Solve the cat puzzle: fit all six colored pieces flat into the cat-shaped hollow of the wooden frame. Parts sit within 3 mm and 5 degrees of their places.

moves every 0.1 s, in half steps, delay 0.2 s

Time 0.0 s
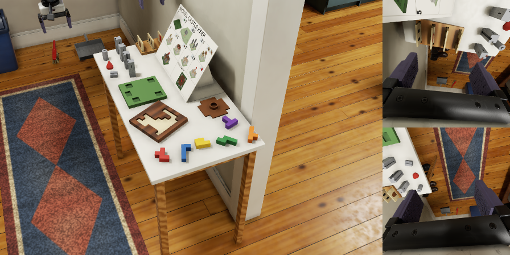C544 R363725630500600500408500461094e295691674 L456740711500600500408500461094e458712791

hold
L492504497500498500500e502498499
L479510494500492500500e505496496
L454524487500482500500e490508488
L426538479500474500500
L401548472500466500500
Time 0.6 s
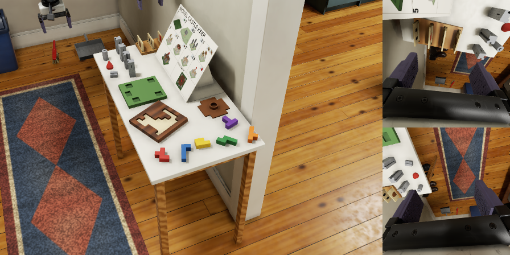C544 R363725630500600500408500461094e295691674 L454741711500600500410500457094e458712791

L389552466500460500500
L386554466500458500500
L383552466500458500500
L383552466500458500500
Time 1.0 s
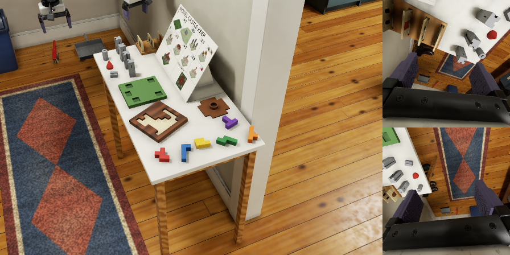C544 R363725630500600500408500461094e295691674 L434751704500600500423500436094e446719785

L383552466498460501500
L390552468498462501500
L399550471499464498500
L418540476499470498500
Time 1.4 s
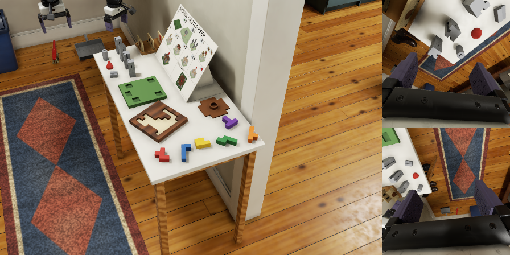C544 R363725630500600500408500461094e295691674 L410762697499600500445500417094e426726778

L443528483500480500500
L472514492500488500500
L490506498
hold
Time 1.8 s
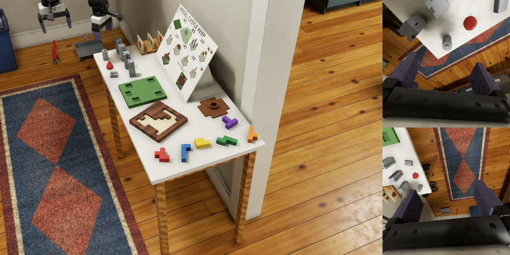C544 R363725630500600500408500461094e295691674 L395770693500600501462501408094e411728773

L500500500
hold
B502500501
B507500503
B515500507
B524500511
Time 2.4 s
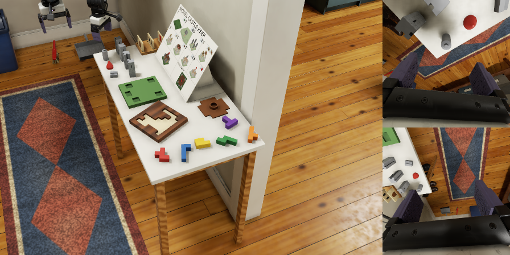C544 R363725630500600500408500461094e295691674 L395770693500600500463500407094e409728773

B532500515
B540499518
B546498521
B553498523
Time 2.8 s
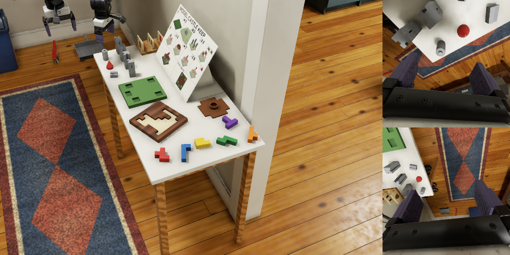C544 R370725623500600500409500458094e302691665 L401770686500600500465500406094e413728767

B558497526
B563495529
B567494531
B571492532
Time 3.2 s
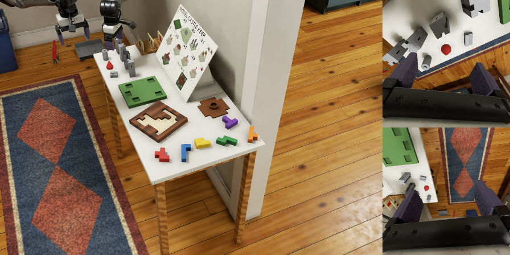C544 R389725606500600500412500453094e317691643 L415770671500600500471500404094e422728752

B573490533
B575488534
B575486534
B574484534
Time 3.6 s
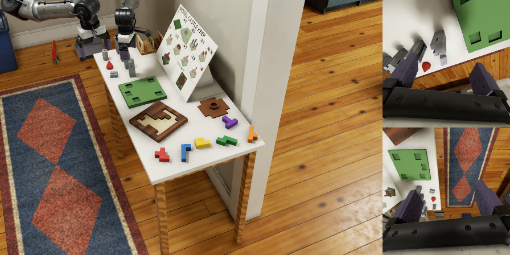C544 R413725583500600500417500445094e339691614 L433770650500600500480500402094e433728732

B572483533
B570482532
B566481531
B562480530
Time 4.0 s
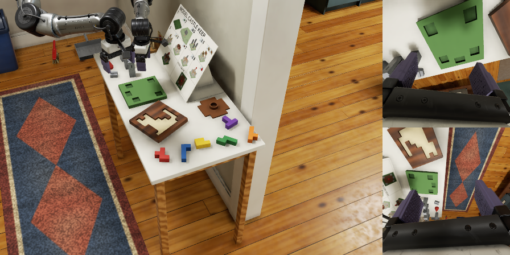C544 R439724560500600500422500437094e362691583 L453770628500600500490500401094e445728710

B557480527
B552481525
B545483522
B539485519
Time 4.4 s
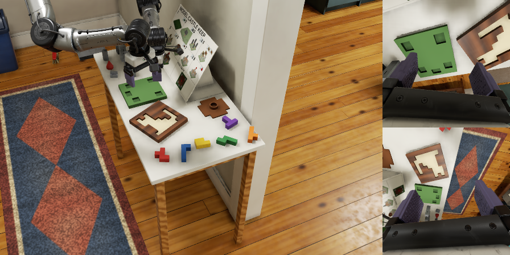C544 R462725541500600500428500431094e383691558 L469770610500600500498500400094e454728690

B532487516
B525489513
B517492509
B510495505
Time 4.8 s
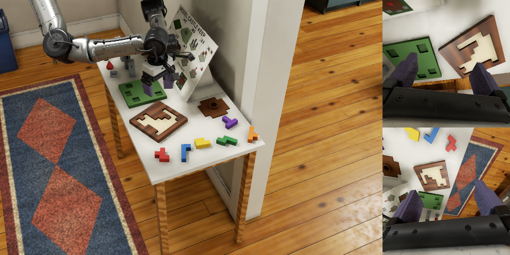C544 R477724529500600500432500427094e397691541 L480770598500600500504500400094e461728678

B505498502
B506498503
B511495505
B519490509
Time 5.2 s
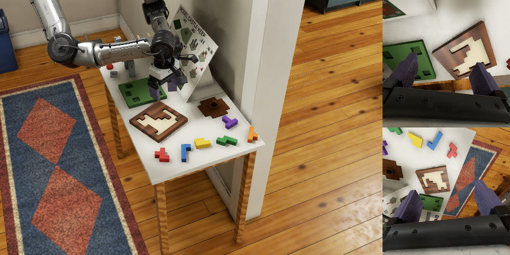C544 R481725525500600500433500425094e401691536 L483770595500600500506500400094e463728674

B527487513
B534484517
B540480520
B545476522
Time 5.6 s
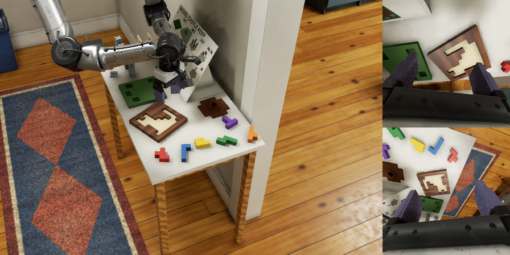C544 R487725520500600500435500424094e407691529 L487770590500600500508500400094e465728668

B550473525
B554470527
B558466529
B560463531
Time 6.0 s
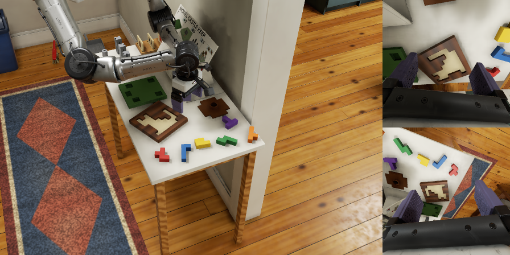C544 R502725507500600500440500420094e422691511 L499770577500600500514500401094e471728654

B562461532
B563459533
B562456533
B561454533
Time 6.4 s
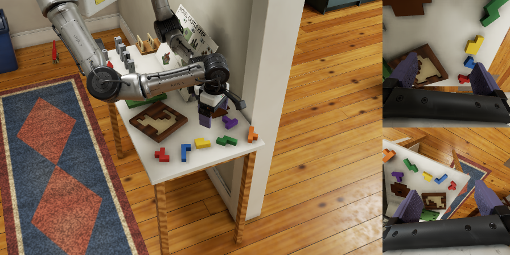C544 R524725490500600500447500415094e443691487 L514770559500600500523500403094e480728633

B559454533
B557454532
B553454531
B550455529
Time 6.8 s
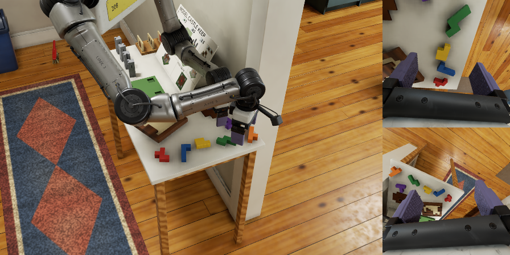C544 R546725471500600500455500411094e466691461 L530770539500600500532500405094e489728610

B546458528
B541461525
B535464523
B530468519
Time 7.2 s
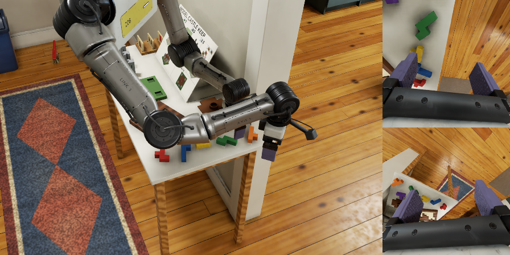C544 R566725456500600500463500407094e487691439 L544770522500600500540500408094e497728590

B525472516
L501500502 B520478513
B515484510
B509490506
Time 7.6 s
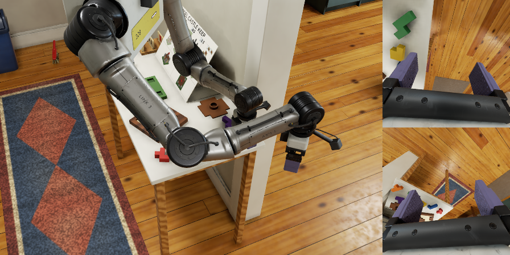C544 R578724446500600500468500405094e500691424 L552770511500600500545500411094e502728575

hold
hold
hold
hold
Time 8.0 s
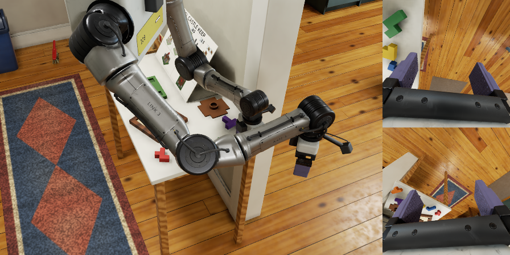C544 R582724443500600500470500404094e505691420 L555770507500600500547500412094e504728570

hold
L505500512500492500476
L509500529500480500500
L519504555500460500500
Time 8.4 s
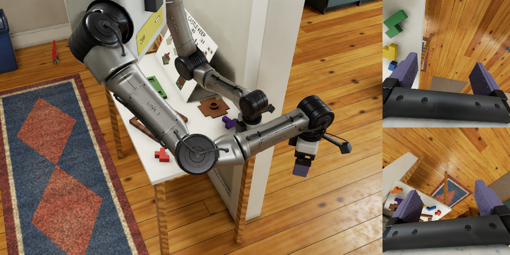C544 R582725443500600500470500405094e505691420 L555770507500600500547500412094e504728571

L527508577500444500500
L533524596500432500500
L535540602500428500500
L532556599500430500500
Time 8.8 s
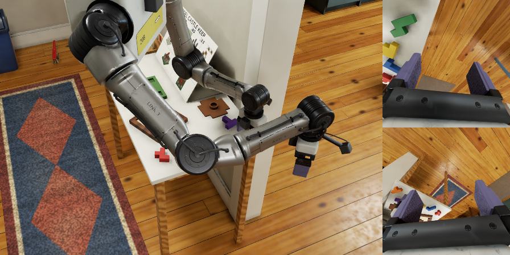C544 R582725443500600500470500405094e505691420 L559771517500600500567500426079e500729574

L530560590502436499500e484504522
L522548565502452499500
L515532542500470500500
L507514518500486500500
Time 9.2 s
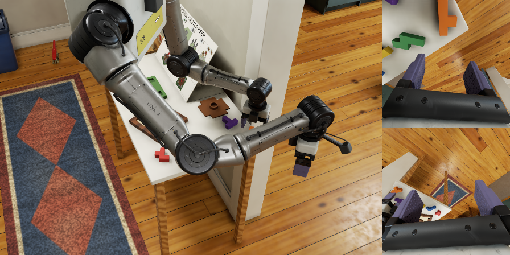C544 R582725443500600500470500405094e505691420 L565781537500600500594500467070e495731579

hold
L500500500
hold
L500502500500500500480
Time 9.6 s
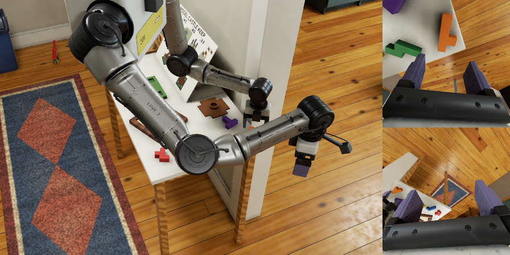C544 R582725443500600500470500405094e505691420 L567785543500600500598500480070e495731580

L500508503
L501518507
L503536516
L504550520
L504560517
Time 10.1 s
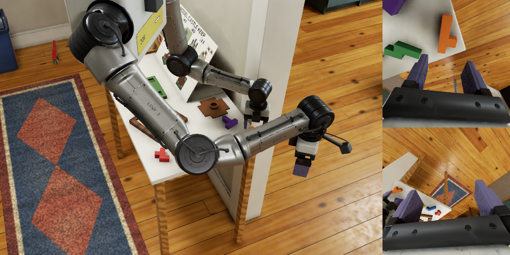C544 R582725443500600500470500405094e505691420 L567787544500600500598500480056e495731580

L502560511
L500548506
L500532503
L500518500
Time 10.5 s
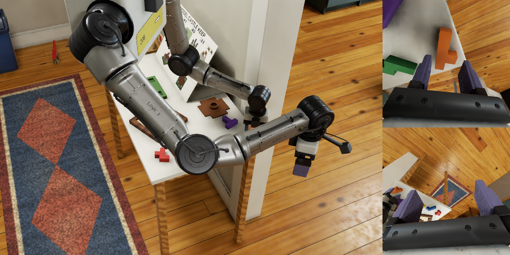C544 R582725443500600500470500405094e505691420 L568798547499600500598501480050e497730580

L502512499
hold
L500502500
hold
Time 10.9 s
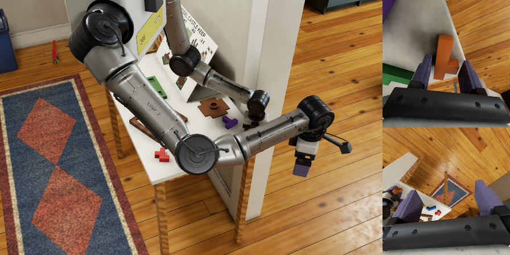C544 R582725443500600500470500405094e505691420 L568803547500600500598501480050e498730579

hold
hold
L500500500500500500481
hold
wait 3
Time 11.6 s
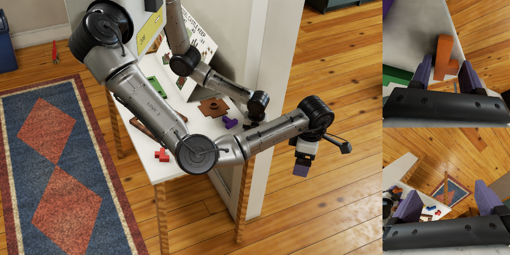C544 R582725443500600500470500405094e505691420 L568803547500600500598500480050e498730579

hold
L500496500
L500476500
L497456500500502500490
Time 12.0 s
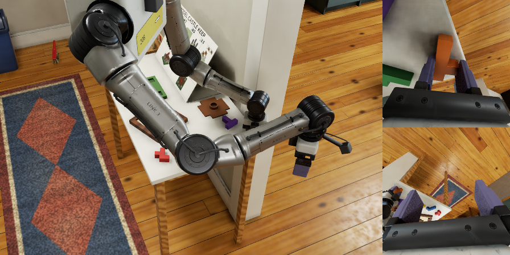C544 R582725443500600500470500405094e505691420 L568803547500600500598500480038e498730579

L487454503500508500500e481502524
L467464507500518500500
L433482518500536500500
L403494523500552500500
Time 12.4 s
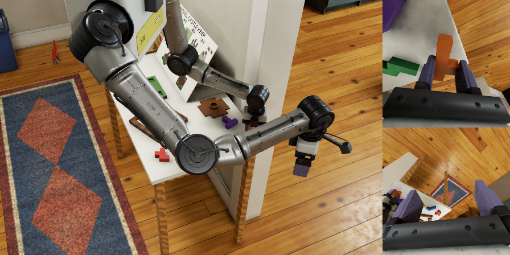C544 R582724443500600500470500405094e505691420 L566796547500600500597500477038e495731581

L381502531501562502500
L374502532501568502500e424486595
L370502533500570500500e429476601
L369502532498570501500e436468600
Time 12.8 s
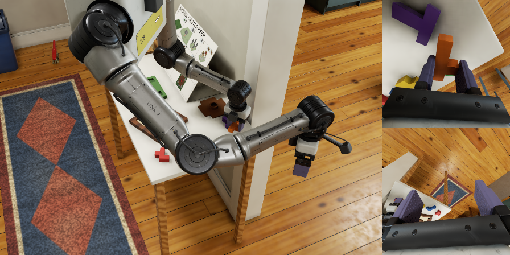C544 R582725443500600500470500404094e505691420 L546794552500600501582500443038e482731594

L367502533500572503500
L370500533501572502500
L371500532500570500500
L369502532498570501500
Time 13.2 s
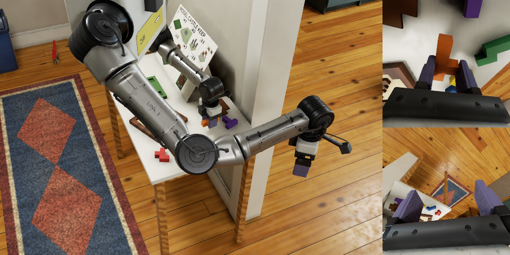C544 R582725443500600500470500405094e505691420 L519794559500600501544501410038e468725614

L369502532498570501500e476452573
L371500532500570500500e482454565
L371500532500570500500e485456556
L371500532500570500500e484460546
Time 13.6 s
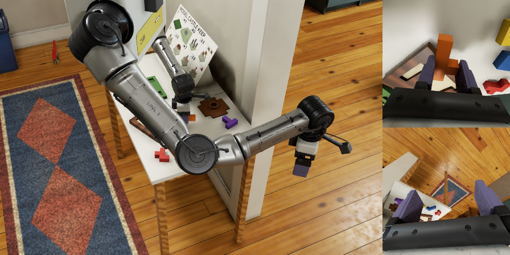C544 R582725443500600500470500405094e505691420 L493794565500600500495500400038e460715630

L376502531501568502500e486464536
L384502528501562502500e485472526
L410508522500548500500e489482515
L439512515500532500500
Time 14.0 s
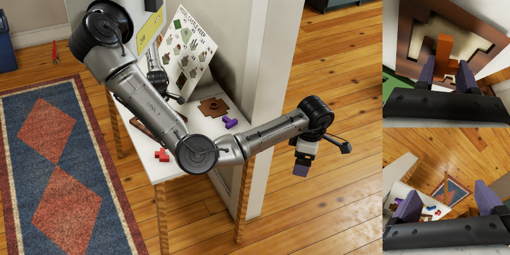C544 R582724443500600500470500405094e505691420 L467794571500600500448500414038e457707640

L470512508500516500500
L490510501
hold
hold
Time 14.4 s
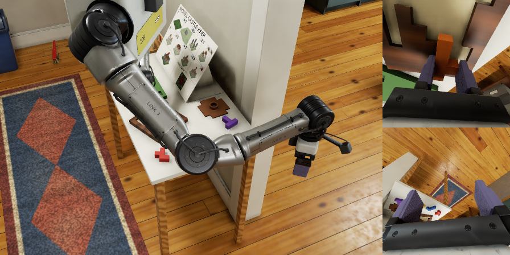C544 R582725443500600500470500405094e505691420 L455796574501600500432501427038e455705642

L500500500
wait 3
L502502499
L502504499
L502504499
L500506500
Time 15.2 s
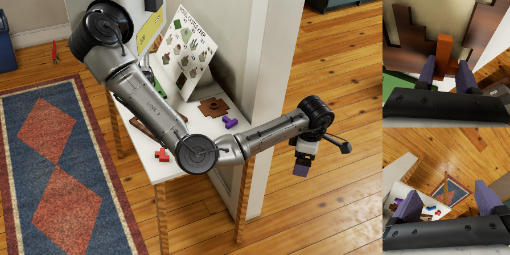C544 R582725443500600500470500405094e505691420 L455797574501600500432500426038e455705641

L500508500
L500510500
L500510500
L501510502
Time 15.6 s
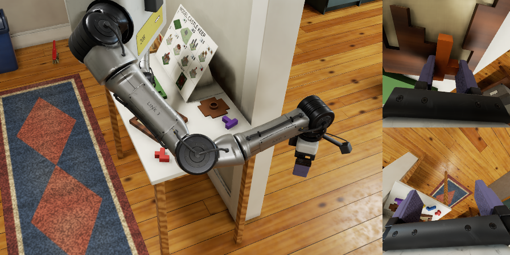C544 R582725443500600500470500405094e505691420 L456798573501600500432500426038e455706641

L500508500
L500504500
hold
hold
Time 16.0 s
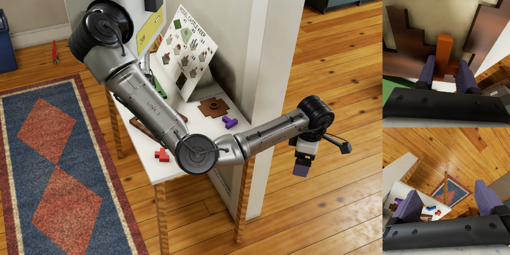C544 R582725443500600500470500405094e505691420 L456800574501600500432500426038e455706640

L500502500500500500537
hold
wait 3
L500500500
hold
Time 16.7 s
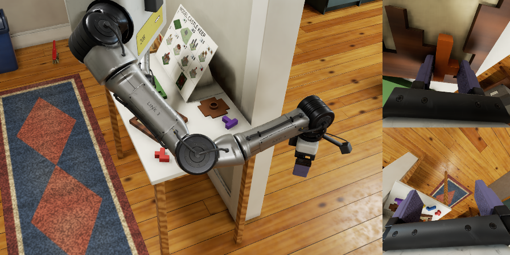C544 R582725443500600500470500405094e505691420 L456801574500600500432500426049e455707640

hold
hold
hold
L500488500
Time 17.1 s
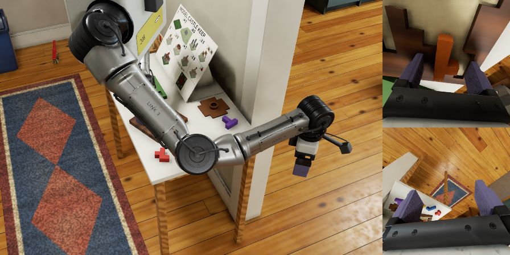C544 R582725443500600500470500405094e505691420 L456800574501600500432501426075e455707640

L500464500
L503452495500498500500
L508458482500492500500
L519474455500482500500
L531488423500472500500
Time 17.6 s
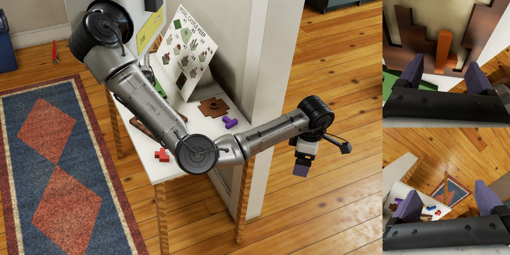C544 R582725443500600500470500405094e505691420 L456795573500600500433500426075e455704642

L540496399500462500500
L545500387500456500500e476560405
L547502383500454500500
L551504382500454500500
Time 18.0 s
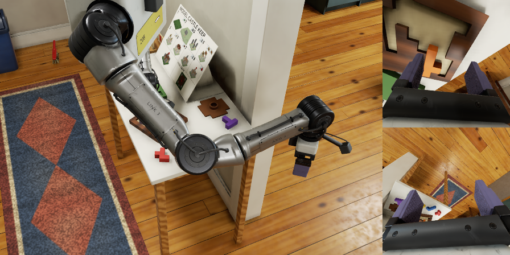C544 R582725443500600500470500405094e505691420 L462791560500600500447500415075e451711633

L548510384500454500500
L545522393500456500500
L536526413500466500500
L526520441500478500500
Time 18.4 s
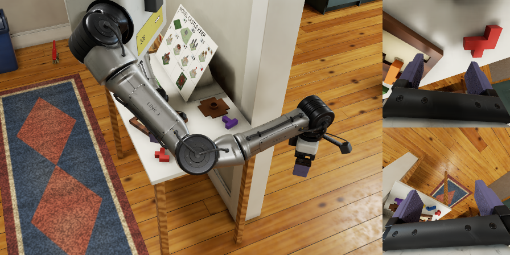C544 R582724443500600500470500405094e505691420 L472792536500600500478500403075e447722610

L515512468499486498500
L505504488
hold
hold
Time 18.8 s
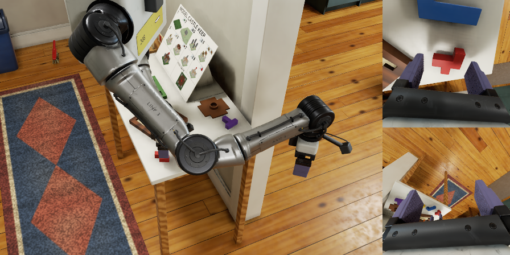C544 R582724443500600500470500405094e505691420 L477796522500600500496500400075e447726594

hold
L500512500500500500495
L500522500
L500528500e515504495
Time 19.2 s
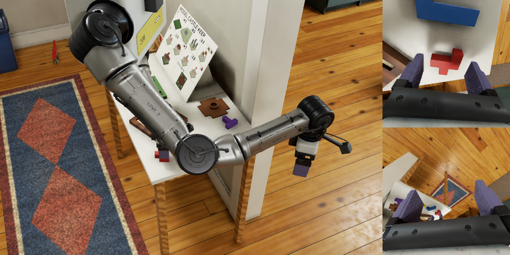C544 R582725443500600500470500405094e505691420 L477797522500600500497500400075e446726594

L500526500
L500520500
L500514500
hold
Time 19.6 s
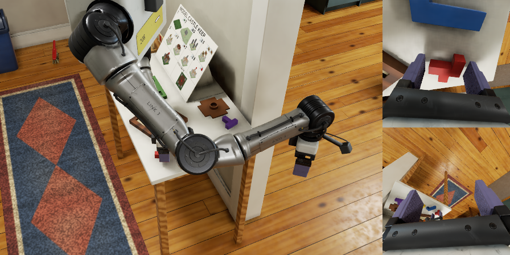C544 R582724443500600500470500405094e505691420 L478802522500600500497500400070e448726593

hold
L500500500
hold
L500500500500502500481
L500500500
hold
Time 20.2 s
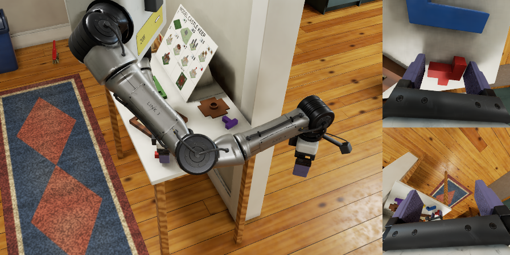C544 R582725443500600500470500405094e505691420 L477803522500600500497500400070e449726592

hold
hold
hold
L500496500
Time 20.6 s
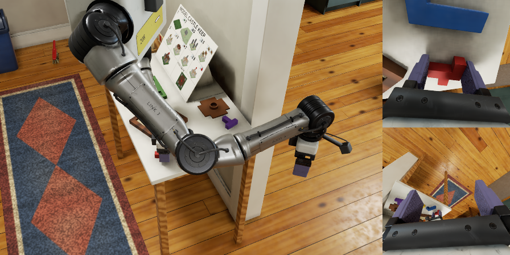C544 R582725443500600500470500405094e505691420 L478803522500600500496500400058e449727592

L500476500500500500490
L500452503
L497442515500506500500
L496446532501514502500
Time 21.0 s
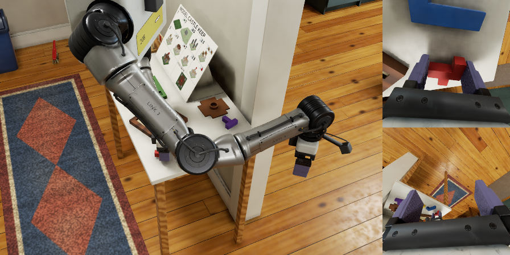C544 R582725443500600500470500405094e505691420 L478800522500600500496500400058e449726593

L495466565501530502500
L496486593500542500500
L494500619500552500500e545472625
L492500626500556500500e554460630
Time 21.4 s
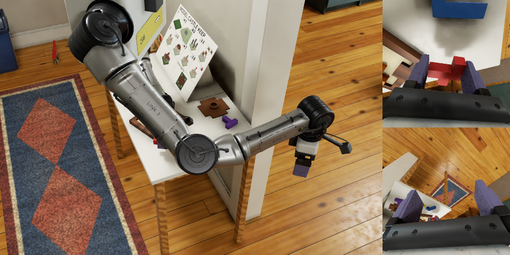C544 R582724443500600500470500405094e505691420 L477791531500600500482500402058e447724602

L492502623500556500500
L492502613500552500500
L495508589500542500500
L496510559500528500500
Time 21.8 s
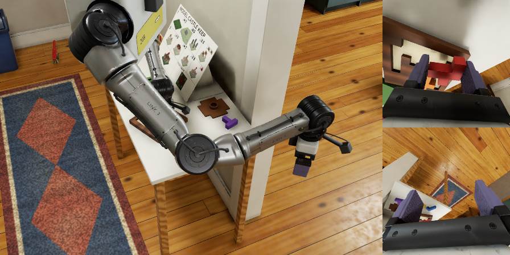C544 R582724443500600500470500405094e505691420 L475791556500600500446500416058e457716627

L498512528500514500500
L498510510
hold
hold
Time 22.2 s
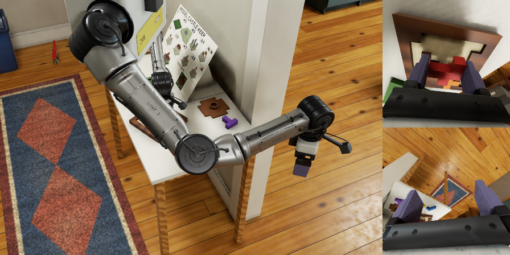C544 R582725443500600500470500405094e505691420 L474793567500600500432500427058e463710639

hold
L500502500
L502504499
L502506499
L500508500
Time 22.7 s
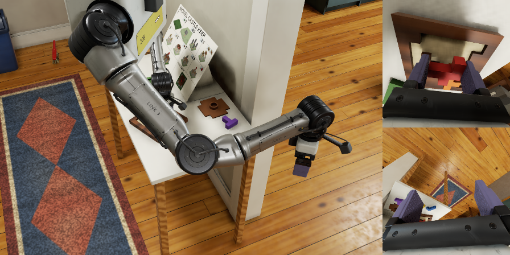C544 R582725443500600500470500405094e505691420 L474794567500600500432500426058e463710639

L500510500
L500510500
L500510500
L500510500
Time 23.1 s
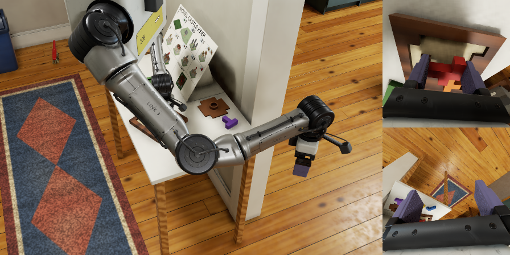C544 R582725443500600500470500405094e505691420 L474796567500600500432500426058e463710638

L500510500
L500510500
L500510500
L500510500
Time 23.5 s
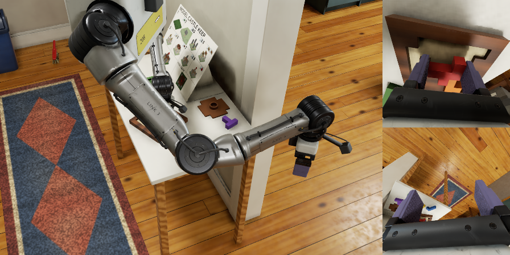C544 R582725443500600500470500405094e505691420 L474798567500600500432500426058e463711637

L500510500
L500510500
L500508500
hold
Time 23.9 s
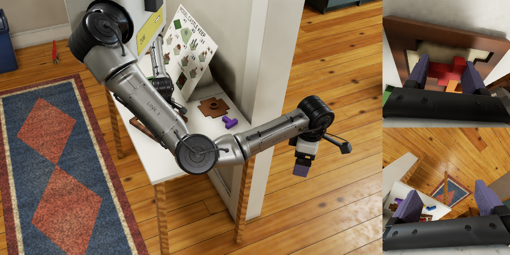C544 R582725443500600500470500405094e505691420 L474800567500600500432500426058e463712636

hold
L498502501500500500517
hold
hold
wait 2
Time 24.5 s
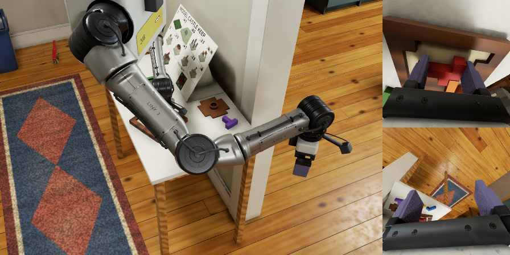C544 R582725443500600500470500405094e505691420 L474800567500600500432500426060e463712636

hold
L500486500
L500464500
L506452495500502500500
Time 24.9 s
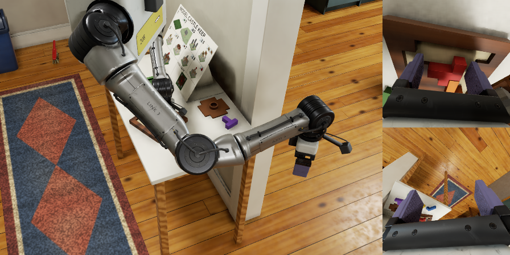C544 R582725443500600500470500405094e505691420 L474801567500600500432500426075e463712636

L517458486500506500500
L538472470500514500500
L560488451502524499500
L580498436502532499500e569544451
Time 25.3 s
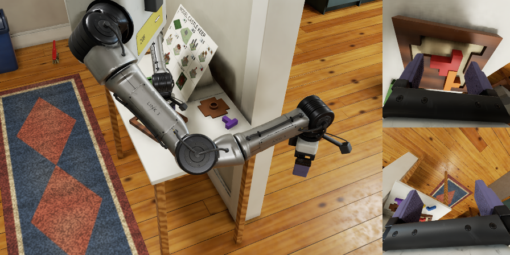C544 R582725443500600500470500404094e505691420 L475793566500600500431500428075e463710638

L591500424500536500500
L596500422500538500500
L596504422500540500500
L591512424500538500500
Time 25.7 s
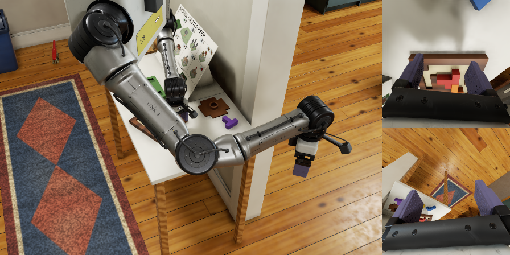C544 R582725443500600500470500405094e505691420 L490791554501600500418501443075e476718630

L587522430500534500500
L569524443500528500500
L550520460500520500500
L526512481498512501500
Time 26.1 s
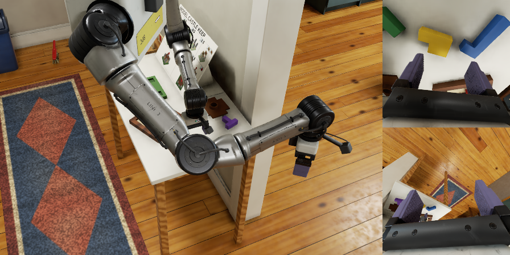C544 R582724443500600500470500405094e505691420 L509794539501600500406501467075e491724615

L509506492
L502502499500500500500
hold
hold
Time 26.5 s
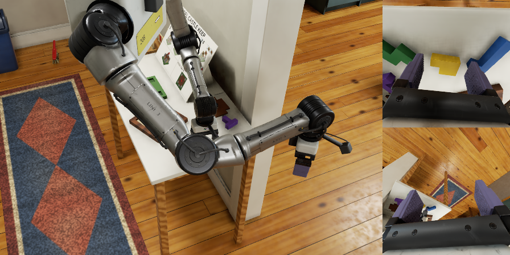C544 R582725443500600500470500405094e505691420 L516797533500600500403500477075e497726609

L500510500500500500495
L500520500
L499526498
L500526500500502500500
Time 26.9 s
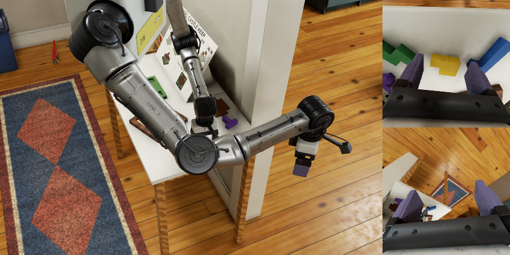C544 R582725443500600500470500405094e505691420 L516797533500600500403500477075e497726608

L500520500
L500514500
hold
hold
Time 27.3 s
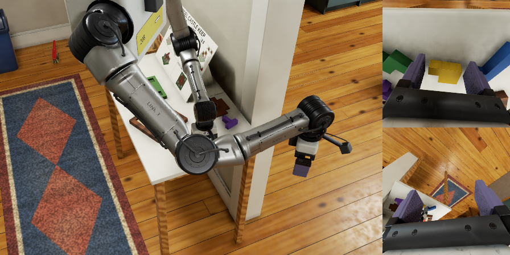C544 R582725443500600500470500405094e505691420 L516802533500600500403500478070e497726607

hold
L500500500500500500481
hold
hold
hold
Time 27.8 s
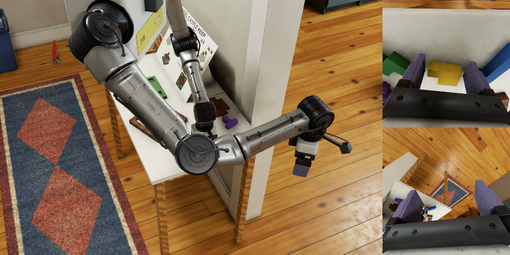C544 R582725443500600500470500405094e505691420 L516803533500600500403500477070e497727606

hold
hold
L500496500
L500476500500500500490
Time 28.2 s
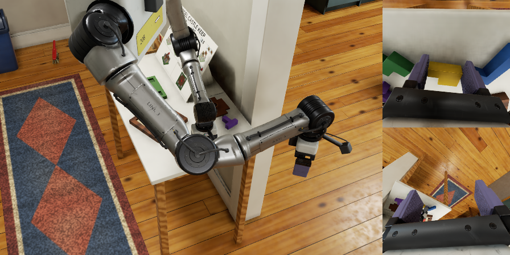C544 R582725443500600500470500405094e505691420 L516803533500600500403500478058e497727606

L498452501500498500500
L491442511500494500500
L478446524500488500500
L455466546500476500500
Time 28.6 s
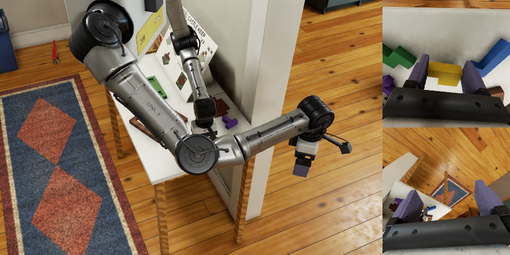C544 R582725443500600500470500405094e505691420 L516797533500600500403500477058e497726608

L434486565500464500500
L417500582500456500500
L411502587500452500500
L416502586500452500500e425460573
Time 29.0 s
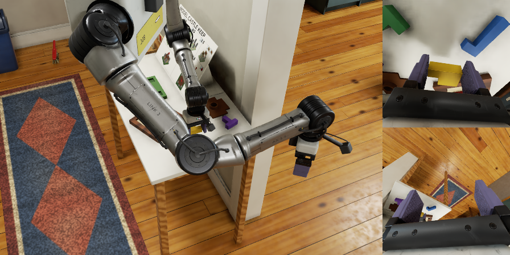C544 R582724443500600500470500405094e505691420 L506791543500600499409500458058e489723618

L423502579501456502500
L440506562501466502500
L457512542500476500500
L479512521502488499500
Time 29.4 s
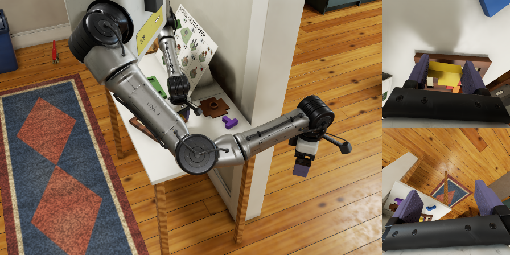C544 R582725443500600500470500405094e505691420 L489791560500600500427500431058e474716633

L492510507
L500506500500500500500
hold
hold
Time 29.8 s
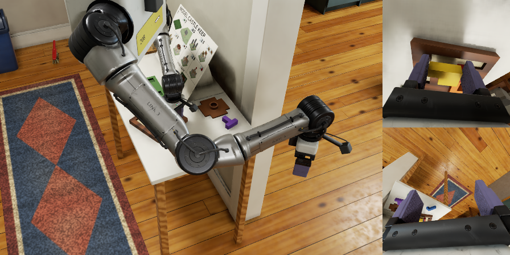C544 R582725443500600500470500405094e505691420 L485793564500600500433501426058e468713636

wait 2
L500502500
L500504500500502500500
L500508500
L500508500
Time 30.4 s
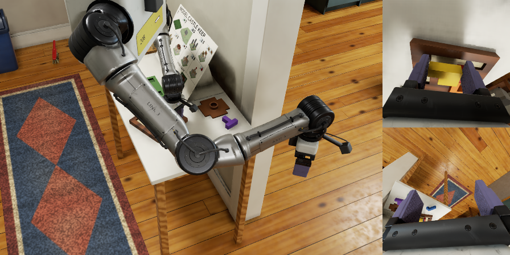C544 R582725443500600500470500405094e505691420 L485794564500600500433500426058e468713636

L500510500
L500510500
L500510500
L500510500
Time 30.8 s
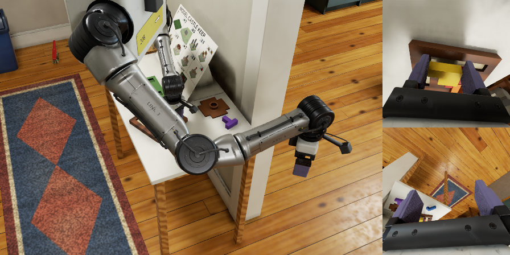C544 R582725443500600500470500405094e505691420 L485795564500600500432500427058e468713635

L502510499
L502510499
L500510500
L500510500
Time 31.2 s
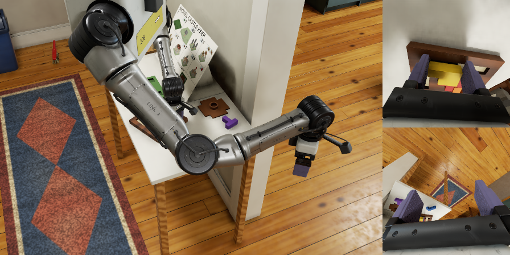C544 R582725443500600500470500405094e505691420 L485798564500600500432500427058e468714635

L500510500
L500508500
L500506500
L500502500
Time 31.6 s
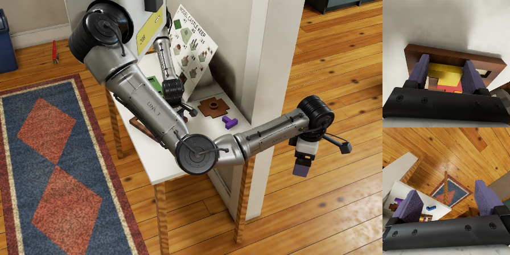C544 R582725443500600500470500405094e505691420 L485800564500600500432500427058e468715634

hold
hold
L500502500500500500517
hold
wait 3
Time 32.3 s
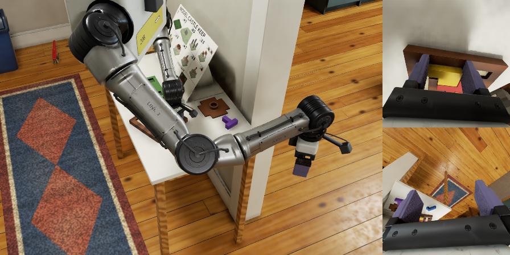C544 R582725443500600500470500405094e505691420 L485800564500600500432500427058e468715633

hold
hold
hold
L500486500
L500464500
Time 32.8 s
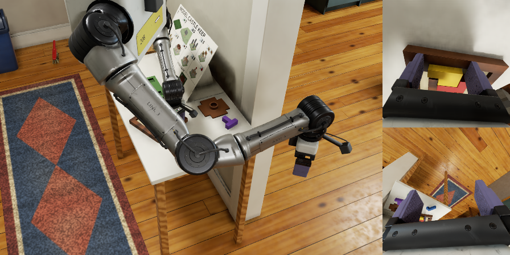C544 R582725443500600500470500405094e505691420 L485801564500600500432500427075e468715633

L507452502500494500500
L518458503500486500500
L539474503500472500500
L565488505500454500500
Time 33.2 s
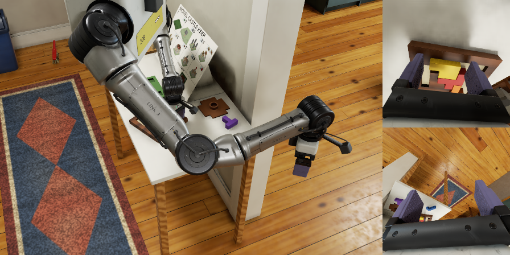C544 R582725443500600500470500405094e505691420 L485795564500600500433500426075e468713636

L586496505500438500500
L599500507500428500500e509518477
L603500509500424500500e511522470
L606500509500422500500e510526462
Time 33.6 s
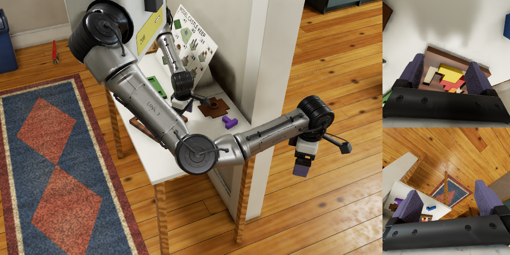C544 R582725443500600500470500405094e505691420 L497791565500600500458500409075e468714635

L606502509500422500500e510530454
L604506508502422499500e515532447
L602512507502426499500
L596520507500430500500
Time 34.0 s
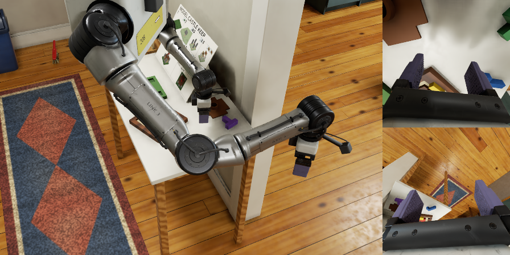C544 R582725443500600500470500405094e505691420 L519791567500600500512500401075e471719627

L577524507500444500500
L554522504502460499500
L528514502502478499500
hold
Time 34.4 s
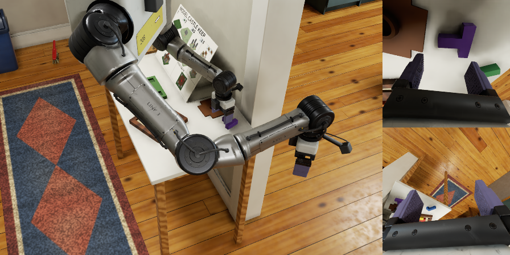C544 R582724443500600500470500405094e505691420 L538795568499600500557500418075e476725616

hold
hold
L500500500
L500506500500500500495
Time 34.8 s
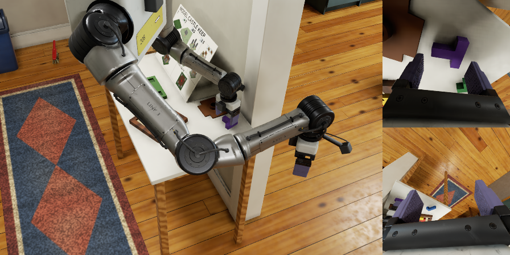C544 R582725443500600500470500405094e505691420 L541797569500600500565501424075e477726612

L501516502
L500524500
L502526499500502500500
L502522499
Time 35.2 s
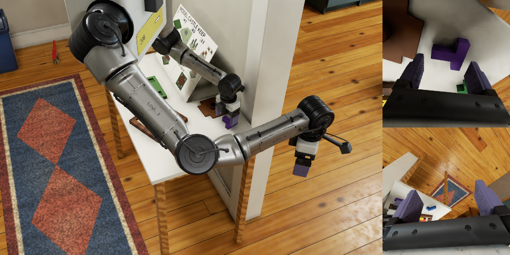C544 R582725443500600500470500405094e505691420 L541799569500600501565501424070e477727612

L502516499
L500510500
hold
hold
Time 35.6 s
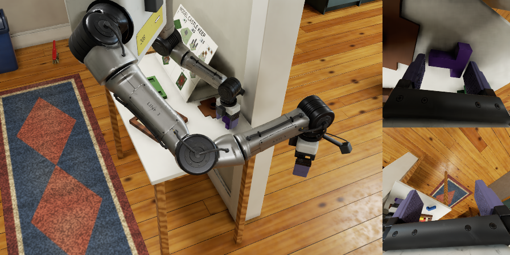C544 R582725443500600500470500405094e505691420 L542803569500600500564501423070e478727610

hold
L500500500500500500481
hold
hold
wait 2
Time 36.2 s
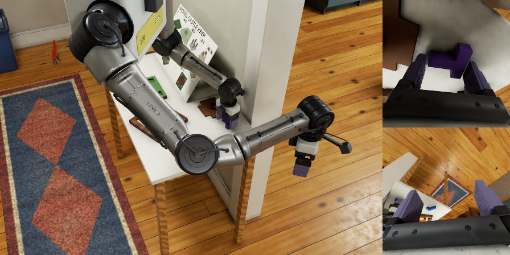C544 R582725443500600500470500405094e505691420 L542803569500600500564501423065e478727610

hold
L500488500
L500464500
L492446499500498500490
L476442497
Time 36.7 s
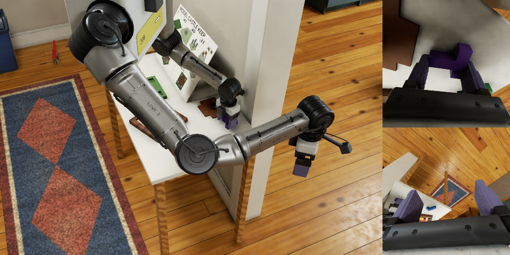C544 R582725443500600500470500405094e505691420 L542802569500600500564501423058e478727610

L448456492500498500500
L414476487500496500500e436488518
L386494482500494500500e417484514
L371502479500494500500
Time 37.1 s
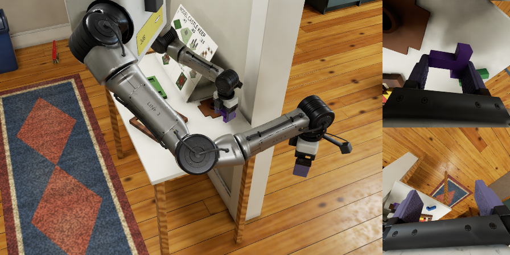C544 R582724443500600500470500405094e505691420 L537792568500600500565500424058e472726614

L366502476500494500500
L364500477500494500500
L364500477500494500500
L363500479500492500500e405458497
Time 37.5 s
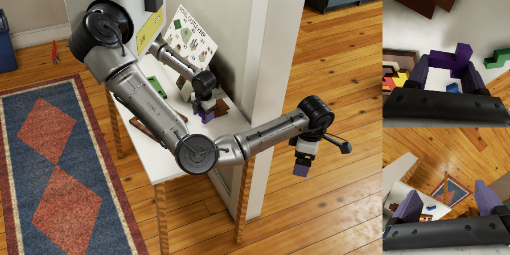C544 R582725443500600500470500404094e505691420 L512791564500600500568500427058e454722616

L367500478500492500500
L374500479500494500500
L392504482498496501500
L420510487498496501500
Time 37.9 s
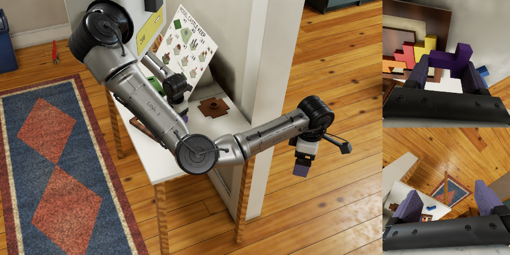C544 R582725443500600500470500405094e505691420 L485791559500600501572500431058e434713615

L455512494
L482510497
L496506498
L500504500
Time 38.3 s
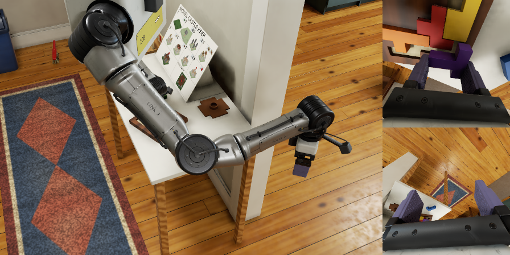C544 R582725443500600500470500405094e505691420 L467793556500600500574500433058e423707612

hold
hold
hold
hold
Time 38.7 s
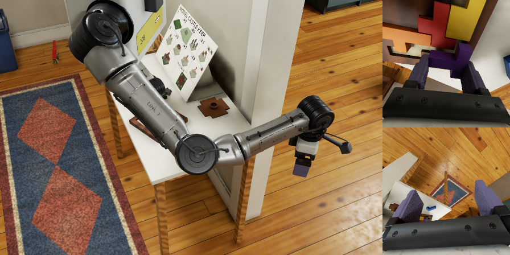C544 R582725443500600500470500405094e505691420 L467794556500600500574500433058e423707612

hold
L501502502
hold
L500506500
L500508500
L500512500
L500512500e508506501
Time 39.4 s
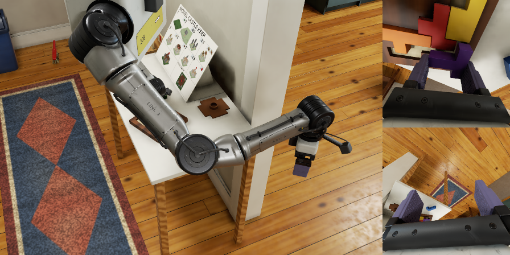C544 R582725443500600500470500405094e505691420 L467794556500600500574500433058e423707612

L500512500
L500512500
L500512500
L500510500
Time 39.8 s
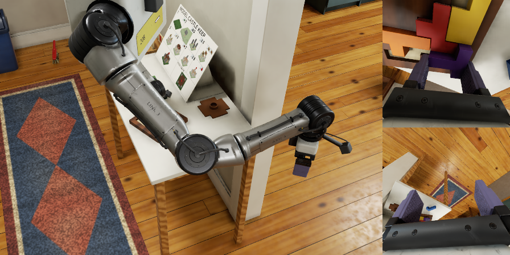C544 R582725443500600500470500405094e505691420 L467797556500600500574500432058e424708612

L500510500
L500512500
L500510500
hold
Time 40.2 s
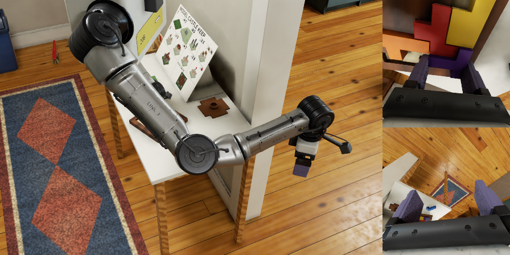C544 R582725443500600500470500405094e505691420 L467799556500600500574500433058e425709611

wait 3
L500502500500502500510
L500502500500502500509
hold
hold
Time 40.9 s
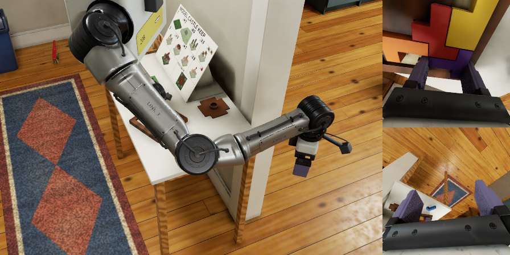C544 R582725443500600500470500405094e505691420 L467800556500600500574500432058e425709611

hold
hold
hold
hold
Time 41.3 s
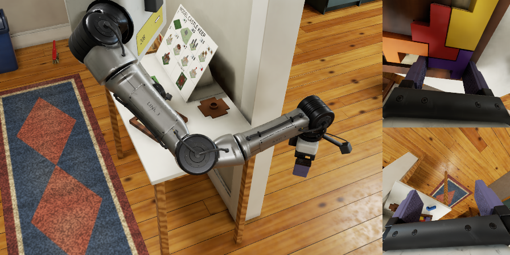C544 R582725443500600500470500405094e505691420 L467800556500600500573500432067e425710611

L500486500
L500464500
L505452496500496500500
L515460484500488500500
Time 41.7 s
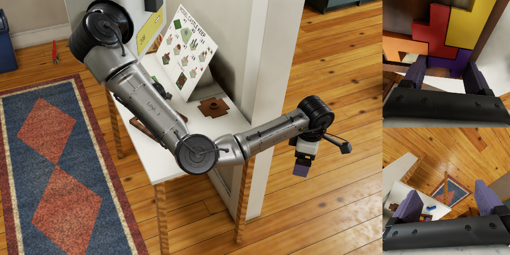C544 R582725443500600500470500405094e505691420 L467799556500600500573500432067e425709611

L533474461500474500500e495514457
L553488436500460500500e502530419
L571498417500446500500e510540386
L582504405500438500500e518542365
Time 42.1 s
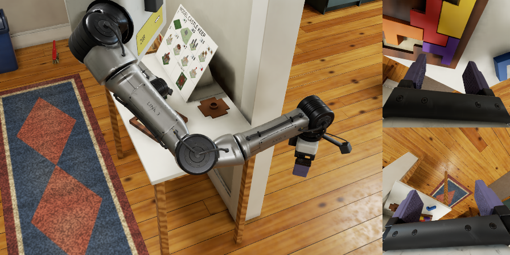C544 R582725443500600500470500405094e505691420 L471791551500600500581500442067e422708608

L582512405502438499500e534540368
L579520411500442500500e558542399
L565524428500452500500e569540443
L546520452500466500500e561532476
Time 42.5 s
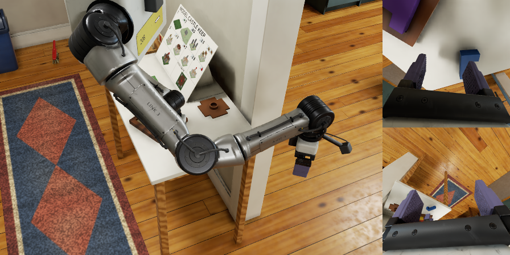C544 R582725443500600500470500405094e505691420 L487793533500600500598500480067e426717583

L522514476500482500500e537520494
L508506491e517508501
Le504502502
L500500500500500500500
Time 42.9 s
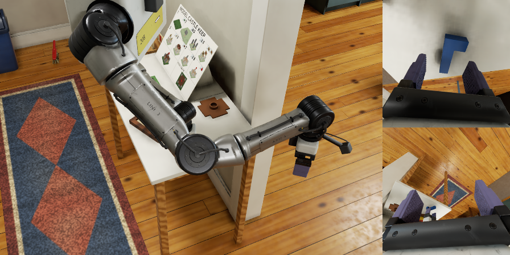C544 R582725443500600500470500404094e505691420 L496797524500600500600500501067e438723575

hold
L498506501500500500463
L498514501
L500524503
L501526502500498500500
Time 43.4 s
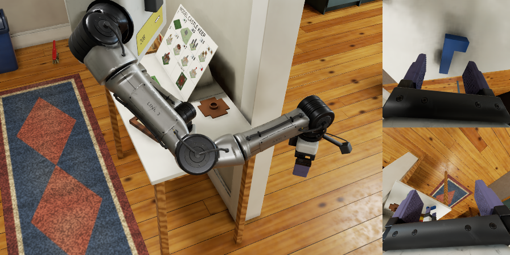C544 R582725443500600500470500405094e505691420 L496797524500600500600500501067e439723575

L500524500
L499518498
L500510500
L500504500
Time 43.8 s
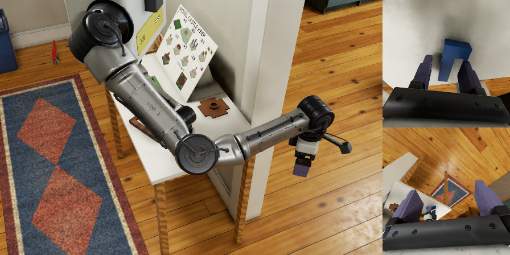C544 R582725443500600500470500405094e505691420 L496802524500600500600500502044e440724574

hold
hold
L500500500500500500481
hold
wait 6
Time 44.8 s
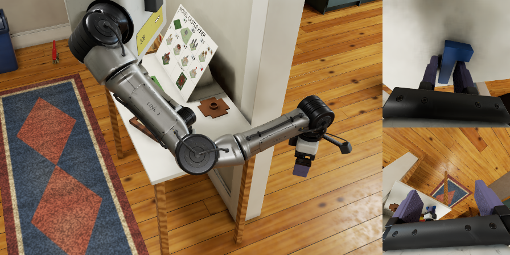C544 R582725443500600500470500405094e505691420 L496803524500600500600500502030e441724574

hold
hold
L500496500
L500476500
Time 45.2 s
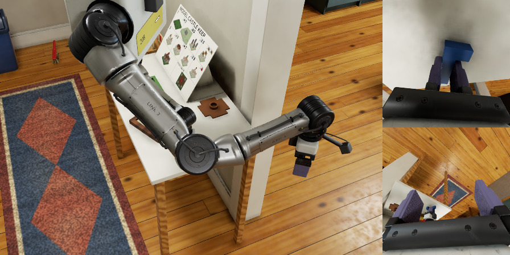C544 R582725443500600500470500405094e505691420 L496803524500600500600500502018e441724574

L498452501500502500490e486494512
L497442508500510500500
L496446520500520500500
L490466535500538500500
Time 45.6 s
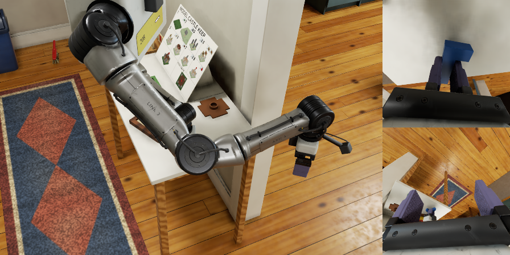C544 R582724443500600500470500405094e505691420 L495797524500600500600500501018e439723575

L487486549500556500500
L484498561500570500500e527504601
L484500567500576500500e536500612
L484500570500578500500e541492612
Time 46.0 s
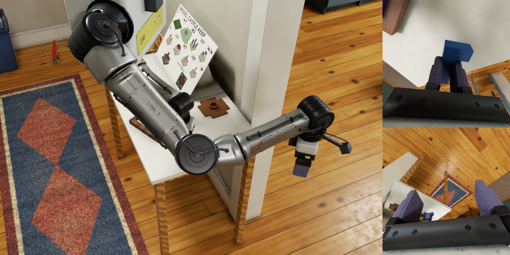C544 R582725443500600500470500405094e505691420 L493791532500600500596500471018e438723586

L482500568501578502500e545486607
L482502568501578502500e549480603
L482502568500578500500e552476600
L482500568500576500500e555470598
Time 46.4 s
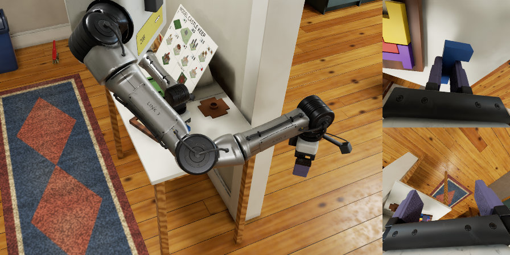C544 R582725443500600500470500405094e505691420 L490791546500600501566500425018e446722608

L482500568500576500500
L482500568500578500500
L481500567498578501500
L482500568501578502500
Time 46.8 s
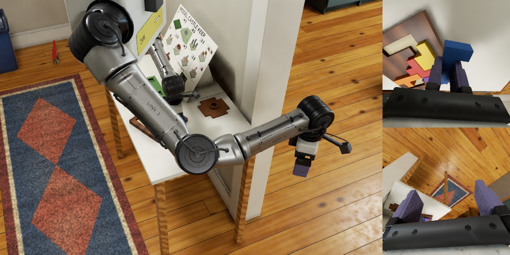C544 R582725443500600500470500404094e505691420 L486791560501600500517500401018e457716628

L484500567501576502500
L484500564500574500500
L483502560500568500500
L488508547500554500500
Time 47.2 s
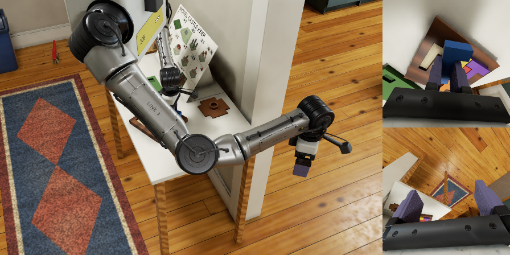C544 R582725443500600500470500405094e505691420 L482791573500600500462500407018e468707643

L491512532500536500500
L495512515500518500500
L497510505
hold
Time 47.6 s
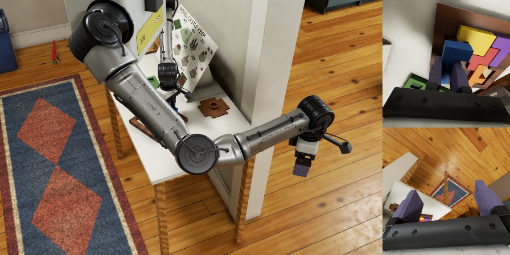C544 R582725443500600500470500405094e505691420 L480793582501600500433501425018e475701650

hold
L502500499500500500500
hold
L500500500
L500500500
L500502500
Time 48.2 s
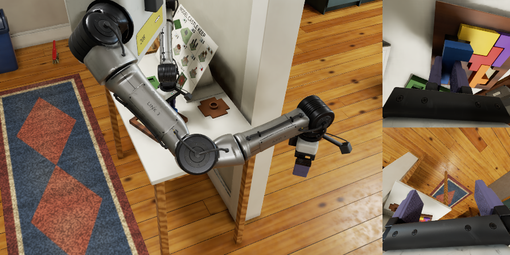C544 R582725443500600500470500405094e505691420 L480794582501600500432501426018e475701649

L502504499
L502504499
L500508500
L500510500e507504496
L500512500
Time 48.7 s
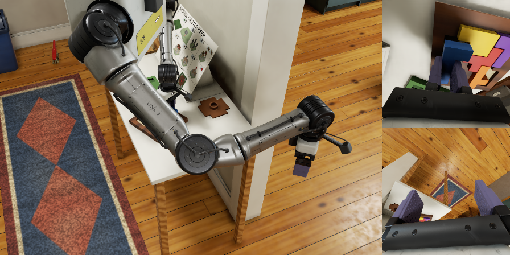C544 R582725443500600500470500405094e505691420 L480794582501600500432501426018e475702649

L501512502
L498512501
L497512500
L500512500
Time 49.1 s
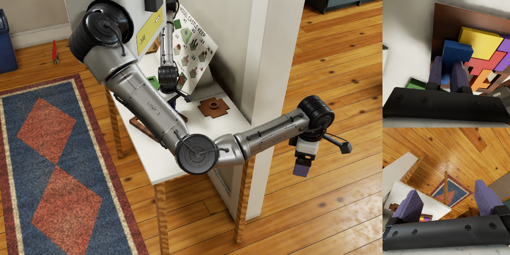C544 R582724443500600500470500405094e505691420 L480797582501600500432501426018e476703648

L502512499
L500512500
L500510500
L500506500
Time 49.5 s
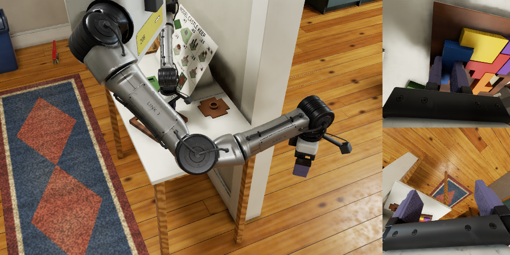C544 R582725443500600500470500405094e505691420 L480799582501600500432501426018e476704647

hold
hold
L500500500
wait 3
L500500500500500500510
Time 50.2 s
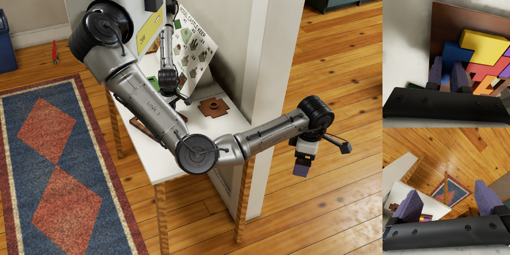C544 R582725443500600500470500405094e505691420 L480800582501600500432501426018e475704647

L500500500500500500509
hold
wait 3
L500490500
L500464500
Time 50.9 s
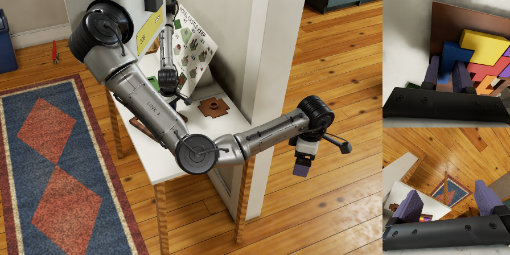C544 R582725443500600500470500405094e505691420 L480800582501600500432501426027e475704647

L501450502
L501466502
hold
hold
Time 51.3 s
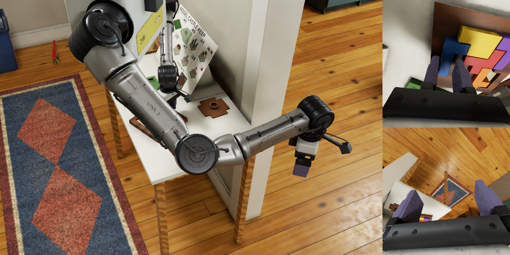C544 R582725443500600500470500405094e505691420 L480794582501600500432501426027e476702649

hold
L510492494500490500540
L525486483500478500540
L552488468500458500540
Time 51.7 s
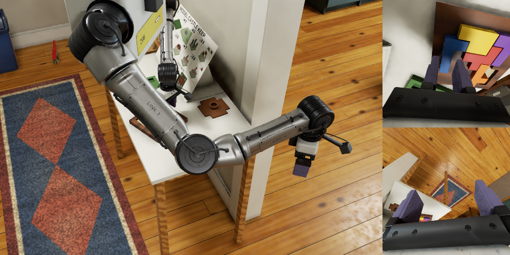C544 R582725443500600500470500405094e505691420 L480793582501600500432501426027e476701650

L573496456500440500540
L590500446500426500540
L598500442500420500534e500552442
L602500441500418500500e503554434
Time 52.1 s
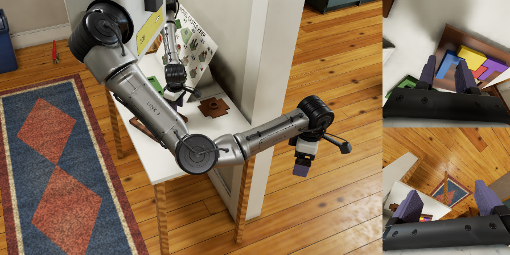C544 R582725443500600500470500405094e505691420 L489791577500600500455501411041e475705646

L604498440500416500500
L601500439500416500500
L599500441500418500500
L601502439500418497500
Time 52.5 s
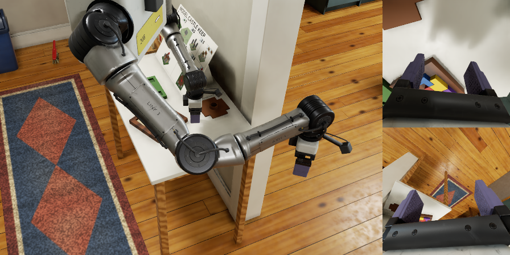C544 R582724443500600500470500405094e505691420 L510791565500600500511500401075e476716633

L599506441500418497500
L594518443500422500500e529538393
L584524451500430500500e535528403
L566522464502448499500
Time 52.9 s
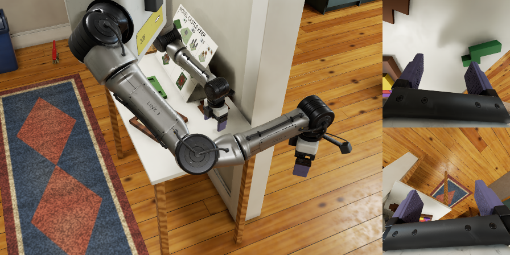C544 R582725443500600500470500404094e505691420 L530792553500600500565500424075e477726612

L540516476502468499500
L516510488502486499500
L506504498499496498500
hold
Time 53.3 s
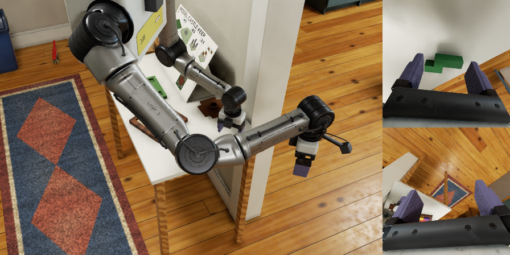C544 R582724443500600500470500405094e505691420 L544796544499600501589501454075e484731596

hold
L498510501500500500495
L498520501
L498528501
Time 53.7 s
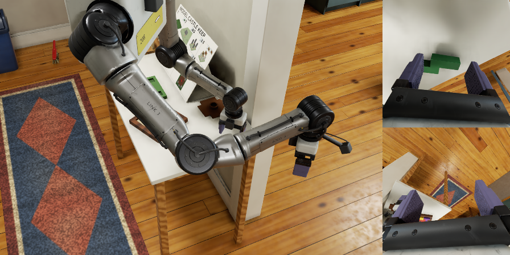C544 R582725443500600500470500405094e505691420 L545797544500600500590500456075e484731595

L500526500
L500520500
L500514500
hold
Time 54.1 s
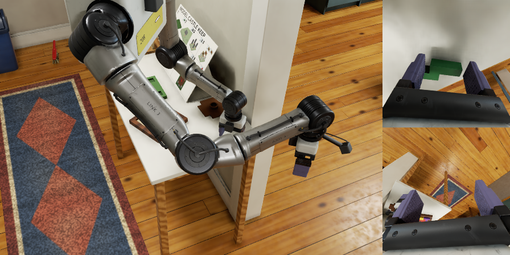C544 R582725443500600500470500405094e505691420 L545801544500600500590500456070e484731594

hold
hold
L500500500500500500481
hold
hold
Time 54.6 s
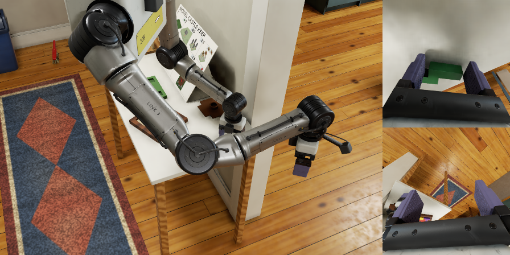C544 R582725443500600500470500405094e505691420 L545803544500600500590500456070e484731593

hold
hold
hold
L500488500
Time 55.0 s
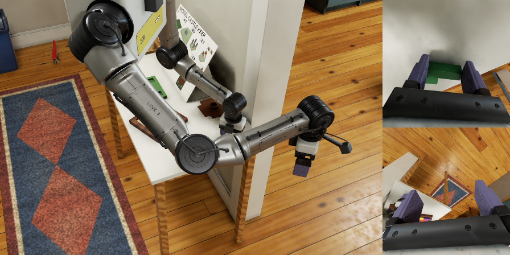C544 R582725443500600500470500405094e505691420 L545803544500600500590500456058e484731593

L500464500
L494446502500504500490
L485442505500514500500
L470456508500532500500
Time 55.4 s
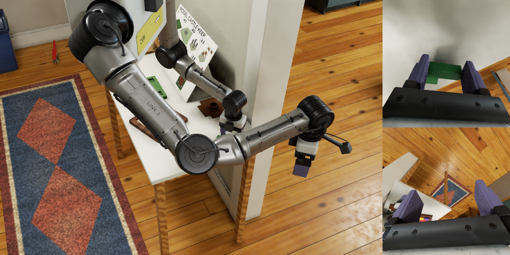C544 R582725443500600500470500405094e505691420 L545798544500600500590500456058e484731594

L449476512500552500500e492488558
L434494515501568502500e494482569
L423500519501578502500e495478573
L418500518500584500500e496476572
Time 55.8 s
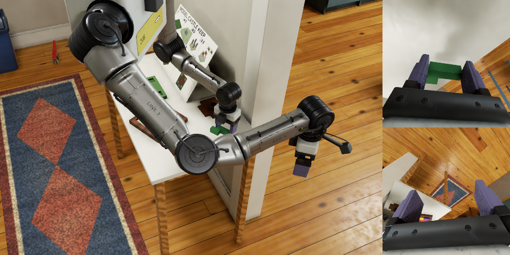C544 R582725443500600500470500405094e505691420 L537791546500600500575500434058e481729602

L416500519500584500500e499474569
L418502518500584500500e505474561
L421500518498584501500
L419500520500584503500
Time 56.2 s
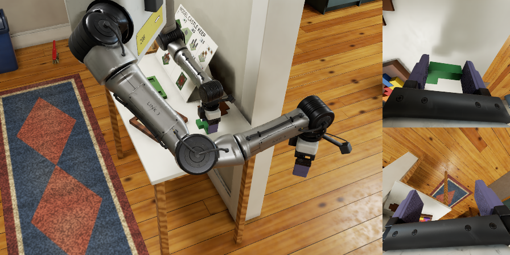C544 R582725443500600500470500405094e505691420 L520791550501600501525500403058e480725616

L416500519501584502500
L418500518500584500500
L418500518500584500500
L419500520501584502500
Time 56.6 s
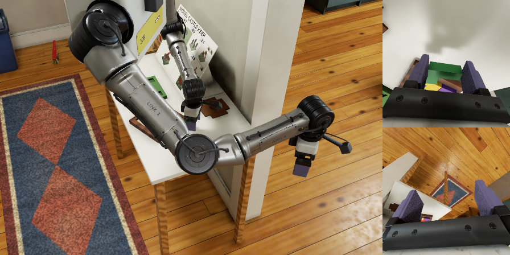C544 R582725443500600500470500405094e505691420 L503791553501600500466501406058e482719627

L418500518501584502500e518484521
L418500518500584500500e517486517
L418500518498584501500e513490512
L418500518500584503500e509494508
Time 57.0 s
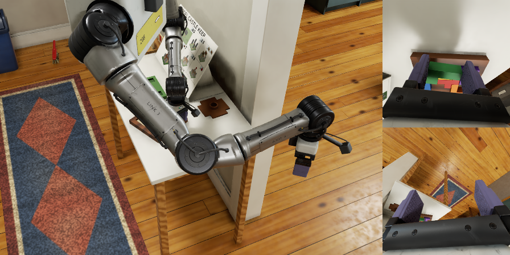C544 R582724443500600500470500405094e505691420 L487791557501600500419501442058e484715633

L418500518500582500500e508498503
L418500518500584500500
L418500518500584500500
L421500518501582502500
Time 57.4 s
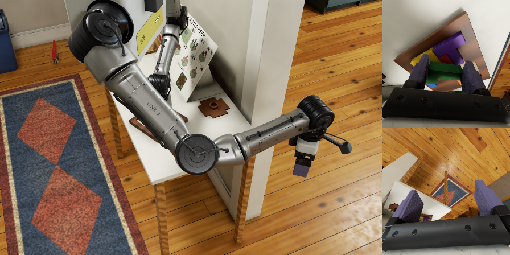C544 R582725443500600500470500405094e505691420 L470791561501600500400501498058e487714635

L425502517500578500500
L435504514500566500500
L451510511500548500500
L471512506501530502500
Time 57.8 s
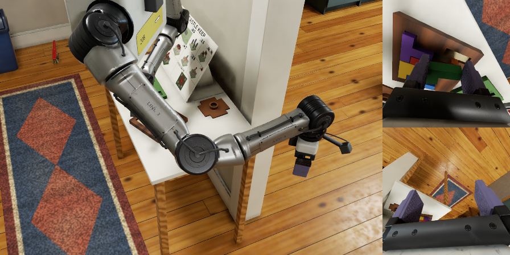C544 R582725443500600500470500405094e505691420 L454791564500600499415501553058e487715633

L489510502
L497506500
hold
hold
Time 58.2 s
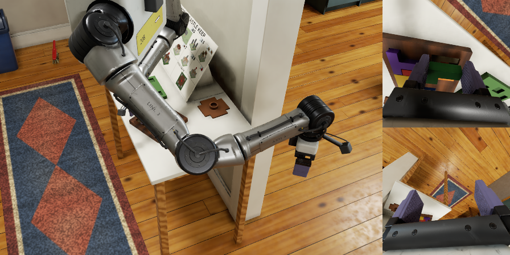C544 R582725443500600500470500405094e505691420 L449793565500600500426500567058e487716631

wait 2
L500502500500502500500
L498502501
L498502501
L500504500
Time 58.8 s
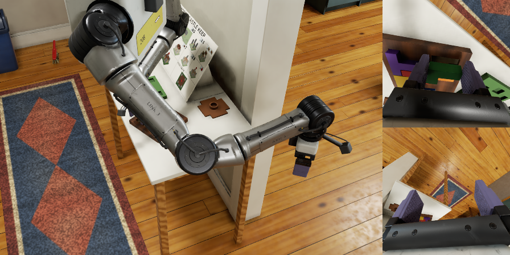C544 R582725443500600500470500405094e505691420 L448794565500600500426500568058e486717631

L500510500
L500512500
L500512500
L500510500
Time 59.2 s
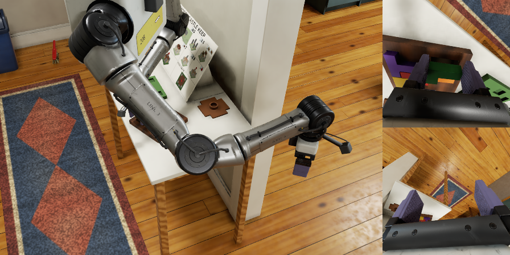C544 R582725443500600500470500405094e505691420 L448795565500600500427500568058e486717631

L501512502
L501512502
L500512500e506504492
L500512500
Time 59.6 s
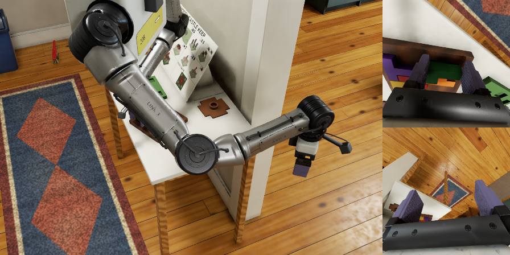C544 R582725443500600500470500405094e505691420 L448798566500600500427500568058e486717630

L500512500
L500508500
L499504498
hold
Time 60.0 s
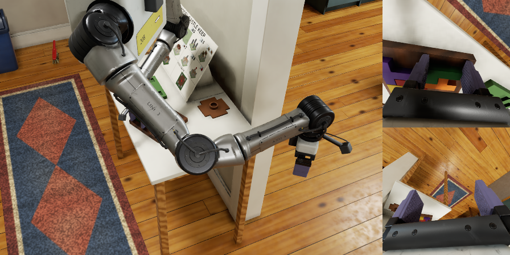C544 R582725443500600500470500405094e505691420 L448800566500600500427500568058e487718629

hold
L500502500500500500515
hold
hold
hold
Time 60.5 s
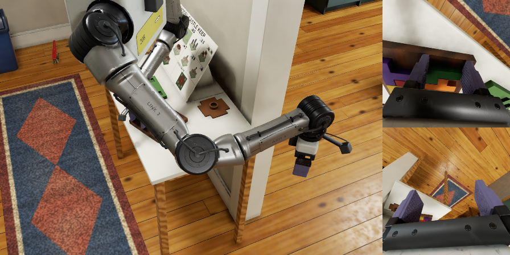C544 R582725443500600500470500405094e505691420 L448800566500600500426500568059e487718628

hold
hold
L500484500
L500456500
L504432505
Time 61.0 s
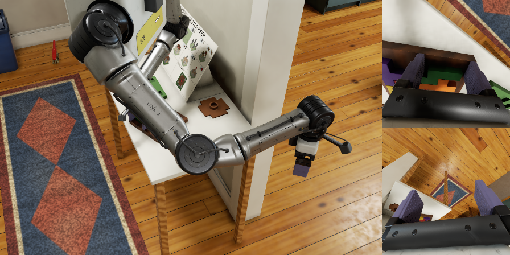C544 R582725443500600500470500405094e505691420 L448800566500600500426500568073e487718628

L509422511
L520420523
L532418534
L536428538
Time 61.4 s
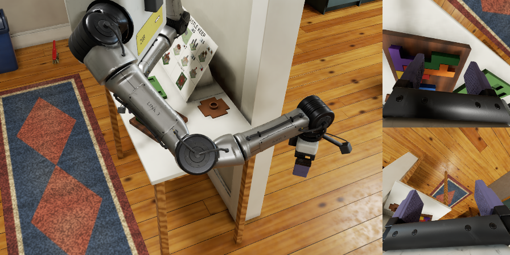C544 R582725443500600500470500405094e505691420 L449789566500600500426500568073e488715633

L529448530
L517472517
L508488506
hold
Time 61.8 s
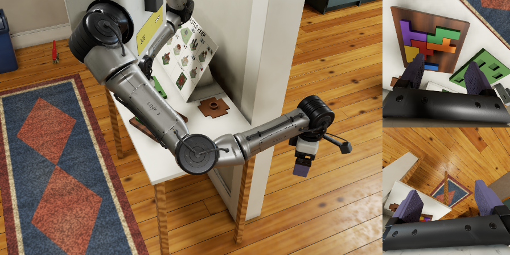C544 R582725443500600500470500404094e505691420 L455774573500600500426500568073e492707642

hold
hold
hold
hold
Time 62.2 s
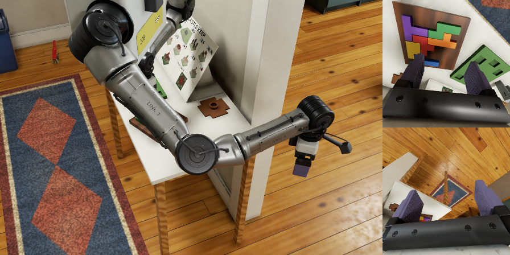C544 R582725443500600500470500405094e505691420 L456773574500600500426500568073e493705644

hold
hold
hold
hold
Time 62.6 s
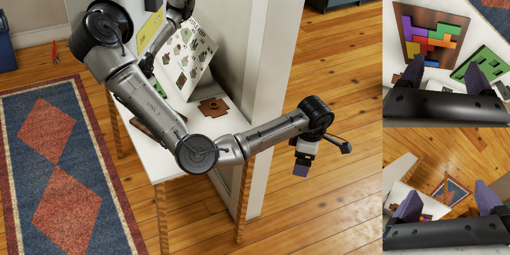C544 R582725443500600500470500405094e505691420 L456773574500600500426500568073e493705644

hold
hold
hold
hold
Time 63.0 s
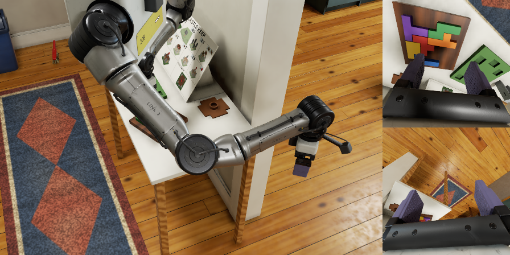C544 R582725443500600500470500405094e505691420 L456773574500600500426500568073e493705644

done
